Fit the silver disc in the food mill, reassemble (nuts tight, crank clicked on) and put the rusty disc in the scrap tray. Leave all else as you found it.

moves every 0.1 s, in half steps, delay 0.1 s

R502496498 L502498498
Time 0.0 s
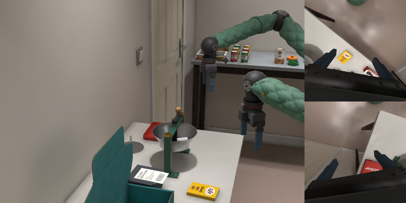C522 R571674728500600500518500402110e679600794 L587667563500600500518500402110e668629467

B501500501
B505501502
B511502504
B516502505
B521503507
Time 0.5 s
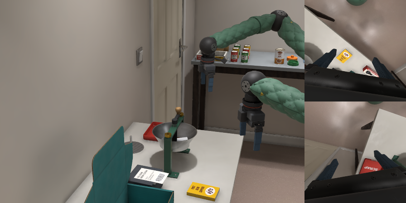C522 R568673725500600500519500402110e676600793 L585667560500600500519500402110e667629465

B525504509
B529504510
R506494499 B532504512
B534505513
B535506513
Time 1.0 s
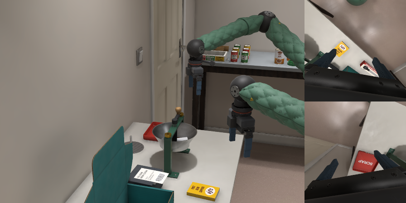C522 R551674714500600500522500403110e657600786 L574667549500600500522500403110e660629458

B538506513
B537505513
B536505513
B534505513
B531505511
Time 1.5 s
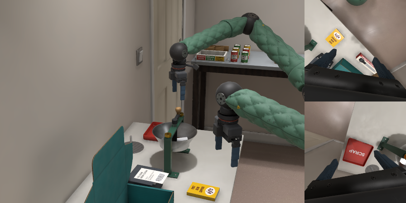C522 R529674698500600500527500404110e633600775 L560667535500600500527500404110e650629447

B527504510
B524504509
B519503507
B514502505
L504496501 B508501503
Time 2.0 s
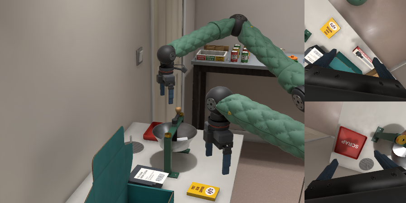C522 R516674686500600500530500405110e616600766 L551667524500600500530500405110e644629439

hold
hold
hold
hold
hold
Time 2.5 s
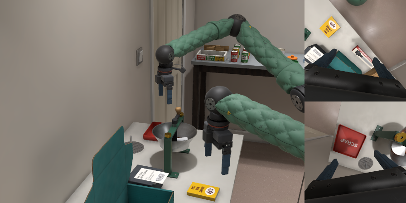C522 R515673685500600500530500405110e613600765 L551666523500600500530500405110e643629438

R501492480500542500460 L494498511500544500460
R504482460500586500460 L490494531500590500460e460516523
R503472432500608500460 L480492554500612500460e440514538
R504466414500608500460 L472492569500610500460e431512549
R503462404500608500467 L464492582500612500470e421512560
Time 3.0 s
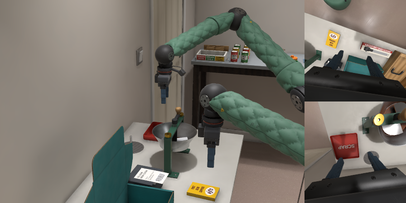C522 R514670675500600500473500404070e611590757 L547666531500600500471500404070e637631441

R504464402500608500500 L464492586500612500500e420512566
R504462400500610500500 L463490590502614500500e420514570
R503464406500606500500 L464488586502610500500e426518568
R504470426500602502500e478452408 L466490582500606502500e430516571
R503478446500600502500e478478438 L466490584500606502500e433514573
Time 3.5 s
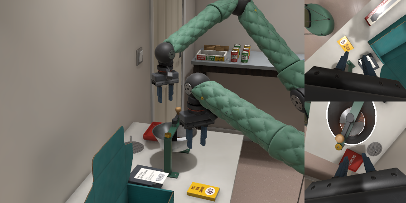C522 R514662651501600500406501467041e608566729 L537664553501600500404501473040e619633457

R504488474498568500500e478500471 L466490584500606500500e437514574
R503492490498528500500e478506483 L464490586500608500500e439516578
Re479508491 L464490588500612500500e438516582
L464490588502614500500e441514587
L464490586502614500500e448514586
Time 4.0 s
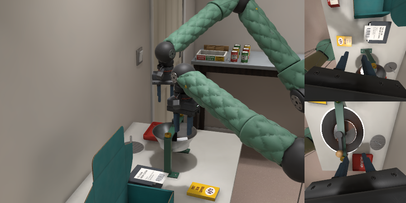C522 R514660646500600499400500506041e608563723 L527662576501600499423501563040e603635476

L464490584502612502500e449514590
L464490582502612502500e453512590
L467490580500612502500e457512591
L473490567500614502500e465510580
L481492546502608500500e476510559
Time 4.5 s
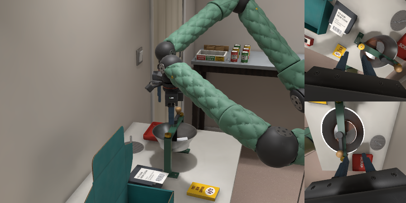C522 R514660646500600500400500506041e608563723 L517661598501600499512500599040e592636498

L492496525502578500500
hold
L502496498500508502500
R502496498
hold
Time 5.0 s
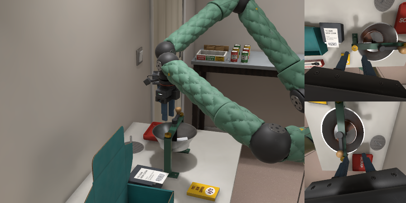C522 R514660645500600500400500506041e608563723 L515660602500600500554500584040e589636504

hold
hold
R504496499 L504496499
R506492497 L506494497
hold
R505494497
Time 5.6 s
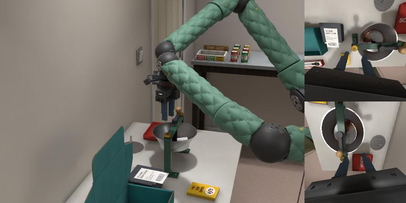C522 R514660646500600499400500506041e608563723 L515660602500600500554500584040e589636504

hold
hold
R498518498e463528503
R497538495e449548515
R503552496e446558523
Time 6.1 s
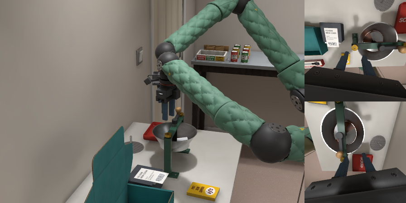C522 R514662645500600500400500506041e607564723 L516660602500600500554500584040e589636504

R515546494e454558526 L502498498
R538528485e465556535
R553506479e480540529
R549494481e488520512
R536494491
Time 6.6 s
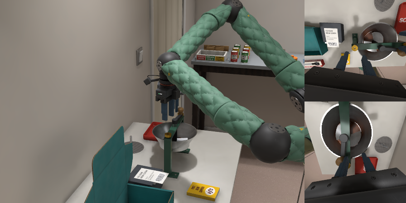C522 R521670642500600500400500506041e601575733 L515660602500600500554500584040e590636504

R530496516
R532498543
R536498560
R536496558
R526496534
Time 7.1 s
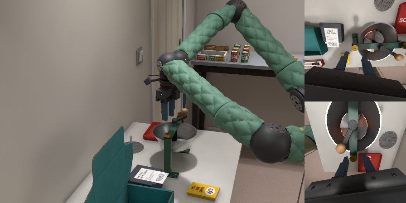C522 R529671650500600499400500506041e607577742 L515660602500600500554500584040e589636504

R511496510
hold
R501496496
R502500498 L502502500
R506520501 L504522503e499494506
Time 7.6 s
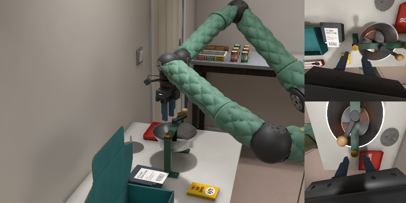C522 R531670653500600500400500506041e610579746 L515660602500600500554500584040e590636504

R506540501 L504548501e503498496
R504546499 L503568496e499522494
R503540496 L501580494e492546497
R503522496 L501568494e492546499
L503546496e494534503
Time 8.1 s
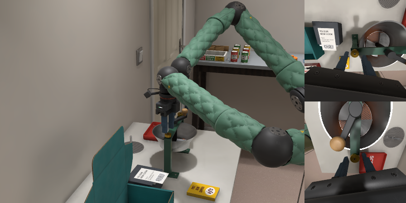C522 R531680653500600500400500506041e607581745 L515676602500600500554500584040e590639501

L504520499
hold
hold
R502496498502500500460 L502496498500500500460
L502498498
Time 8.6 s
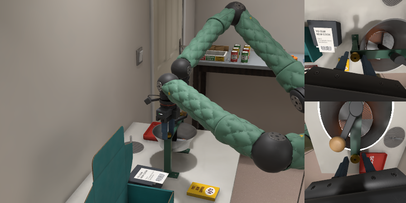C522 R531680653500600499400500506041e607581746 L515680602500600500554500584040e590642500

hold
hold
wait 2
R502496498498456500500 L502498498500454500500
R502496498498410500500 L502496498500410500500e497498510
R502496498498388500500 L502496500500388500500
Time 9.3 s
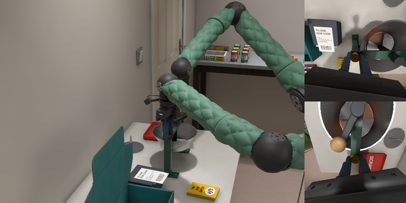C522 R531680653500600500400500495025e607582746 L515680602500600500544500590025e590642501

R502496498500386500500 L502496498500386500500e496492512
R502496498500386500500 L502496498500386500500
R502496498498384500500 L502496498500384500500e499490510
R502496498498384500500 L502496498500384500500
R502496498500386500500 L502496498500388500500
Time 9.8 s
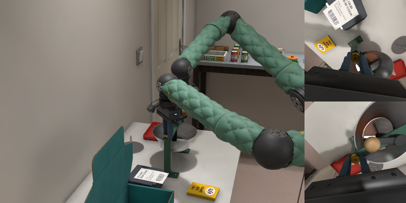C522 R531680653500600500451500413025e603594753 L515680601501600500447500585025e590639500

R502496498500386500500e477542509 L502496498500386502500e496492512
R502496498500388500500 L502496498500386500500
R502496498498386500500 L502496500500386500500e498488512
R502496498498386500500 L502496498500388500500
R502496498500384500500 L502496500500386500500e498486514
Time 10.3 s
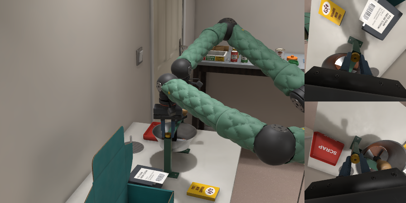C522 R531680653500600500548500412025e600604757 L515680601500600500400500500025e591635500

R502496498500386500500 L502496498498386500500
R502496498498388500500e482530501 L502496498498386500500e498486516
R502496498500388500500 L502496498500386500500
R502496498500386500500 L502496500500386500500e498486514
R502496498500386500500 L502496498500386500500
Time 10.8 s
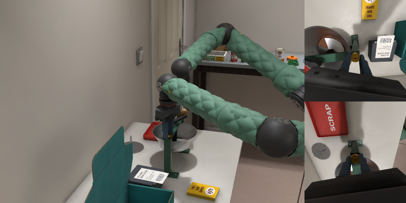C522 R531680653500600500600500495025e598610760 L515680601500600500448500415025e592630500

R502496498500384500500e484526498 L502496498500384500500e498482518
R502496498500388500500 L502496498500388500500
R502496498500386500500 L502496498498386500500e499482518
R502496498500384500500 L502496498498386500500
R502496498500386500500e484520498 L502496498498388500500e499480520
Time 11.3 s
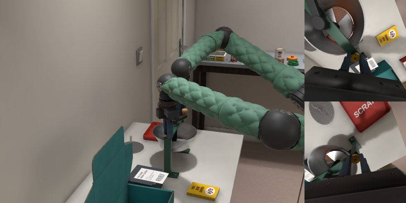C522 R531680653500600500556500583025e597615761 L515680602500600500545500411025e594624501

R502496498500386500500 L502496498498386500500
R502496498500386500500 L502496498498386500500e501474522
R502496498500384500500 L502496498498384500500
R502496498500412500500 L502496498498412500500
R502496498500456500500 L502496498500456500500
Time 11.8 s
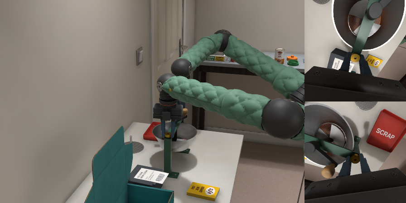C522 R531680653500600500460500592025e596619762 L515680602500600500600500490025e596616503

L502496498500488500500
hold
hold
R502496498500508500510e491506495 L502496498500508500510
R502496498500546500508e491502493 L502496498500546500508e488520511
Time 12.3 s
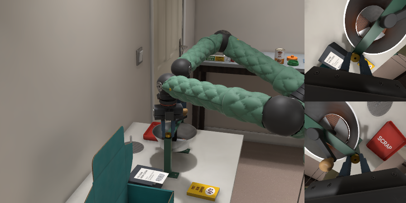C522 R531680653500600500443500582025e596620762 L515680602500600500599500511025e596615503

R502496498500588500500 L502496498500588500500
R502496498500610500500 L504498499500610500500e483540504
R504496499500612500500e495488489 L504498499500614500500
R504496499500614500500 L504496499500616500500
R504496499500614500500e493486489 L504498501500614500500e485540508
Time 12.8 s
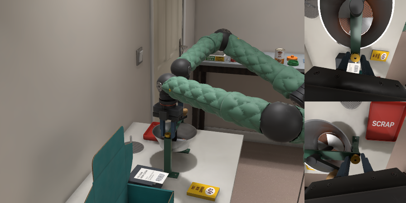C522 R531680653500600500510500599033e596617761 L515680601500600500582500443033e595620502

R502496498500614500500 L502498498500612500500
R502496498500616500500e494484487 L502496500500616500500e487534508
R502498498500614500500 L504498499500614500500
R502496498500614500500 L502496498500612500500e488530511
R504496499500614500500 L502498498500614500500
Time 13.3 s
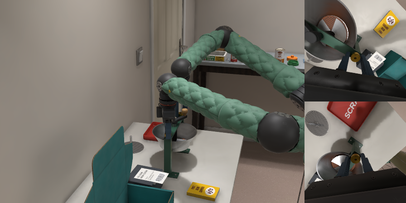C522 R531680653500600500590500543033e597613760 L515680602500600500494500400033e593627501

R504496499500614498500e494482485 L502496498500616500500e488530512
R502496500500616498500 L504496499500616500500
R502496500500616500500 L504496501500614500500e488528512
R502496498500616500500 L504498499500616500500
R504496499500612500500e495476481 L502496498500614500500e490522513
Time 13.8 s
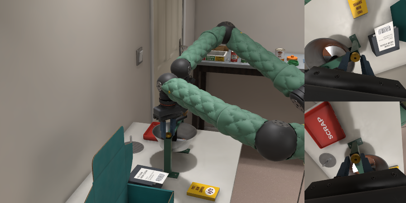C522 R531680653500600500584500445033e599607759 L515680602500600500412500453033e592633500

R502496498502614500500 L502498498500614500500
R504496499500614500500e495476481 L502498500500612500500e492522515
R502496498500614500500 L504498499500614500500
R504496499500614500500 L504494499500614500500e492522511
R502496498500614500500 L504496499500614500500
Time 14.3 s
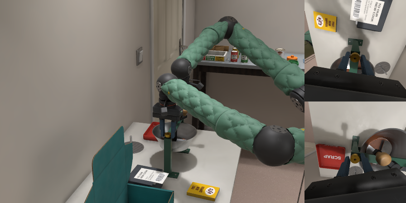C522 R531680653500600500498500400033e601600756 L515680602501600500413501550033e591637500

R504496499500614500500 L502496498500614500500e492522511
R502496498500614500500 L502498498502614500500
R502496498500616500500e498462469 L502498500502616500500e492518511
R502496498500614500500 L502498498500614500500
R504496501500612500467 L502494500500614502467e492514515
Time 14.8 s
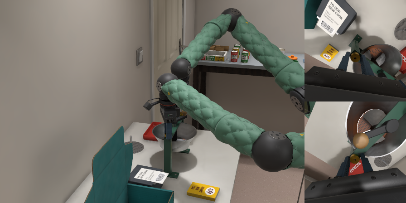C522 R531680653500600500414500449033e604589750 L515680601501600500497500600033e590641500

R504496501500558500500 L504496499500558500500
R504496499500470500500 L504496499500470500500
R502496498500408500500 L502498498500408500500e497498510
R502496498500388502500 L502498500500388500500
R502496498500384502500 L502498498500384500500e496492512
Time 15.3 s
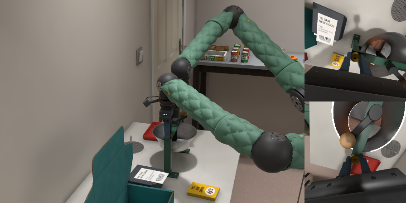C522 R531680653500600500406500465025e605587749 L515680601500600500515500599025e590641500

R502496498500384500500 L502498498500386500500
R502496498500384500500 L502498498500384500500e496492512
R502496498500382500500 L502498498500382500500
R502496498500384500500e477544509 L502498498500384500500e496490512
R502496498500384500500 L502498498500384500500
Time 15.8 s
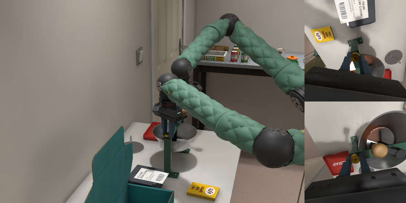C522 R531680653500600500481500402025e602598755 L515680602501600500423500564025e591638500

R502496498500386500500 L502498498498386500500
R502496498500386500500 L502498498498386500500e496490516
R502496498500386500500 L502498498500386500500
R502496498500386500500e481532503 L502498498500386500500e498486514
R502496498500384500500 L502498498500384500500
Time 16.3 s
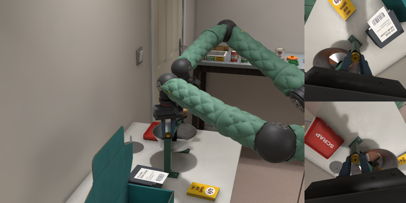C522 R531680653500600500573500432025e599606758 L515680602500600500405500469025e591634500

R502494498500386500500 L502498498500386500500e498486514
R502494498500388500500 L502496498500388500500
R502494498500388500500e484524500 L502496498500388500500
R502494498500388500500 L502496498500386500500
R502494498500386500500 L502496498500386500500e498482518
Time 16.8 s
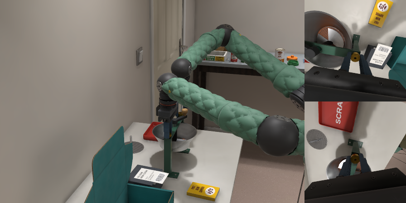C522 R531680653500600500596500528025e598612760 L515680602500600500478500403025e593628500

R502494498500384500500 L502496498500384500500
R502494498500386500500e484522498 L504496499500386500500e499480520
R502494498500386500500 L502496498500386500500
R502494498500384500500 L502496500500386500500e497482522
R502494498500386500500 L502496498500386500500
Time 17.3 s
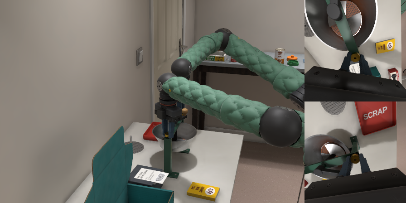C522 R531680653500600500527500596025e596617761 L515680601500600500572500430025e594621501

R502494498500386500500e486516496 L502496498500386500500e499478522
R500494498500398500500 L502496498500398500500
R502494498500442500500 L502496498500440500500
R502494498500480500500
hold
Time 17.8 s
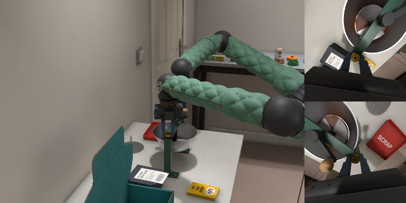C522 R531680653500600500444500583025e595620762 L515680601500600500600500509025e596615503

hold
R502494498500546500510 L502498500500546500510e488520512
R502494498500592500508 L502496500500592500508
R502494498500614500500e493488489 L502496498500614500500e483542506
R502496498500614500500 L505498497500614500500
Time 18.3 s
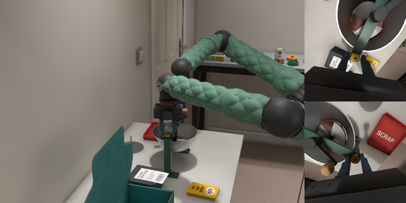C522 R531680653500600500471500596035e596619762 L515680602500600500598500480035e595617503

R502498498500614500500 L504496499500614500500e485540504
R504496499500614500500e494486487 L504498501500616500500
R504498499500614500500 L502494500500614500500
R502496498500616500500 L504498499500614500500e487534508
R502496498500616500500 L504498499500616500500
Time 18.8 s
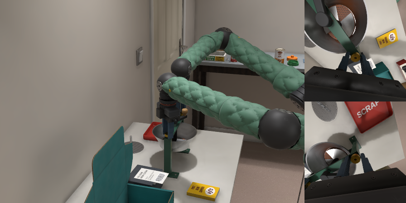C522 R531680653500600499565500576033e597615761 L515680602500600500535500406033e593625501

R504496499500612498500e494484487 L502496498500614500500
R504496499500614500500 L502498498500614500500
R502498500500616500500e494482485 L502496498500614500500e488528512
R502496498500616500500 L504498499500616500500
R504496499500616498500e494480483 L504496499500616500500e490524513
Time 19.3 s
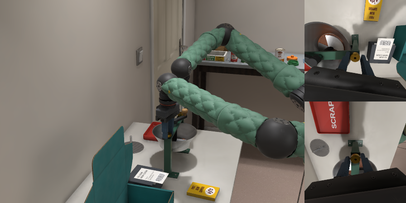C522 R531680653500600500599500484033e598610760 L515680602500600500439501421033e592631500

R502494498500614500500 L502498498500614500500
R502496498500614500500 L502494500500614500500e490526513
R504496499500612500500 L504496501500612500500
R504496499500614500500e497476481 L504498499500614500500e490522511
R502496500500614500500 L502498498502614500500
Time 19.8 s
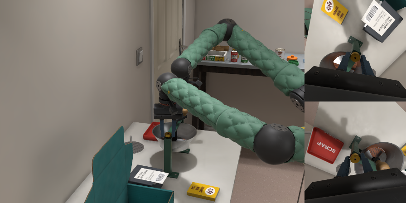C522 R531680653500600500538500407033e600603757 L515680602501600500401501512033e591636500

R502498500500612500500 L502496498502612502500e493520509
R502496498500612500500 L502498498500612502500
R504496499500614500500 L502496498500614500500e492518513
R504494499500614500500 L504496499500614500500
R504496499500612500500e498464469 L504496499500612500500e492518513
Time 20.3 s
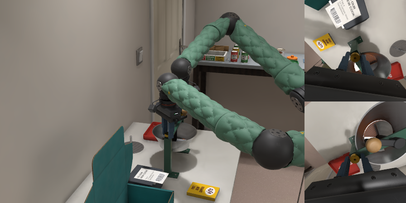C522 R531680653500600500441500420033e603594753 L515680602500600500458500591033e590640500

R502496498500614500500 L504498499500614500500
R502498498500612500467 L502496500500614500467e492516515
R502496498500558500500 L502498500500560500500
R504496499500472500500 L502496498500472500500
R502494500500408500500 L502496498500408500500e497498510
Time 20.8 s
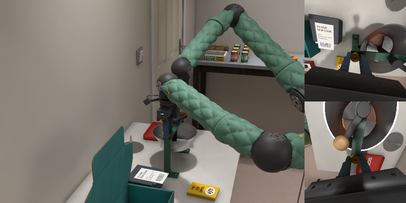C522 R531680653500600500400500494026e606584747 L515680602500600500544500590025e590642501

R502494500500386500500 L502496498500386502500
R502494498500382500500 L504496499500384502500e497494510
R500494498500382500500 L504496499500384500500
R500494498500382500500e474550515 L504496499500384500500e496492512
R500494498500382500500 L504496499500384500500
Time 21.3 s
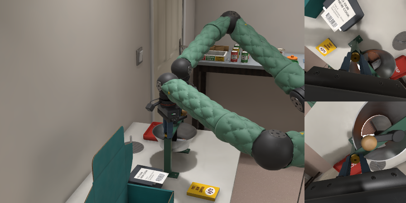C522 R531680653500600500443500418026e603594753 L515680601500600500455500589025e590640500

R500494498500382500500 L504496501500384500500e498486512
R500494498500384500500 L502496500500386500500
R500494498498382500500 L502496500500386500500
R500494498498384500500e479536505 L502496500500386500500e496492514
R500494498498382500500 L502496500500384500500
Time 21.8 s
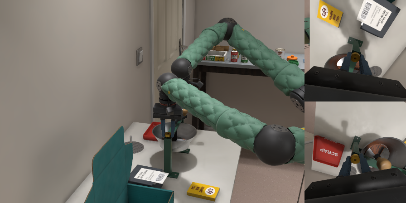C522 R531680653500600500540500408026e600603757 L515680601500600500400500509025e591636500

R500494498498382500500 L502496500500384500500e498486514
R501494496498384500500 L502496500500388500500
R501494496498384500500 L502496500500386500500e498488514
R501494496498384500500 L502496500500386500500
R502494498498382500500e484528502 L502496500500384500500e498484516
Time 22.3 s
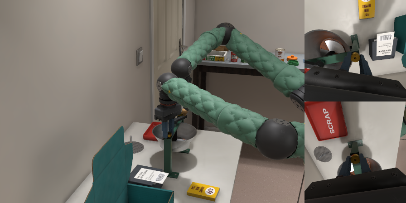C522 R531680653500600501599500486026e598610759 L515680601500600500440501420025e592631500

R502494498498384500500 L502496500500388500500
R502494498498384500500 L502496500498388500500e498486518
R503494496500384500500 L502496498498386500500
R502494498500384500500e484524498 L502496498500386502500e499480518
R503494496500384500500 L502496498500386502500
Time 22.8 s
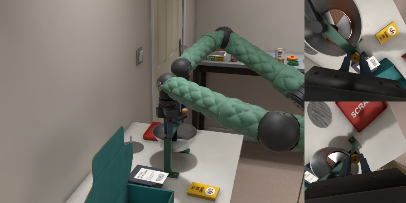C522 R531680653500600500564500577026e597615761 L515680602501600500537500407025e593625501

R502494498500384500500 L502496498498386500500e499480520
R502494498500386500500 L502496498498388500500
R502494498500386500500e486520498 L502496498500386500500e499476522
R502494498500398500500 L502496498500398500500
R502494498500440500500 L502496498498440500500
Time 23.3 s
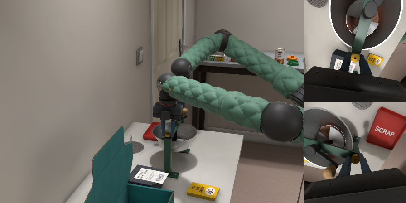C522 R531680653500600500467500594026e595620762 L515680602500600500599500483025e595617502

R502494498500478500500 L502496498500478500500
hold
hold
R502494498500546500510 L502496498500546500510
R502494498500592500508e495492491 L502496498500590500508e485536506
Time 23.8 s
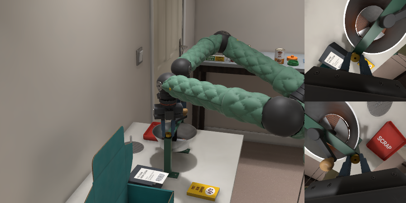C522 R531680653500600500443500582026e595620762 L515680602500600500599500510025e596615503

R502494498500612500500 L502496498500612500500
R502496498500614500500 L502496498500616500500e485540506
R504496499500614500500 L504498501500616500500
R504496499500616500500e495488491 L504498499500616500500e485538506
R504498501500614500500 L504496499500612500500
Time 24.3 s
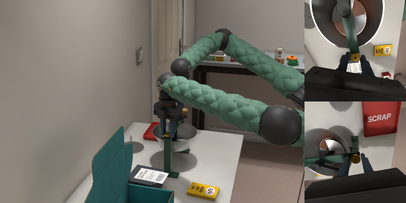C522 R531680653500600500531500595034e596617761 L515680602500600500568500427033e594622502

R502496500500612500500 L502496498500612500500e487534508
R502496498500612500500 L502498500500612500500
R502496498500616500500e494484487 L502496498500616500500e488530511
R504496499500616500500 L504498499500616498500
R504496499500612500500 L504496499500612500500e488530511
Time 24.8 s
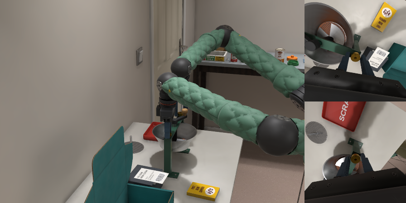C522 R531680653500600500597500523034e598612760 L515680602500600500474500404033e592629500

R502496498500612500500 L504498501500614500500e490526511
R502496498500614500500 L502496498500616500500
R502496498500614500500e494478483 L502496498500614500500e488528512
R504496499500616498500 L502496498500614500500
R504496499500614498500 L502498498500614500500e490524513
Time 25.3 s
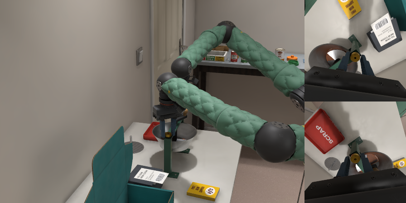C522 R531680653500600500572500430034e599607759 L515679602500600500404500472033e591634500

R502496498500614500500 L504498501500614500500
R502498500500614500500e497474481 L504496501500614500500e494520513
R504496501500614500500 L504496499500614500500
R504496499500612500500 L502496498500612500500e492520511
R502496498502616500500 L502498498502616500500
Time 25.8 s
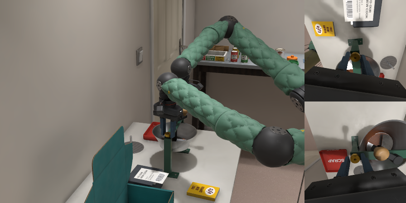C522 R531680653500600500479500402034e602599756 L515679602500600500425501566033e590638500

R502496498500614500500e498466471 L502496498502614500500e492520511
R502496498500610500467 L502498498500608500467
R504496499500542500500 L502496498500542500500
R504494499500456500500 L504496501500456500500e497504510
R502498500500400500500 L502496498500400502500
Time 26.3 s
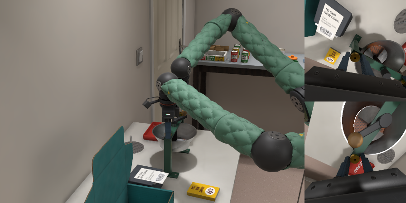C522 R531680653500600500413500451030e604590751 L515680602501600500500500600031e590641501

R500498500500384500500 L502496500500384500500e499490510
R500498498500382502500 L502496498500384500500
R500498498500382502500e476544511 L502496498500384500500e498488512
R500498498500386500500 L502496498500388500500
R500498498498386500500 L502496500498388500500
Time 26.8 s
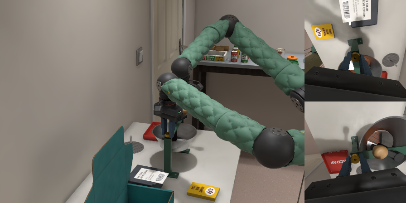C522 R531679653500600500490500401026e601600756 L515679601500600500418500557025e591638500

R500498498500384500500e479534505 L502496500500384500500e496490514
R500498498500384502500 L502496500500386500500
R500498498498382500500 L502496500500384500500e498486512
R501496496498384500500 L502496498500386500500
R501496496498384500500e484528502 L502496500500386500500e498486514
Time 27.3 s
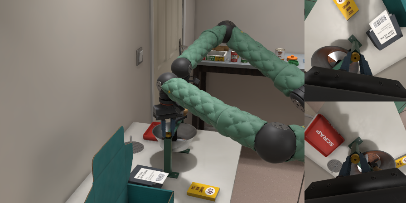C522 R531679653500600500579500438026e599607759 L515679601500600500408500460025e591634500

R501496496498384500500 L502496500500384500500
R501496496498386500500 L502496500500386500500e498488514
R501496496498384500500 L502496500500386500500
R503496496498384500500e484526500 L502496500500388500500e498484516
R503496496498384500500 L502496500500386500500
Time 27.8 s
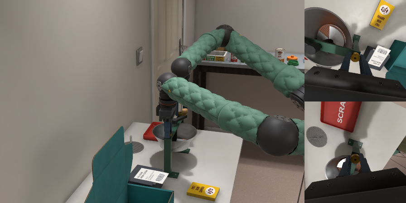C522 R531679653500600500594500534026e597613760 L515679602500600500485500401025e593629501

R503496496498384500500 L502496498500384500500e500480516
R503496496500384500500 L502496498500386500500
R502496498500386500500e486520498 L502494498500388502500e499482518
R502494498500386500500 L502494498500386500500
R504492499500384500500 L502492498500384500500e501476518
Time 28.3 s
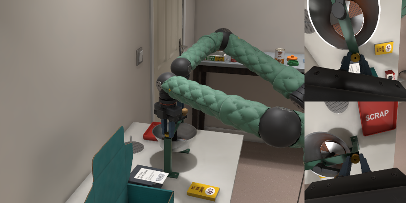C522 R531679653500600500520500598026e596617761 L515679602500600500576500435025e594622502

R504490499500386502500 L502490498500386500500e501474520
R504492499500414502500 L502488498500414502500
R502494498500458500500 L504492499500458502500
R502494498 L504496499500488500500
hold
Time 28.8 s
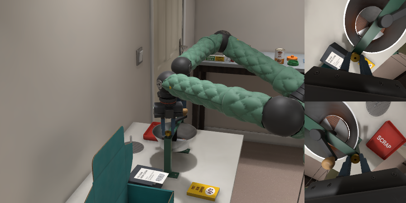C522 R531678653500600500444500583026e595620762 L515678602500600500600500509025e596615503

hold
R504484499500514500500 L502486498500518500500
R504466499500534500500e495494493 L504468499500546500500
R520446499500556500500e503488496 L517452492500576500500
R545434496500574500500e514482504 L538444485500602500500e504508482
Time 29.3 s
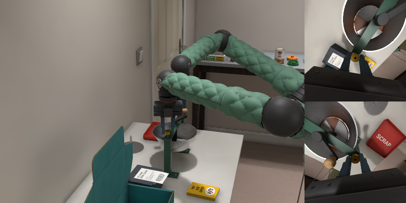C522 R531675653500600500452500588026e596619762 L515676602501600500600499496026e596615503

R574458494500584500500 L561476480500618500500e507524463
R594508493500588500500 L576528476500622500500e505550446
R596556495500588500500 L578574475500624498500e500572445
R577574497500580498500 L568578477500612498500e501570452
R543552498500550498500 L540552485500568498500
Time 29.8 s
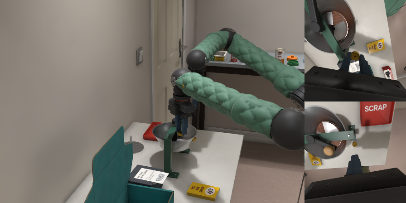C522 R549672652499600500523500597000e602618766 L530676597500600500549500413025e599621490

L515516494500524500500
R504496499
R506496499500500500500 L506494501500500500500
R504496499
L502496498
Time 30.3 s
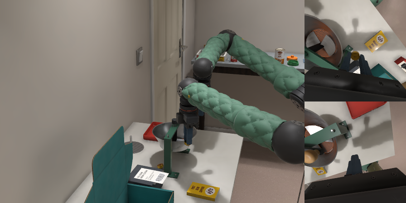C522 R554680652500600500544500590000e603620768 L535683595500600500521500402025e600627486

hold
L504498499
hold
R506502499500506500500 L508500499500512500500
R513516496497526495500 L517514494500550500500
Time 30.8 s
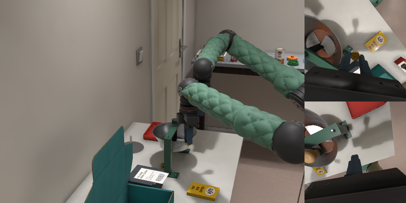C522 R554680652500600500544500590000e603620768 L535683595500600500521500402025e600627486

R521534493493546491538 L530536488500586500500e496546483
R530558488491556489500 L543566484500604500500e500560474
R536574485491556489500 L549586483500606500500e500568474
R538584485489556490500 L544598486500604500500e499574476
R541586483489556492500 L536604489500606500500e496580483
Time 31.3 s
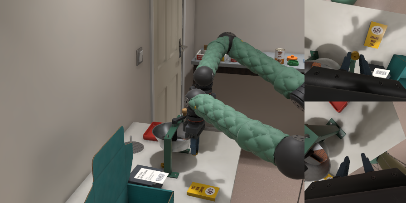C522 R559691650506600493574500568038e604625770 L543696592500600500453500412025e601637480

R538586485487556494500 L525604491500604500500e495578489
R534578485487556494500 L517598494500604500500e495570495
R526560487487556494500 L508574497500598500500e494556501
R518538490488550496500 L506546499500582500513e493536507
R511516493492530499500 L504520499500546500500
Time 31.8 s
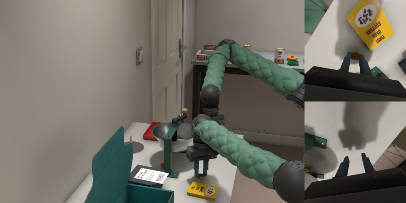C522 R568712646505598479597500524038e606635775 L548721591500600500401500483025e600653476

L504514499500516500500
hold
hold
hold
hold
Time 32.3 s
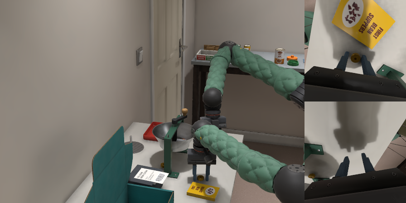C522 R569715645503597475599500511038e607638776 L548724590500600500400500504038e600655476

hold
hold
L502496500
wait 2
R500482516502516500500 L502472498
R497464538506536501490 L502444498
R493442564508566499500e554540536 L498418498500504500500
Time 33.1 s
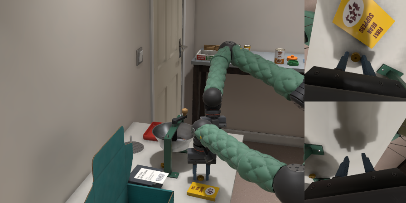C522 R568714647502597476600500507038e609638777 L548723591500600500400500504038e600654476

R491426580510588497500e559550541 L492408497500510500500e501458508
R490420587513600496500e554550534 L479400493500518500500e499456508
R490418589513602494500 L467394491500528500500e496458516
R489418591511602491500 L453390491500536500500e493458523
R489416591510602489500 L444388496500540500500e487458535
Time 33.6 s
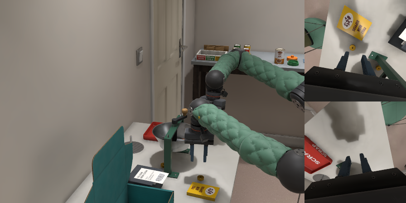C522 R566696667491599488578499438028e624651787 L544699590500600500401500517038e601643477

R493416592508604489500 L435390505500544500500e479462550
R496418586506604487500 L426398512500546500500e473468561
R498432570502604486500 L414422522500552500500e465482574
R499452548502596486500 L405450529502556500500e458498587
R501472524501562492500 L398478538502560498500e451512602
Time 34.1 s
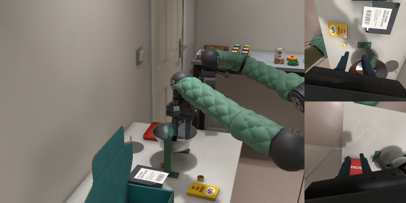C522 R564677689496600499498499400028e631660790 L526673592501600500416501554038e597633488

R503488506 L395498546504562499500e450522614
L402524549507558495500e451536618
R504496499500500500500 L416548549507552493500
L438578542508542487500
L459596537508532483500
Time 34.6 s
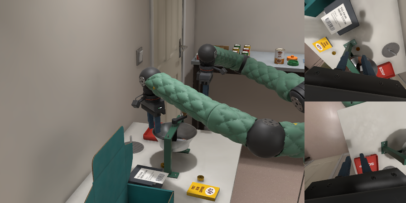C522 R564674692500600500471500404028e631660790 L500675604507600503453500588038e586638513

L484604526509520477500e474576583
L501600520510512473500e479576576
L514584514512506469500e482574568
L523578511513504467500e487574565
L527568510511502465500e493566566
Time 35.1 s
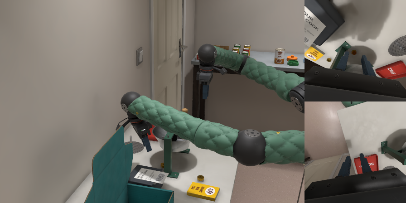C522 R564674692500600500471500404028e631660790 L495700611530595509470500595038e581655530

L531560510511500465500
L531546510511500467500
L529538506508500471500
L520520503504500482500
hold
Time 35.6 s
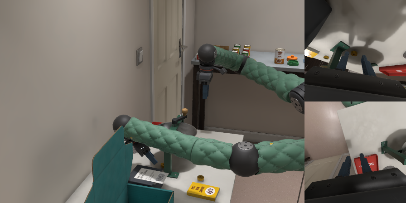C522 R564674692500600500471500404028e631660790 L502715614557581517471500596038e580670538

hold
L504496499
R502496498 L506498499
L520504503503500494500e499506520
L533510507504500488500e498508518
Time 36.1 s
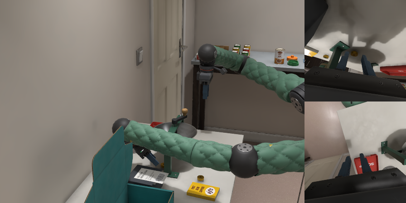C522 R564674692500600500471500404028e631660790 L503716614559579518471500596038e580672539

L539516509504500484500e502516516
L537516509506500487500
L533516509506500489500
L529514508503500490500
L520510505501500492500
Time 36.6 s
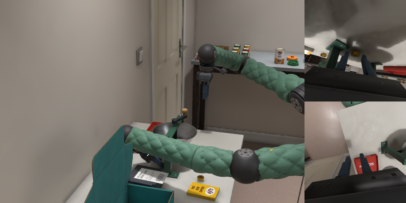C522 R564674692500600500471500404028e631660790 L511720616567571521471500596038e581675535

hold
hold
L502496498500500500462
hold
hold
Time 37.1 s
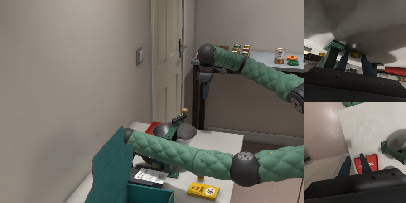C522 R564674692500600500471500404028e631660790 L513722617570569521471500596038e581678536

L504498499
hold
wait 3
L493486495499500506500
L479476491498500512500
L467466487496500518500
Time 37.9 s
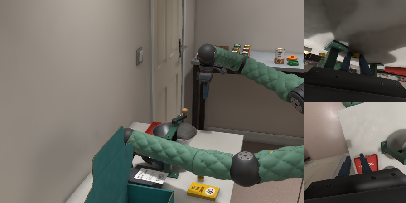C522 R564674692500600500471500404028e631660790 L512722617569569521471500596025e581677536

L462464485493500521500
L460460484490500527500e498450528
L460454484490500531500e497442522
L460442482489500537500
L464434483488500541500
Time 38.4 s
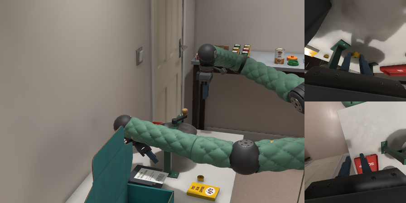C522 R564674692500600500471500404028e631660790 L501713613553583516471500596025e580665536

L470416486488498543500
L480406487488496543500e507428479
L492398487489494537500e511426477
L504390486490488531500e513422480
L530386490490474525500e519424468
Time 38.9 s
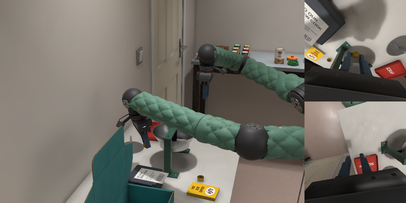C522 R564674692500600500471500404028e631660790 L494692610520598507469500595025e583646526

L558390492491460519500e522430459
L582416491495448509500e526446447
L602440492500442502500e527460439
L618472494505438497500e526480433
L630490496507436493500e529494425
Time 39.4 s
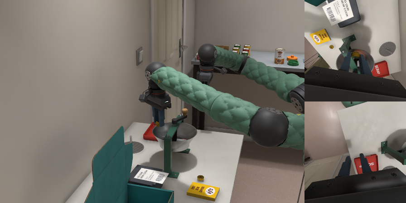C522 R564674692500600500471500404028e631660790 L509669608504600504436499577025e590627510

L633504504512434489500e526504429
L632514512516434488500e526510433
L626530524522436489500e523524437
L619544533528438490500e521536438
L610558540531442492500e518546442
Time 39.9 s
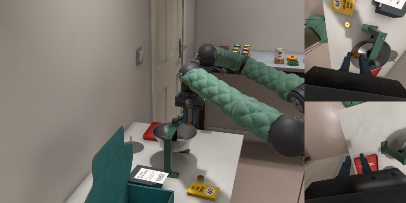C522 R564674692500600500471500404028e631660790 L541671610504598517405498531025e599625489

L593564543535448495500e515548452
L579576555537452497500e505560464
L567586568540456502500e495570481
L548590577538466505500e484572498
L529592581535474507500
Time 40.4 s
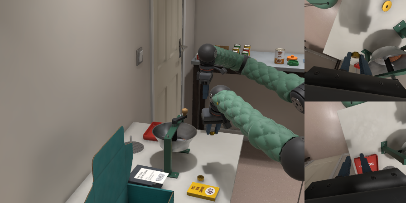C522 R564674692500600500471500404028e631660790 L563688623492589545401499484025e603636477

L507584580531488506500
L493576576527498506500
L484568569522502505500
L481560562516502504500e472576545
Re496496497 L481554550512500504500e478560541
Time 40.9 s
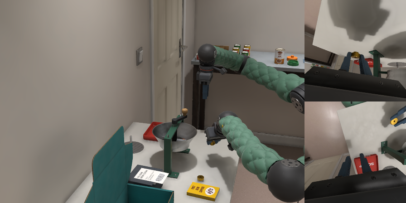C522 R564674692500600500471500404028e631660790 L565709642483574565404501474025e596657483

L485548538508500503500
L488538527506500503500
L494530517504500503515
L497514506
hold
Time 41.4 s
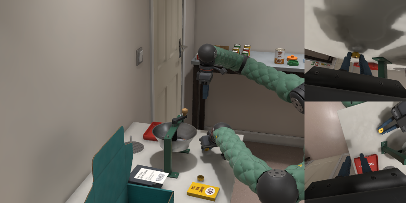C522 R564674692500600500471500404028e631660790 L561721652481569570403500474025e593668490

hold
hold
L502498500
hold
hold
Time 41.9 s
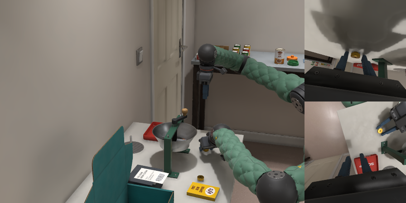C522 R564674692500600500471500404028e631660790 L560722652481569570403500474040e593669490

hold
L509478479496502499500
L516458458492506499500
L522434430484512496500
L528422415477516495508
L525408405471520494500
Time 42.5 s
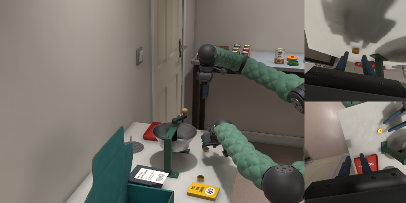C522 R564674692500600500471500404028e631660790 L563713642486574565402500479040e595661485

L519406406468522496500e529414468
R501496494 L499400419468522496500e520420485
R500494486 L477396430468522498500e512424504
R499492476 L452398453470522498500e495430534
R498492469 L429402472470522500500
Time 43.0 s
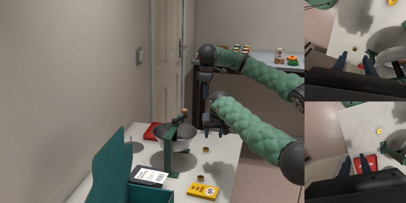C522 R564673690500600500471500404028e630659790 L563689622499590544400499498048e602638477

R495490461 L412406494467520502500
R494488455 L402418505467520502500e463440606
R495486449 L397422512469520504500e463442618
R497486449 L397430514471520506500e467450621
R496486453 L397460514469522508500e466468625
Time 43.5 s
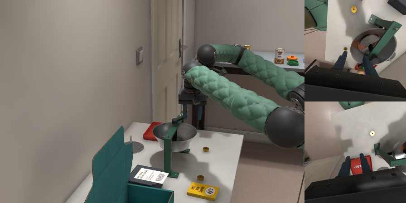C522 R562672680500600500471500404028e624646786 L539667621504598519401501517048e597621496

R497488463 L405502513471520508500e465492618
R498492471 L436560509479514507500e466524582
R501494480 L473596502487508506500e475546535
R502494486 L497594495e478550515
L503564496500500502460e484540510
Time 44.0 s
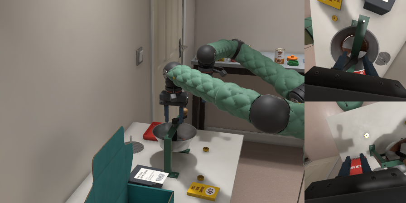C522 R560670672500600500471500404028e618636782 L522678624501600500404501529048e591619516

L502532498500500502460
L502510500500500500460
L502498500500500500460
L502496498500500500490
L502496498502500500490
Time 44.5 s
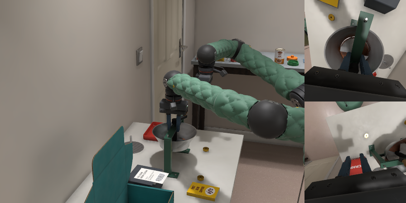C522 R560670672500600500471500404028e619636782 L522684624500600500404500529027e590623516

L502496498502500500490
hold
L504498499500500500500
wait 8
L502480498
L502458498
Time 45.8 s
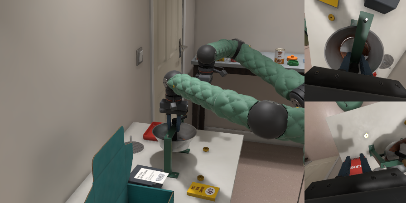C522 R560670672500600500471500404028e618636782 L522684624500600500404500530027e590623516

L502430498e504476517
L504410499e507466519
L505390495e509460519
R501496496 L504386486e510464516
R489498480 L500398458e515468494
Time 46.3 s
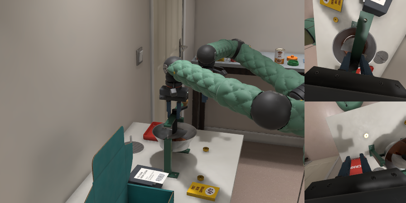C522 R560670672500600500471500404028e619636782 L522667623500600500404500530027e592615517

R471500460 L498418427e519478468
R449502430 L495450394e520494442
R434504410 L496478382e520508432
R425506403 L496496380e520516430
R424506405 L496498382e522518432
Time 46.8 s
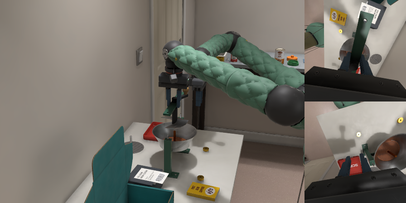C522 R551671660500600500471500404028e608621771 L521650604500600500404500529027e599609504

R426504407 L498496387e521520434
R426504407 L498496387e523518437
R428510407 L498496385e525518439
R431520414 L496496384e526520441
R452534439 L498496401e520520454
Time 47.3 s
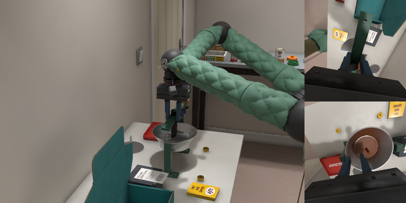C522 R530674636501600500471500404028e589605747 L519651574500600500404500530027e607611484

R478542469 L500496427e512518469
R495530493 L503496464e502514488
R502508502 L503492492
hold
hold
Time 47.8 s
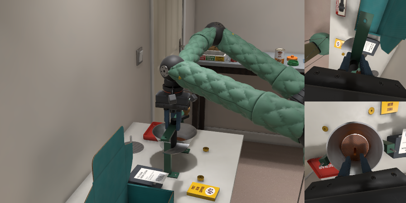C522 R523681627500600500471500404028e582605739 L518651558500600500404500530027e612613475

hold
hold
L503496496
L502496498
hold
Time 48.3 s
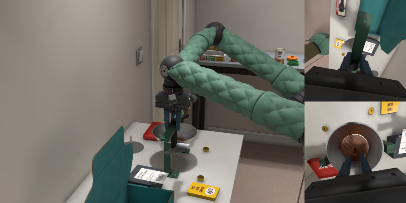C522 R523681627500600500471500404028e582605738 L518651558500600500404500529027e612613475

hold
hold
hold
R503522496500500500503
R503548496e476524487
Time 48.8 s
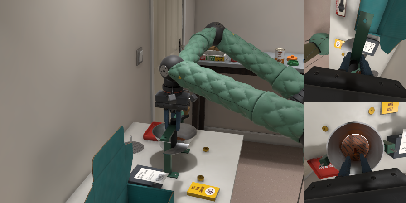C522 R523682627500600500471500404028e582605738 L518651558500600500404500529027e612613475

R504560499e474528486
R504552499e476526487
R504530499
hold
hold
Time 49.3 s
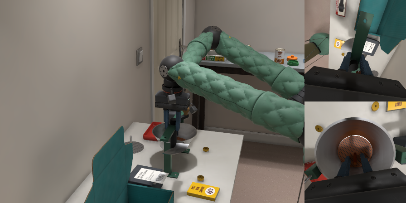C522 R523694627500600500471500404031e579609738 L517651558500600500404500529027e612613475

R502494498502500500469
hold
R502498498500500500500
hold
hold
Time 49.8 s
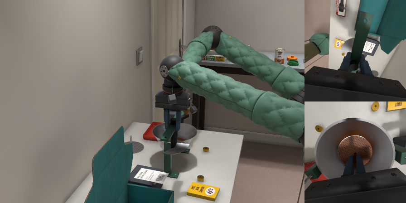C522 R523694627500600500471500404009e579609737 L518651558500600500404500529027e612613475

hold
R502478500
R502452500
R502414498
R511390495e511472491
R544400486e513474496
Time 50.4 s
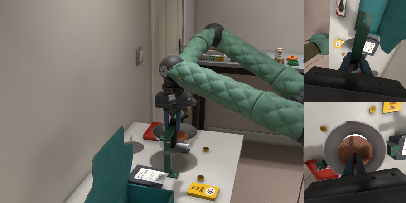C522 R523683627500600500471500404009e581606738 L518651558500600500404500529027e612613475

R582428477e513476496
R609466469e511476493
R624490463e505480491
R629504461e500484486
R624514463e497482481
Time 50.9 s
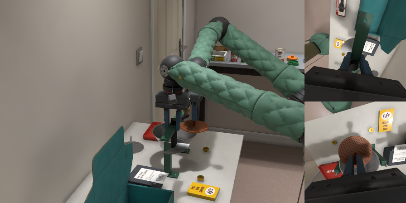C522 R547671620500600500471500404009e587598739 L518651558500600500404500529027e612613475

R607546469e485494476
R578582477e470512472
R542612486e458532470
R517628494e452542471
R504632499e448548470
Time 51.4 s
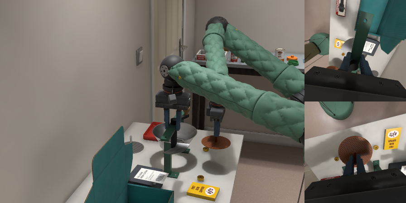C522 R566690614500600500471500404009e584597735 L518651558500600500404500529027e612613475

R504620501e450548469
R504596499e458542470
R504572499500500502519e467534475
R504536499
hold
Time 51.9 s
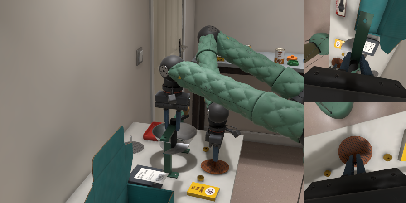C522 R566716614500600500471500404009e574607729 L518651558500600500404500529027e612613475

R502498500
hold
hold
hold
hold
hold
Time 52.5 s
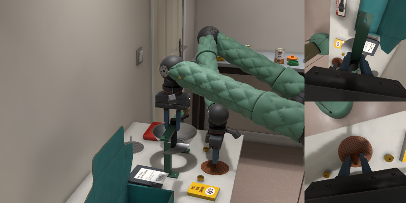C522 R566717614500600500471500404028e574608728 L518651558500600500404500529027e612613475

R504470499
R502442498
R500406500e524476517
R495388503e529476522
R478380511e532478529
R457388520500500500503e530486528
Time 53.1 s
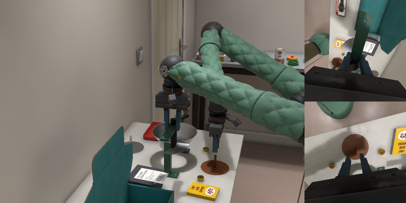C522 R566700615500600500471500404028e580602733 L518651558500600500404500529027e612613475

R429408534e524500532
R411436544e513514526
R398466550e501524520
R394486554e494528513
R389498555e487530506
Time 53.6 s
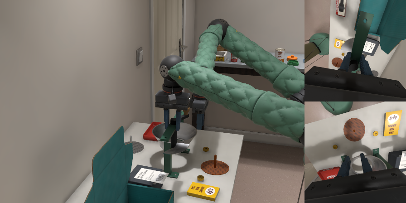C522 R547680624500600499471499404031e587602742 L518651558500600500404500529027e612613475

R389502557502500500500e484528502
R389504555e480526495
R387504555e477524491
R389504555e474522484
R389504555e472520480
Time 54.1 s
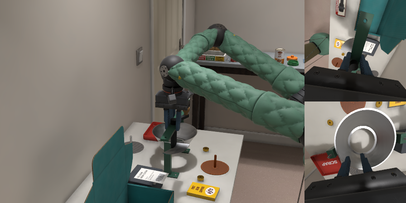C522 R518681639501600500471500404031e585609745 L518651558500600500404500529027e612613475

R387506557e467520473
R387506555e466518469
R389516555e461522464
R400532549e457522458
R418562541e459510450
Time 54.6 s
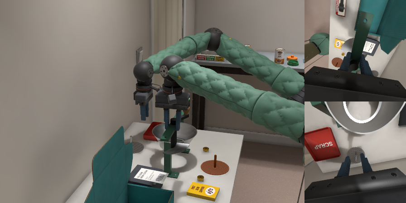C522 R488684654501600500471500404031e580613742 L518651558500600500404500529027e612613475

R437584530e458516452
R465582517
R487566506
R500536500
hold
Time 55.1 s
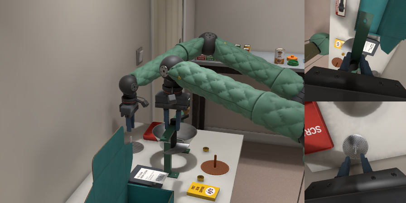C522 R474702661501600500471500404031e574617736 L517651558500600500404500529027e613613475

hold
hold
hold
R502502500
R502524500e482498471
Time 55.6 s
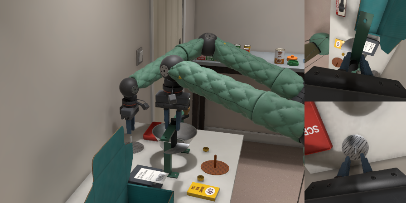C522 R474704661500600500471500404031e574617736 L518651558500600500404500529027e613613475

R502546500e478500467
R502554498
R504550499
R502530498
hold
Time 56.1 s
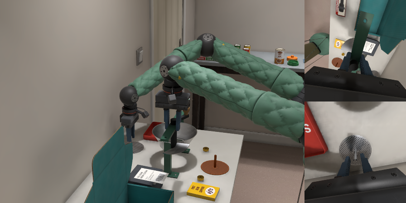C522 R474715661500600500471500404031e572618733 L518651558500600500404500529027e613613475

hold
R504494499500500500469
hold
hold
hold
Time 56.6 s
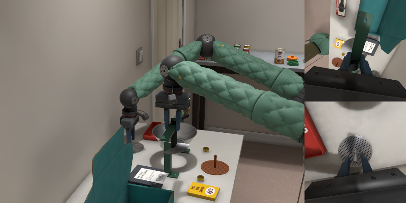C522 R474717661500600500471500404023e571618733 L518651558500600500404500529027e613613475

hold
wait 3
R504468501
R504436501
R502396498
R505374497
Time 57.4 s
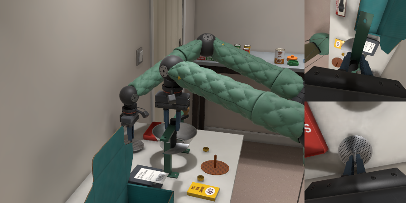C522 R474712662500600500471500404009e573616734 L517651558500600500404500529027e613613475

R514362490
R529370482
R549384466
R571404453500500500500e517468496
R591432440
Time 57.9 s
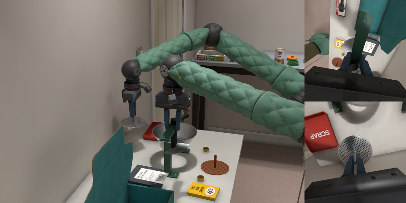C522 R479680658500600500471500404009e580604734 L518651558500600500404500529027e613613475

R602458431
R609478426
R614488423
R614494423e500482484
R609502426e495486481
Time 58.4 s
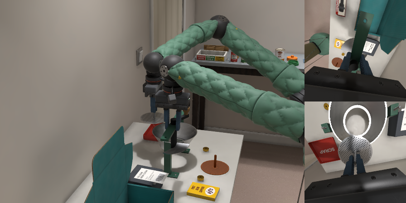C522 R504670640500600500471500404009e587595736 L518651558500600500404500529027e612613475

R587538441
R562576458
R533598478
R513590492
R504570499e468532485
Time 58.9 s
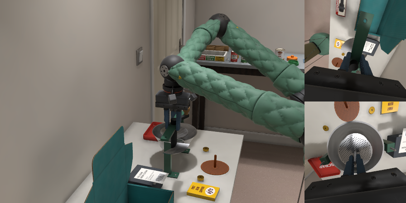C522 R523683627500600500471500404009e585594733 L518651558500600500404500529027e612613475

R502544500500500502519
R504518499
R504502499500500500500
hold
hold
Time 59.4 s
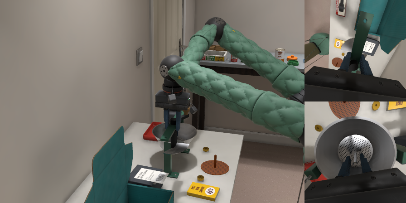C522 R523694627500600500471500404028e582598733 L518651558500600500404500530027e612613475

hold
hold
hold
hold
hold
R504472499
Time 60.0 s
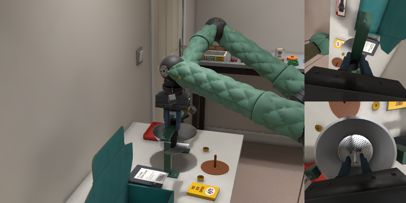C522 R523694627500600500471500404028e582598733 L518651558500600500404500529027e612613475

R504446499500496500500
R510412501500478500500
R521398509500458500500e518494517 L506494503
R546418529500442502500e526512542 L507494525
R574456547500434500512e531530565 L506492555
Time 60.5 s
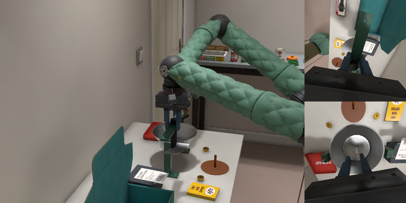C522 R526677629500600500491500400028e587595736 L518651559500600500404500529027e612613475

R591504559500432500500e530548573 L508492590
R592536561500432500500e526562572 L509490610
R589562557502432498500e521570566 L510492616
R584570548502432498500e518572557 L510490615
R573580538502432500500e513570548 L511492613
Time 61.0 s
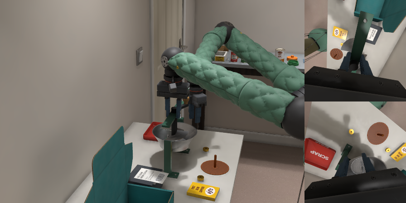C522 R548684644500600500550500413040e597608757 L519650584500600500404500530027e605610489

R564592535500432500500e509572540 L510490615
R549604527500430500500e500566530 L511494621
R534606519500432500500e490556515 L510502616
R519588511500432500500e484542502 L510530602
R510564503500438498500e482526496 L507558580
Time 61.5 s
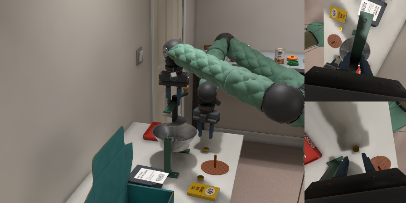C522 R560709651500600500591500458040e600624767 L522651614500600500404500529027e597608510

R506532497500460500500e487514494 L506570547
R505508497 L506560517
L506534501
R502496498502500500500
R502496500
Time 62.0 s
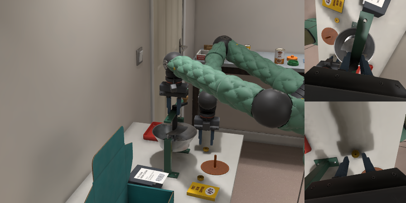C522 R561716651500600500598500480040e599628767 L522665623500600500404500529027e592615517

R502496500500500500500
hold
hold
hold
L504494499
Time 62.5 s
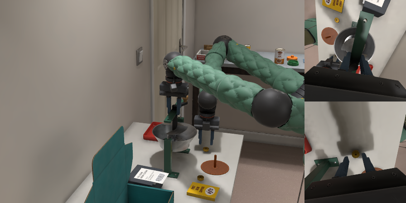C522 R561716652500600500598500480040e599628767 L522665624500600500404500529027e592615518

hold
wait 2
L502504500
L500516500
R502498498 L500530498e488524511
L502538498e489526507
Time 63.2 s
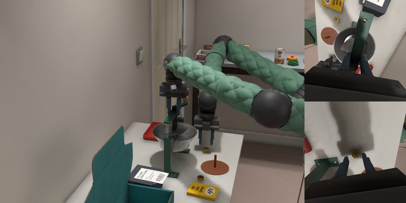C522 R561715651500600500598500480040e599628767 L522667624500600500404500529027e592616518

L504544499e487530506
L504544499e487534506
L504536499e489530507
L504526499
L504514499
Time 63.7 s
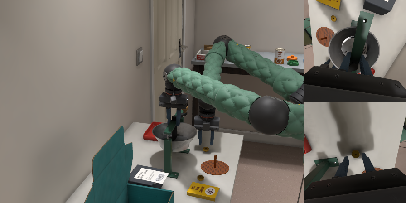C522 R561716651500600500598500480040e599628767 L522678624500600500404500529027e590620516

hold
hold
L502494498
L502496498
L502502498
L502508498
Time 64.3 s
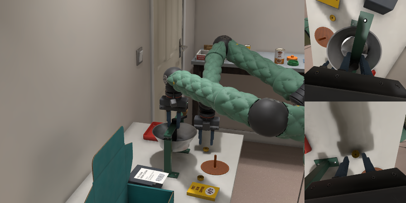C522 R561716651500600500598500480040e599628767 L522681624500600500404500529027e590622516

L502514498
L502516498500500500515
hold
hold
L504496499
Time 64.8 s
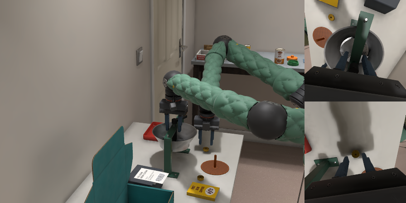C522 R561716651500600500598500480040e599628767 L522685624501600500404501529042e589624516

hold
hold
hold
L502474498
L504446499e502482514
L509414491500498502500e509464509
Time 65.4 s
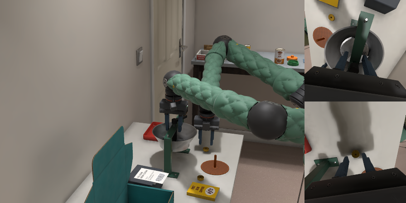C522 R561716651500600500598500480040e599628767 L522683624501600500404500529042e590623516

L519406480e514462498
L539448453500494500500e520482458
L559506425500490498497e523506424
L569544411500488500500e525520407
L571556411500488500500e527526409
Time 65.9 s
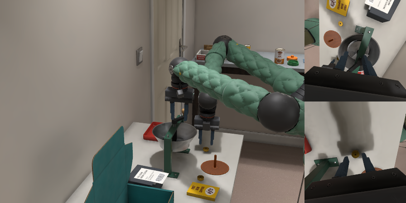C522 R561716651500600500598500480040e599628767 L529670615500600500403500525042e595615506

L567566423500488498500e525530419
L562576432500488498500e522538426
L550590444500490498500e512546445
L539600455500490500500e506554454
L527610467500488500500e496558473
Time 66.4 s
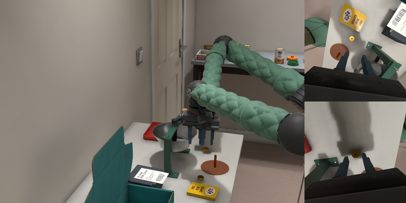C522 R561716651500600500598500480040e599628767 L544689596500600500401500515039e603621484

L519610478500488500500e490560486
L512592488500488498500e486552498
L507568495500490500500
L504532499500494500500
L502510498
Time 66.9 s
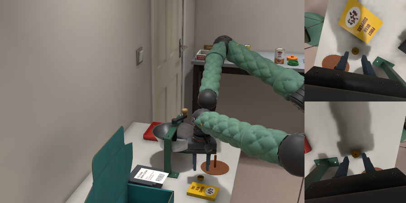C522 R561716651500600500598500480040e599628767 L548714591500600500400500505039e602633479

hold
L502496498
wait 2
L502496500
L502496502
hold
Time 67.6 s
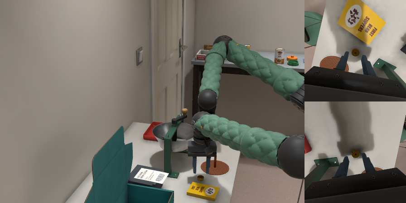C522 R561716651500600500598500480040e599628767 L548715591500600500400500504039e602634479

hold
hold
R504514499e485494490 L502514498
R504532499e480498487 L503532496
R502540498 L503540496
R502538498 L503538496
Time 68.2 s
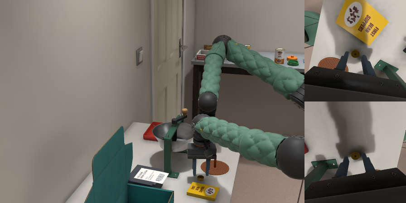C522 R561720651500600500598500480040e598627766 L548720591500600500400500504039e601635479

R503518496 L500520498
R504504499
hold
R504496501500500500460 L504496499500500500461
hold
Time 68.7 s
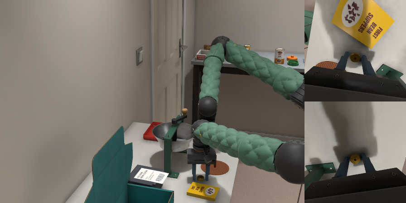C522 R561724651500600500598500480040e596628765 L548724591500600500400500504039e601638480

hold
hold
hold
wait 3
R502472498500466500500 L502476500500460502500e499486506
R502440498500432500500 L502452500500418502500e503468506
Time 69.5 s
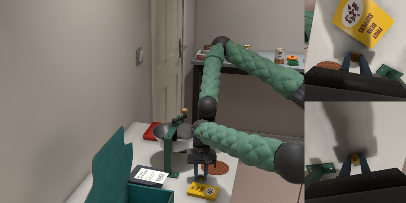C522 R561724651500600500598500480025e596628765 L548724591500600500400500504025e601638479

R500404498500412502500 L502420500500394500500e507448509
R498382500500406502500 L500400500500386498500e511438512
R488372500500402500500 L494386501500382500500e512428518
R478372501502400500500 L485386504500380500500e513426524
R460376500502402500500 L473390508500382500500e509424536
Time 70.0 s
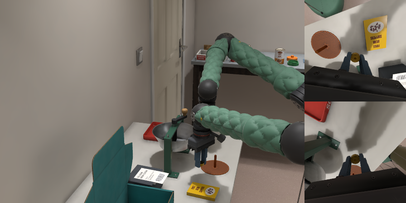C522 R560701651500600499585500552025e602624769 L547704591500600500434500425025e604622481

R447382501500400500500 L460396513500380500500e504430545
R431394501500402500500 L447404517500382500500e498436556
R423410503500406500500 L439416520500386500500e493446564
R411440504500404500500 L426422522500384502500e487452577
R411476504500402502500 L420434525500382502500e482460586
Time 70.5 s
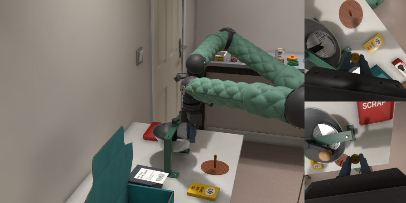C522 R545673652500600500516500599025e601617765 L536679595501600500533500406025e607603492

R435516503500404502500 L415458529500378502500e477470594
R472540500500414502500 L419486527500380502500e473486593
R498538500500444502500 L447516517500388502500e478496574
R504514499500478502500 L481534505500400502500e485500546
L500528498502434502500e488502527
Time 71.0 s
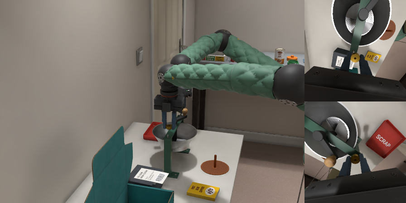C522 R531676653500600500445500583025e596619762 L516672602501600500598499480025e604594512

L505510497502474502500e488510516
L503500496500496500500
hold
L502498500500500500500
hold
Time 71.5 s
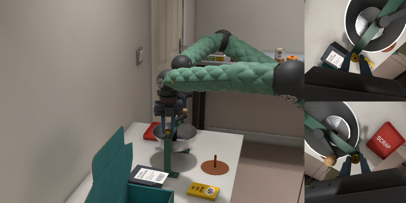C522 R531676653500600500443500582025e596619762 L515676602500600500600500510025e604592514

hold
R506500497 L505500497
R506506497 L505508497
R504516499 L504516499
R502518500500504500500 L502518498500504500500
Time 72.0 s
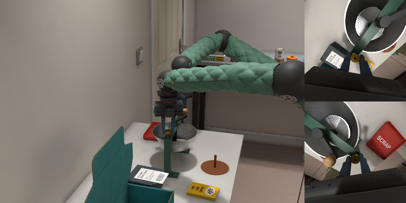C522 R531677653500600500443500582025e596619762 L516677602500600500600500510025e604592513

R502514498500540500500e489506492 L502514498500540500500
R502504498500582500500e491498491 L504504499500584500500e475548490
R504500499500608500500 L504500499500608500500
R504500499500616500500 L504500499500616500500e473558488
R504500499500614498500 L504500499500614500500
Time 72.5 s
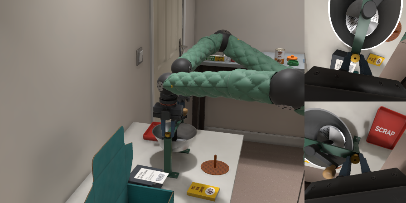C522 R531680653500600500488500599025e596619762 L515680602500600500592500462025e601599510

R504500499500614500500e493490489 L504500499500614500500e477556491
R504500499500616500500 L504500499500616500500
R504500499500616500500 L504500499500618500500e478552495
R504500499500618500500 L504500499500618500500
R504500499500616500500e495486489 L504500499500616500500e478548501
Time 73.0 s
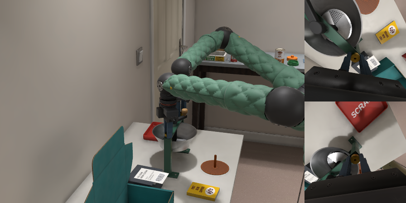C522 R531680653500600500578500563025e597614761 L515680602500600500517500401025e598609505

R504500499500616500500 L504500499500614500500
R504500499498618500500 L504500501500618500500e482546501
R503500496500620500500 L504500501500620500500
R502500498500622500500e496478485 L504500501500622500500e483542506
R503500496500622500500 L504500501500622500500
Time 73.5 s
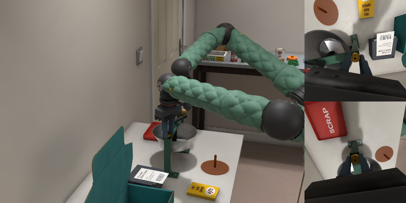C522 R531680653500600500594500466025e599609759 L515680601500600500425500434025e595618502

R502500498500618500500 L504500501500620500500e485538508
R502500498500618500500 L504500501500620500500
R502500498500618500500e498476484 L504500501500618500500e486536510
R502500498500618502500 L504500501500616500500
R502500498500616500500 L504500501500616500500e487536508
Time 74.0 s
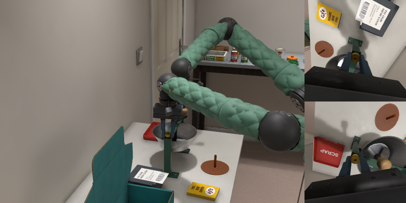C522 R531680653500600500518500402025e601602757 L515680601500600500406500533025e593626501

R502500498500614500500 L504500501500614500500
R502500498500616500500e499468476 L504500501500616500500e489530509
R502500498500616500500 L504500501500616500500
R502498498500618500500 L504500501500618500500e491528509
R502498498500618500500 L504498499500618500500
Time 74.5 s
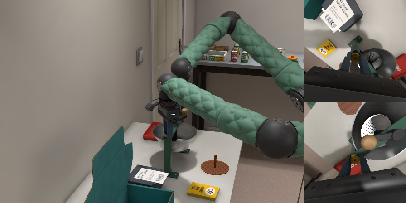C522 R531680653500600500426500433025e603593752 L515680601500600500477500597025e592632500

R502498498500614500500e501458466 L504498499500614500500e491526509
R502498498502582500500 L504498499500582500500
R504498499502540500500 L504498499500542500500
hold
R504498499500500500500
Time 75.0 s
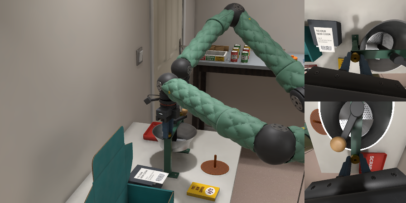C522 R531680653500600500400500506025e606583747 L515680602500600500553500585025e591635500

R504498499500498500510 L504498499500498500510
R502498498500468500508 L504498499500468500508
R502498498500424500500 L504498499500424500500e496496512
R502496498500394500500 L504498501500394500500
R504496501500384500500 L504496501500384500500e498486512
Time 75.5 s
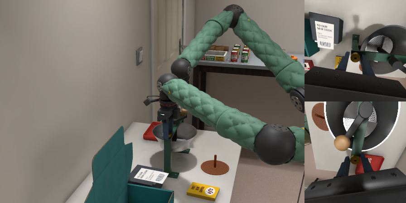C522 R531680653500600500402500482033e605586749 L515680601500600500532500595034e591635500

R504496501500386500500 L504496501500386500500
R504496499500388500500e476548515 L502494498500386500500e500484512
R503496496500386500500 L503498496500386500500
R502498498500384500500 L503496496500386502500e500484512
R502496498500384500500 L502496498500386502500
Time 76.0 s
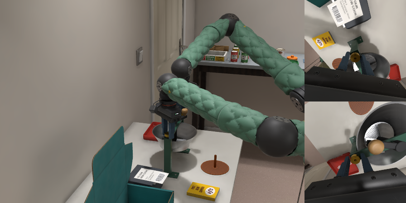C522 R531680653500600500463500407033e602598755 L515680602500600500436500577033e592629500

R504496499500386500500 L504494499500386500500e498484516
R504496499500384500500 L504496501502384500500
R502498498500386500500e479534503 L502496500500384500500e500480516
R502496498500382500500 L502498498500382500500
R502496500500384500500 L502496498500384500500e499482518
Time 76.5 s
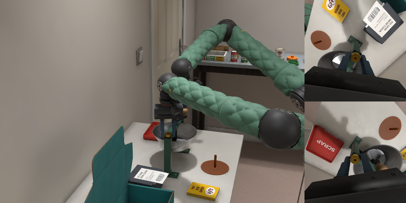C522 R531680653500600500561500421033e599606758 L515680602500600500401500485033e594623501

R502496498500384500500 L504496499500384500500e501478518
R504496499500386500500 L504496499500384500500
R504496499500384500500 L504494499500384500500e501478520
R502496498500384500500 L502496498502386500500
R502496498500384502500e484524500 L502496498502386502500e501476522
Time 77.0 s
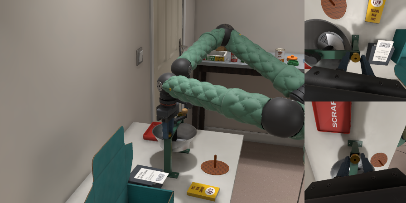C522 R531680653500600500599500511033e598612760 L516680602500600500462500408033e596615504

R502498498500386500500 L502498498500386500500
R504498501500388500500 L502496498500386500500e502474527
R502496498500388500500 L502496498500386500500
R504496499500386500500e486522498 L504494499500386500500e504472529
R502494498500386500500 L504496499500386500500
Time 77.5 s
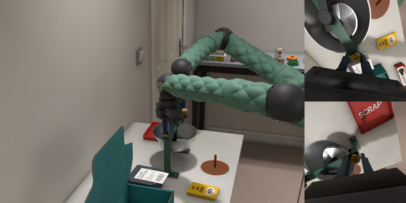C522 R531680653500600500543500591033e596616761 L515680602500600500559500419033e599605507

R502496498500384500500 L502496498500386502500e505468535
R502496498500384502500 L502496498500384500500
R504498499500424500467 L504494499500424500467
R504496499500510500500e493506495 L504498499500510500500e487518508
R503496496500582500500e493496493 L502498498500582502500e479542493
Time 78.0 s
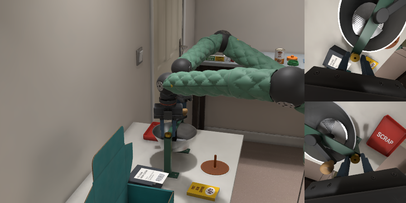C522 R531680653500600500453500588027e595620762 L515679602500600500600500498033e602596512

R503496496500612500500 L504498499502612500500e474556486
R502496498500614500500 L504498499502616500500
R502496498500618500500 L504498499500618500500e475558490
R502496498500616502500 L504498499500616500500
R502496498500614502500e495488491 L504498499500616500500e478552497
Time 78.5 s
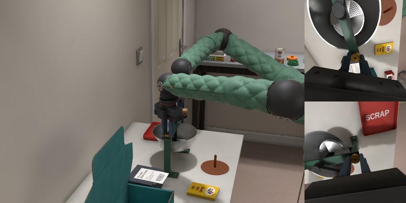C522 R531680653500600500538500592025e596617761 L515680602500600500563500422025e599605507

R502496498500614500500 L504498499500616500500
R502496498500614500500 L504498499500614500500e478548501
R502496498500614500500 L504498499500614500500
R502496500500614500500e495484489 L504498499500616500500e481546503
R502496498500612500500 L504498499500614500500
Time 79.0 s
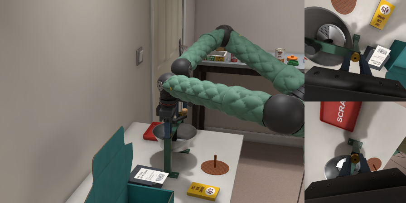C522 R531680653500600500599500515025e598612760 L515680602500600500466500406025e596615503

R504496501500614500500e496484487 L504498501500612500500e483542508
R504496499500616500500 L504498501500614500500
R504496499500616500500 L504498501500618500500e485538508
R504496499500618500500 L504498499500620500500
R504496499500616500500e497476481 L504498501500616500500e484536510
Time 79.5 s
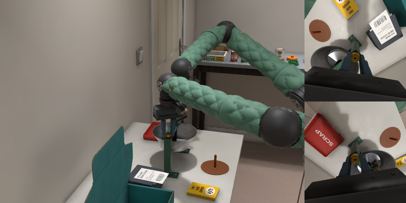C522 R531680653500600500565500424025e600606758 L515680601500600500402500480025e594623501

R504496499500616500500 L504498501500616500500
R504496499500614500500 L504498501500614500500e486534510
R504496499500616500500e497470477 L504498501500616500500
R504496499500614500500 L504498501500614500500
R504496499500616500500 L504498501500616500500e488532511
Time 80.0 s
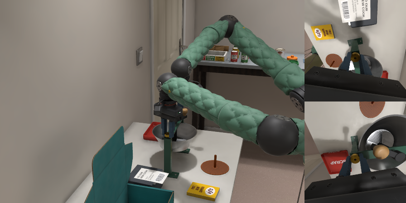C522 R531680653500600500469500405025e602598755 L515680601500600500432500573025e593629500

R505496497500614500500 L504498501500616500500
R505496497500614500500e498462467 L504498501500614500500e490528511
R505496497500614500500 L504498499500614500500
R505496497500606500500 L504498501500604500500e490524513
R505496497500566500500 L504498499500566500500
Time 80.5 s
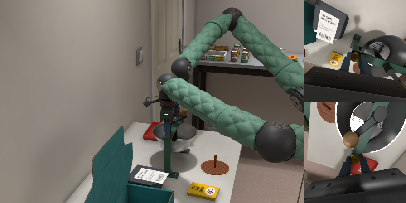C522 R531680653500600500403500477025e605588750 L515680602500600500526500596025e591634500

R505496497500524500500 L504498501500526500500
hold
R503496496500500500500
hold
R503496496500488500510 L504498499500488500510
R503496496500450500508 L504498499500450500508e496500512
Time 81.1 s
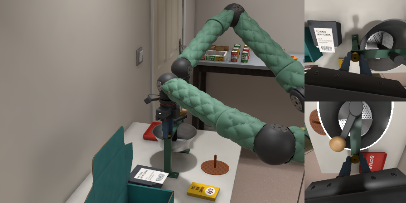C522 R531680653500600500400500506025e606583747 L515680602500600500554500584025e591636500

R503496496500410500500 L504498499500410500500
R505496497500386500500 L502496498500388500500e498490512
R504498499500384500500 L502496498500386500500
R502496498500384500500 L504496501500386500500e498486512
R502496500500386500500e474546513 L504496501500386500500
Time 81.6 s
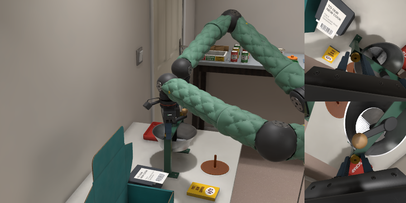C522 R531680653500600500422500437033e604593752 L515680601500600500483500599035e592632500

R502496498500386500500 L502496498500386500500
R504498499500388500500 L502498498500386500500e498490514
R502496498500386500500 L502496498500386502500
R504496499500386500500e479536505 L504496499500386502500e500482514
R504498499502384500500 L504496499500386500500
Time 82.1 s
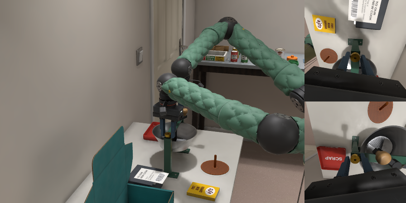C522 R531680653500600500512500401033e601602757 L515680602500600500407500538033e593627501

R502498498502382500500 L502496498500382500500e499480518
R502496498500382500500 L502496498500382500500
R502496498500384500500e484530502 L504496499502384500500e498480518
R504496499500384500500 L504496499502384500500
R504498501500388500500 L502496498500386500500e499480520
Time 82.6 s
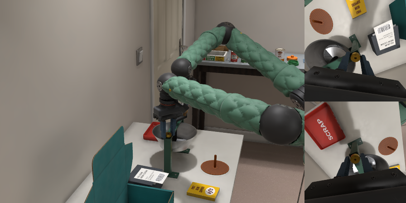C522 R531680653500600500592500461033e599609759 L515680602500600500421500439033e595620502

R502498498500388500500 L502498498500386500500
R502496498500386500500e484522498 L502496498500386500500e501476522
R502496498500384500500 L503498496500386500500
R502496498500384500500 L502494498500386500500e503474525
R502496498500386502500 L504498499502386500500
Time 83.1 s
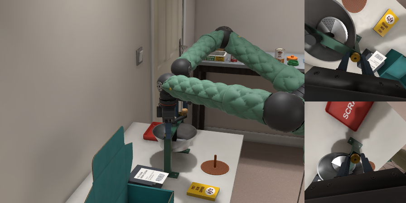C522 R531680653500600500582500557033e597615761 L515680602500600500510500401033e597611505

R504496499500386502500e486522498 L504494499500384502500e504472529
R504496499500386500500 L504498499500384500500e504472531
R504498499500386500500 L504494501500386500500
R502496498500386500500 L502496498500388500500e502474533
R502496498500392500467e486518496 L502498498500394500467
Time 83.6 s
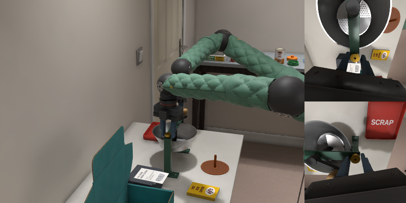C522 R531680653500600500494500600033e596619762 L516680602500600500590500457033e600601509

R502496498500460500500 L502496498500460502500
R502498498500548500500 L502498498500546502500e484532500
R504498499500600500500 L504498499500598500500
R504498499500612500500 L504498499502614500500e476556487
R504498499500616500500 L504498499502618500500
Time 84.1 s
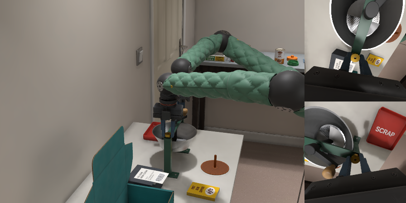C522 R531680653500600500485500599025e596619762 L515680602500600500594500466025e601600510

R504498499500616500500e493488491 L504498499500618500500e475556492
R504498499500618500500 L504498499500618500500
R504498499500616500500 L504498499500616500500e478552497
R504498499500616500500 L504498499500616500500
R504498499500616500500e494486487 L504498499500616500500e481548503
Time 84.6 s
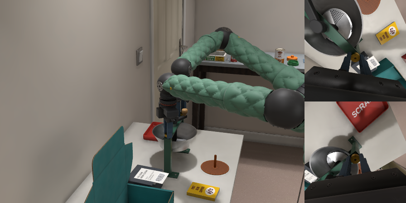C522 R531680653500600500576500564025e597615761 L515680602500600500519500402025e597611504

R504498499500616500500 L504498499500616500500
R504498499500616500500 L504498501500616500500e481544505
R502498498500614500500e494480485 L504498499500614500500
R502498498500616500500 L504498501500616500500
R502498498500616500500e494480483 L504498501500618500500e483542508
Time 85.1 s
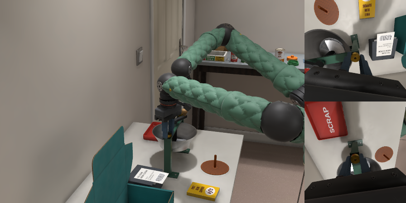C522 R531680653500600500595500468025e599610760 L515680601500600500426500433025e595619502

R502498498500620500500 L504498501500620500500
R502498498500616500500 L504498501500616500500e484536510
R502498498500614500500 L504498501500614500500
R502498498500612500500e497476481 L504498501500614500500e486534510
R502498498500612500500 L504498501500614500500
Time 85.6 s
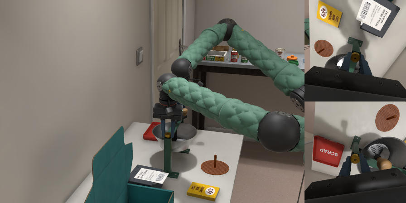C522 R531680653500600500520500402025e600603757 L515680601500600500405500530025e593627501

R502498498500614500500 L504498501500614500500e488530511
R502498498500616500500 L504498499500616500500
R502498498500616500500e497468475 L504498501500616500500e488528511
R502498498500616500500 L504498499500614500500
R502498498500614500500 L504498501500614500500e490526511
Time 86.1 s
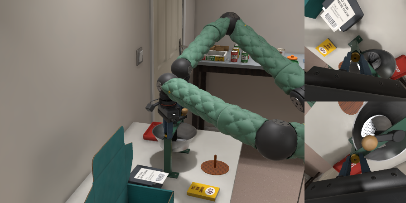C522 R531680653500600500427500431025e603594753 L515680601500600500475500597025e592632500

R502498498500614500500 L504498499500614500500
R502498498500590500500 L504498499500590500500
R502498498500546500500 L504498499500548500500
R504498499500512500500
hold
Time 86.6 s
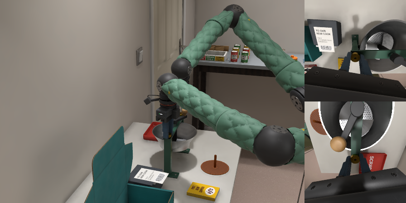C522 R531680653500600500400500505025e606585748 L515680602500600500553500585025e591637500

hold
R502498498500454500510 L504498499500454500510e496496512
R502498498500408500508 L504498499500410500508
R502498498500386500500 L504498499500388500500e498488512
R504498499500384500500 L502498498500386500500
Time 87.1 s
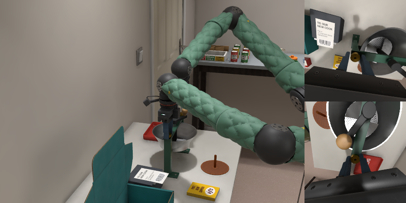C522 R531680653500600500403500476033e605588750 L515680602500600500526500597035e591635500

R504496499500386500500 L502496498500384500500e498486512
R504496499500386500500e474544513 L504496499500384500500
R502496498500386500500 L504494499500386502500
R502498498500386500500 L504498499500386500500e498490514
R502496498500384500500 L502496498500384500500
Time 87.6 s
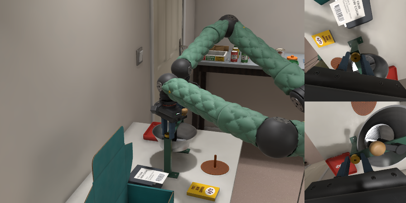C522 R531681653500600500469500405033e601599756 L516680601500600500432500573033e592630500

R504496499500386500500 L502496498500386500500e498486516
R504496499500384500500 L504496501500384500500
R502498498500388502500e481532503 L504496499500388500500e500482516
R502498498500384500500 L502498498500386500500
R502496500500386500500 L502496498500386500500e499480518
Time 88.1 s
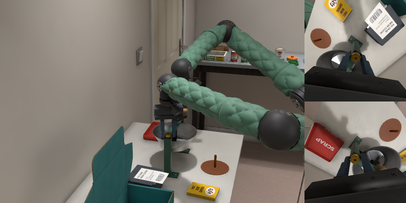C522 R531681653500600500565500424033e599607759 L516680602500600500402500480033e594624501

R502496498500384500500 L502498498500384500500
R504496499500384500500e484526500 L502494498500384502500e501478518
R504498499500386500500 L504498499500386502500
R502496498500386502500 L504496499500386500500e501476522
R502496498500386502500 L502496498502384500500
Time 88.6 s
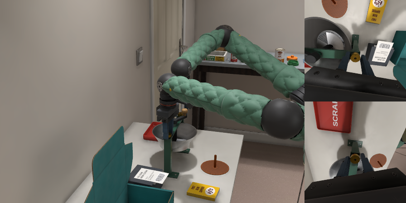C522 R531681653500600500599500515033e597613760 L515680602500600500465499406033e596616503

R504496499500386500500e484522498 L502494498502384500500e501476522
R504498499500386500500 L502498498500386500500
R502498498500386500500 L502496498500388500500e502474529
R502496498500384502500 L502498498500386500500
R502496498500390500467e486518496 L504494499500390500467e504472529
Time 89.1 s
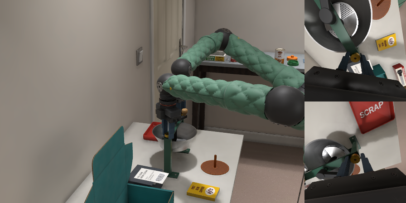C522 R531681653500600500539500592033e596617761 L515680602500600500562500421033e598607506

R504496499500460500500 L504498499500460500500
R502498498500544500500 L502496498500544502500
R502498498500600500500e495488491 L503500496500600500500e479550493
R502498498500614500500 L503500496500614500500
R504498499500616500500e495488491 L502500498500616500500e480552495
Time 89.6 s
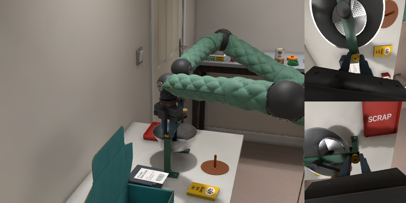C522 R531680653500600500529500596026e596618761 L516680602500600500569500428025e599606507

R504498499500614500500 L502500498500616500500
R504498499500616500500 L502500498500618500500e480550499
R504498499500614500500 L502500498500616500500
R504498499500614500500e494486487 L502500500500616500500e481546503
R502498498500616500500 L502500500500618500500
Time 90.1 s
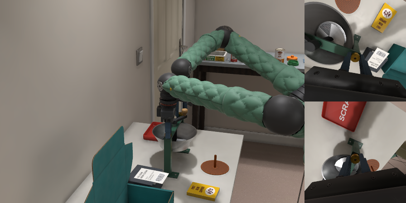C522 R531680653500600500597500525026e598613760 L516680601500600500476500403025e596615503

R502498498500614500500 L502500500500616500500e483542506
R502498498500614500500 L502500500500618500500
R502498498500614500500e494480485 L502500500500618500500e485538508
R502498498500614500500 L504500501500616500500
R502498498500614500500 L504500503500616500500e487536508
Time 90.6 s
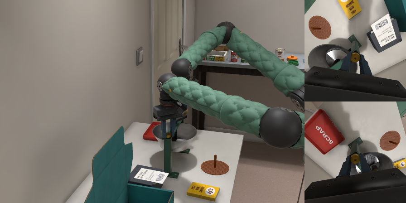C522 R531680653500600500571500430026e599608759 L515680601500600500404500471025e594623501

R502498498500614500500 L504500503500616500500
R502498498500614500500e497476481 L504500503500616500500e486536510
R502498498500614500500 L504500501500616500500
R502498498500616500500 L506500501500620500500e486534510
R502498498500614500500 L506500501500618500500
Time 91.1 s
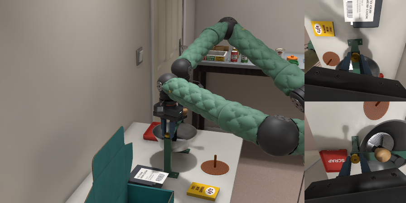C522 R531680653500600500478500402026e601601756 L515680601500600500424500565025e592630500

R502498498500618500500e499466476 L506500501500620500500e488530511
R504498499500616500500 L506500501500620500500
R504498499500578500500 L504500501500584500500
R502498498500538500500
L502500500500512500500
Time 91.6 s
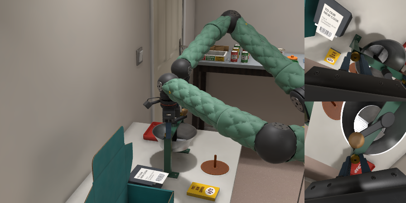C522 R531681653500600500410500457026e604592752 L516680601500600500506500600025e591635500

L502500500500506500500
hold
R502498500502504500500 L502500498500506500500
R502498500502530500500 L502500498500532500500e495508509
R502498498500562500500 L502500498500564500500
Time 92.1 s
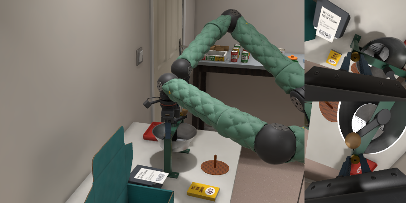C522 R531681653500600500407500463026e604591752 L516680601500600500512500599025e591635500

R502498498500558502500 L502500500500560500500
Re490496486
L504498501
R504496499500502500500 L504498501500502500500
hold
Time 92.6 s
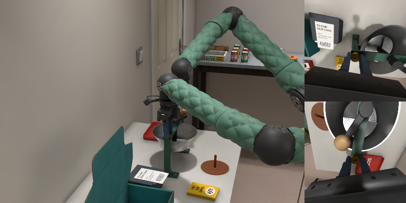C522 R531681653500600500400500492025e605588750 L515680602500600500541500591025e591636500

R502496498500502500511 L504498499500500500511
hold
hold
hold
R504494499
R504474499500494500500 L502478498
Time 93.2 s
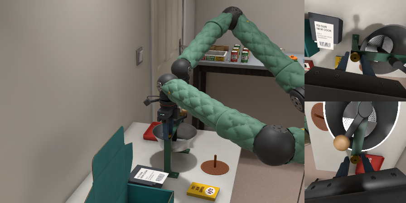C522 R531681653500600500400500492036e605588750 L515680602500600500542500591036e591636500

R504448499500486500500 L504452499502498500500e498482514
R514414490500474500500 L513422482502494502500e506468501
R528392474500462500494 L524408459500490502540e517460482
R550410446500456500500 L536416430500488500540e528468455
R572450421500454500500 L545436407500488500538e535480434
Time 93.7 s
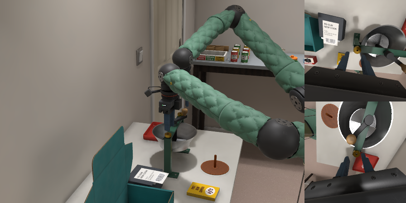C522 R533666651500600500403500475036e609585750 L517667598500600500538500592042e594629497

R583500409500456500500 L549456394500488498500e543492421
R584530407500456500500 L551462392500488498500e548494418
R581556412500454498500 L553462394500488500500e551496420
R578568416500454500500 L553458398500488500500e555492423
R568584429500456500500 L544466415500488500500
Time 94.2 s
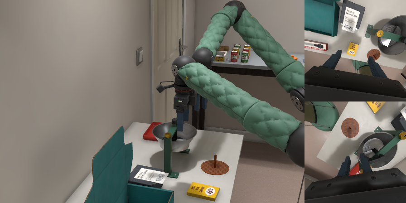C522 R553666629500600500421500439030e604579741 L529655572500600500528500596080e607624475

R559600440498456500500 L535474434500488498500
R543614455498456498500e423534445 L521486465498492498500
R530620472498456498500e420548450 L508494485
R516604486500456500500e423572475
R509580493500456500500e432582493
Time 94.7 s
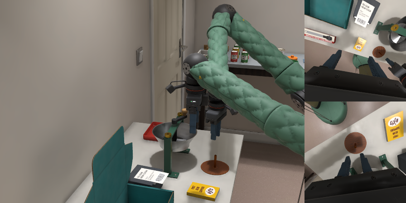C522 R565692615500600500451500413030e588583727 L536650558500600500520500598080e616623464

R504546499498470500500e457560502
R504514499e480524495
Re489506492
hold
hold
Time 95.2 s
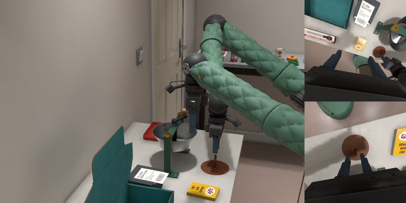C522 R566704614500600500471500404030e580593727 L536650558500600500520500598080e616622464

hold
hold
R500498502 L502498500
L502498500
hold
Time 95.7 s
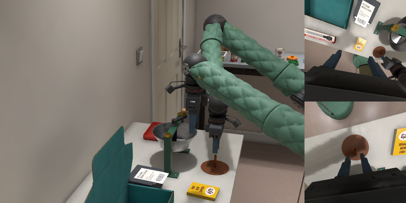C522 R566704614500600500471500404030e580593727 L536650558500600500520500598080e616622464

hold
R502522498
R505546497
R505560497e466530471
R503552496e469530475
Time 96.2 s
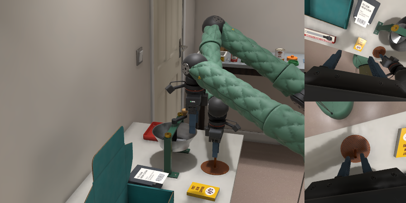C522 R566711614500600500471500404030e578595726 L536650558500600500520500598080e616622464

R504530499e478522483
R504508499
hold
R504496501500500502470
hold
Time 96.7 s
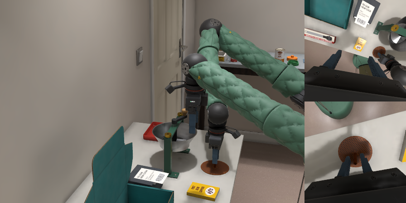C522 R566716614500600500471500404030e575598723 L536650558500600500520500598080e616623464

hold
R500498498
hold
R502498498500500500500
hold
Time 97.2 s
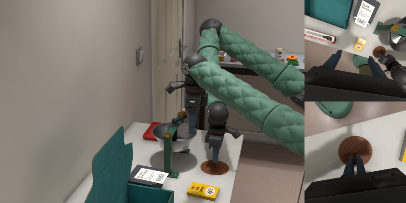C522 R566716614500600500470500404009e575598723 L536650558500600500520500598080e616623464

hold
R502470502
R500442512
R497432550e543502569
R496440590e560524607
R491464620e569550629
R486484629e571566625
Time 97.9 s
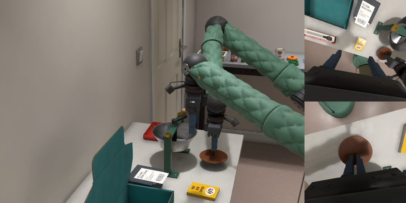C522 R565705624500600499471499404009e586598738 L536650558500600500520500598080e616622465

R476498630e572580619
R466498631e575590611
R448498624e566590592
R434496614e553580568
R418498608e538562546
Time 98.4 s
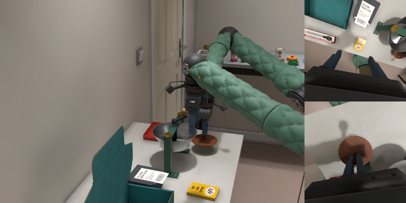C522 R558704657500600499471499404009e607619770 L536650558500600500520500598080e616623464

R409498600e522546527
R400496591e505528511
R395496586
R390496582
R393496574
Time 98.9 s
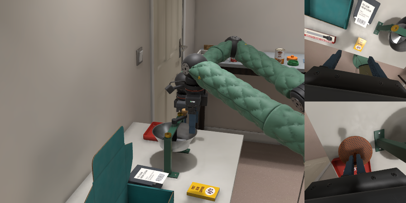C522 R534704682501600499471499404009e614632779 L536650558500600500520500598080e616623464

R409496558
R429494543
R460496523
R487494508
hold
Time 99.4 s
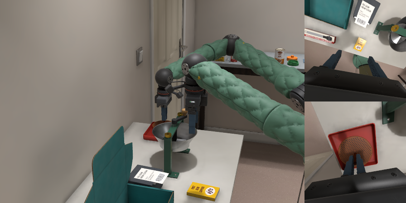C522 R514704695500600499470500404009e611628776 L536650558500600500520500598080e616623464

hold
hold
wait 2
R502494498
hold
R504494499
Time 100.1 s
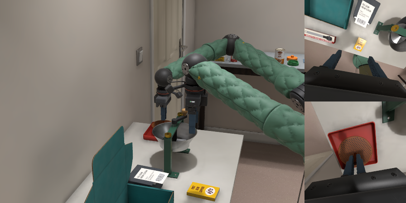C522 R513704695500600500471500404009e610628776 L536650558500600500520500598080e616623464

hold
hold
R502518500
R502542500e479508489
R504556501
R504552501500500500531
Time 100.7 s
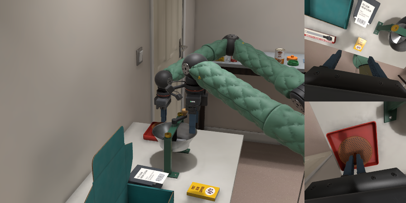C522 R513708695500600500471500404009e610629775 L536650558500600500520500598080e616623464

R504530501
hold
R504496499
hold
hold
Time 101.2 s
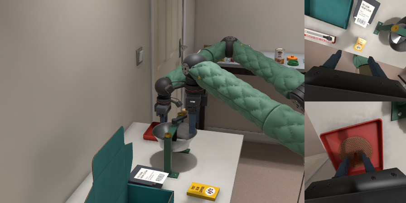C522 R514715696500600500471500404040e609631775 L536650558500600500520500598080e616623464

hold
R502470500
R502440500500500500540
R502404498
R504382499e501470492
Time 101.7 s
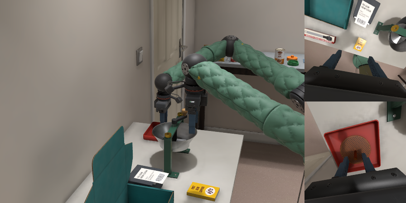C522 R513708696500600500471500404041e610630776 L536650558500600500520500598080e616623464

R502366498e501466490
R504374499e498462486
R502394498e494462483
R502422498
R504456501
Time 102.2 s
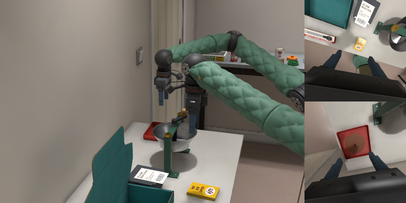C522 R513679696500600500471500404080e613623775 L536650558500600500520500598080e616623464

hold
R504496501
hold
hold
hold
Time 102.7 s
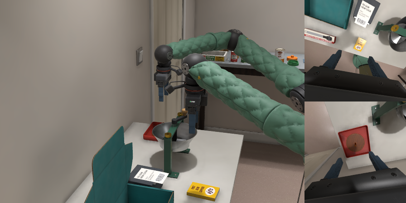C522 R514675696500600500471500404080e613621775 L536650558500600500520500598080e616623464

hold
hold
hold
hold
hold
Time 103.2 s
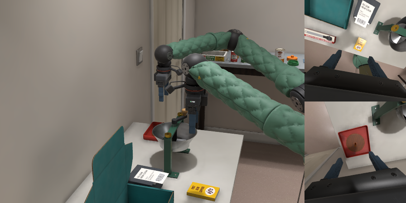C522 R514675696500600500471500404080e613621775 L536650558500600500520500598080e616623464

done
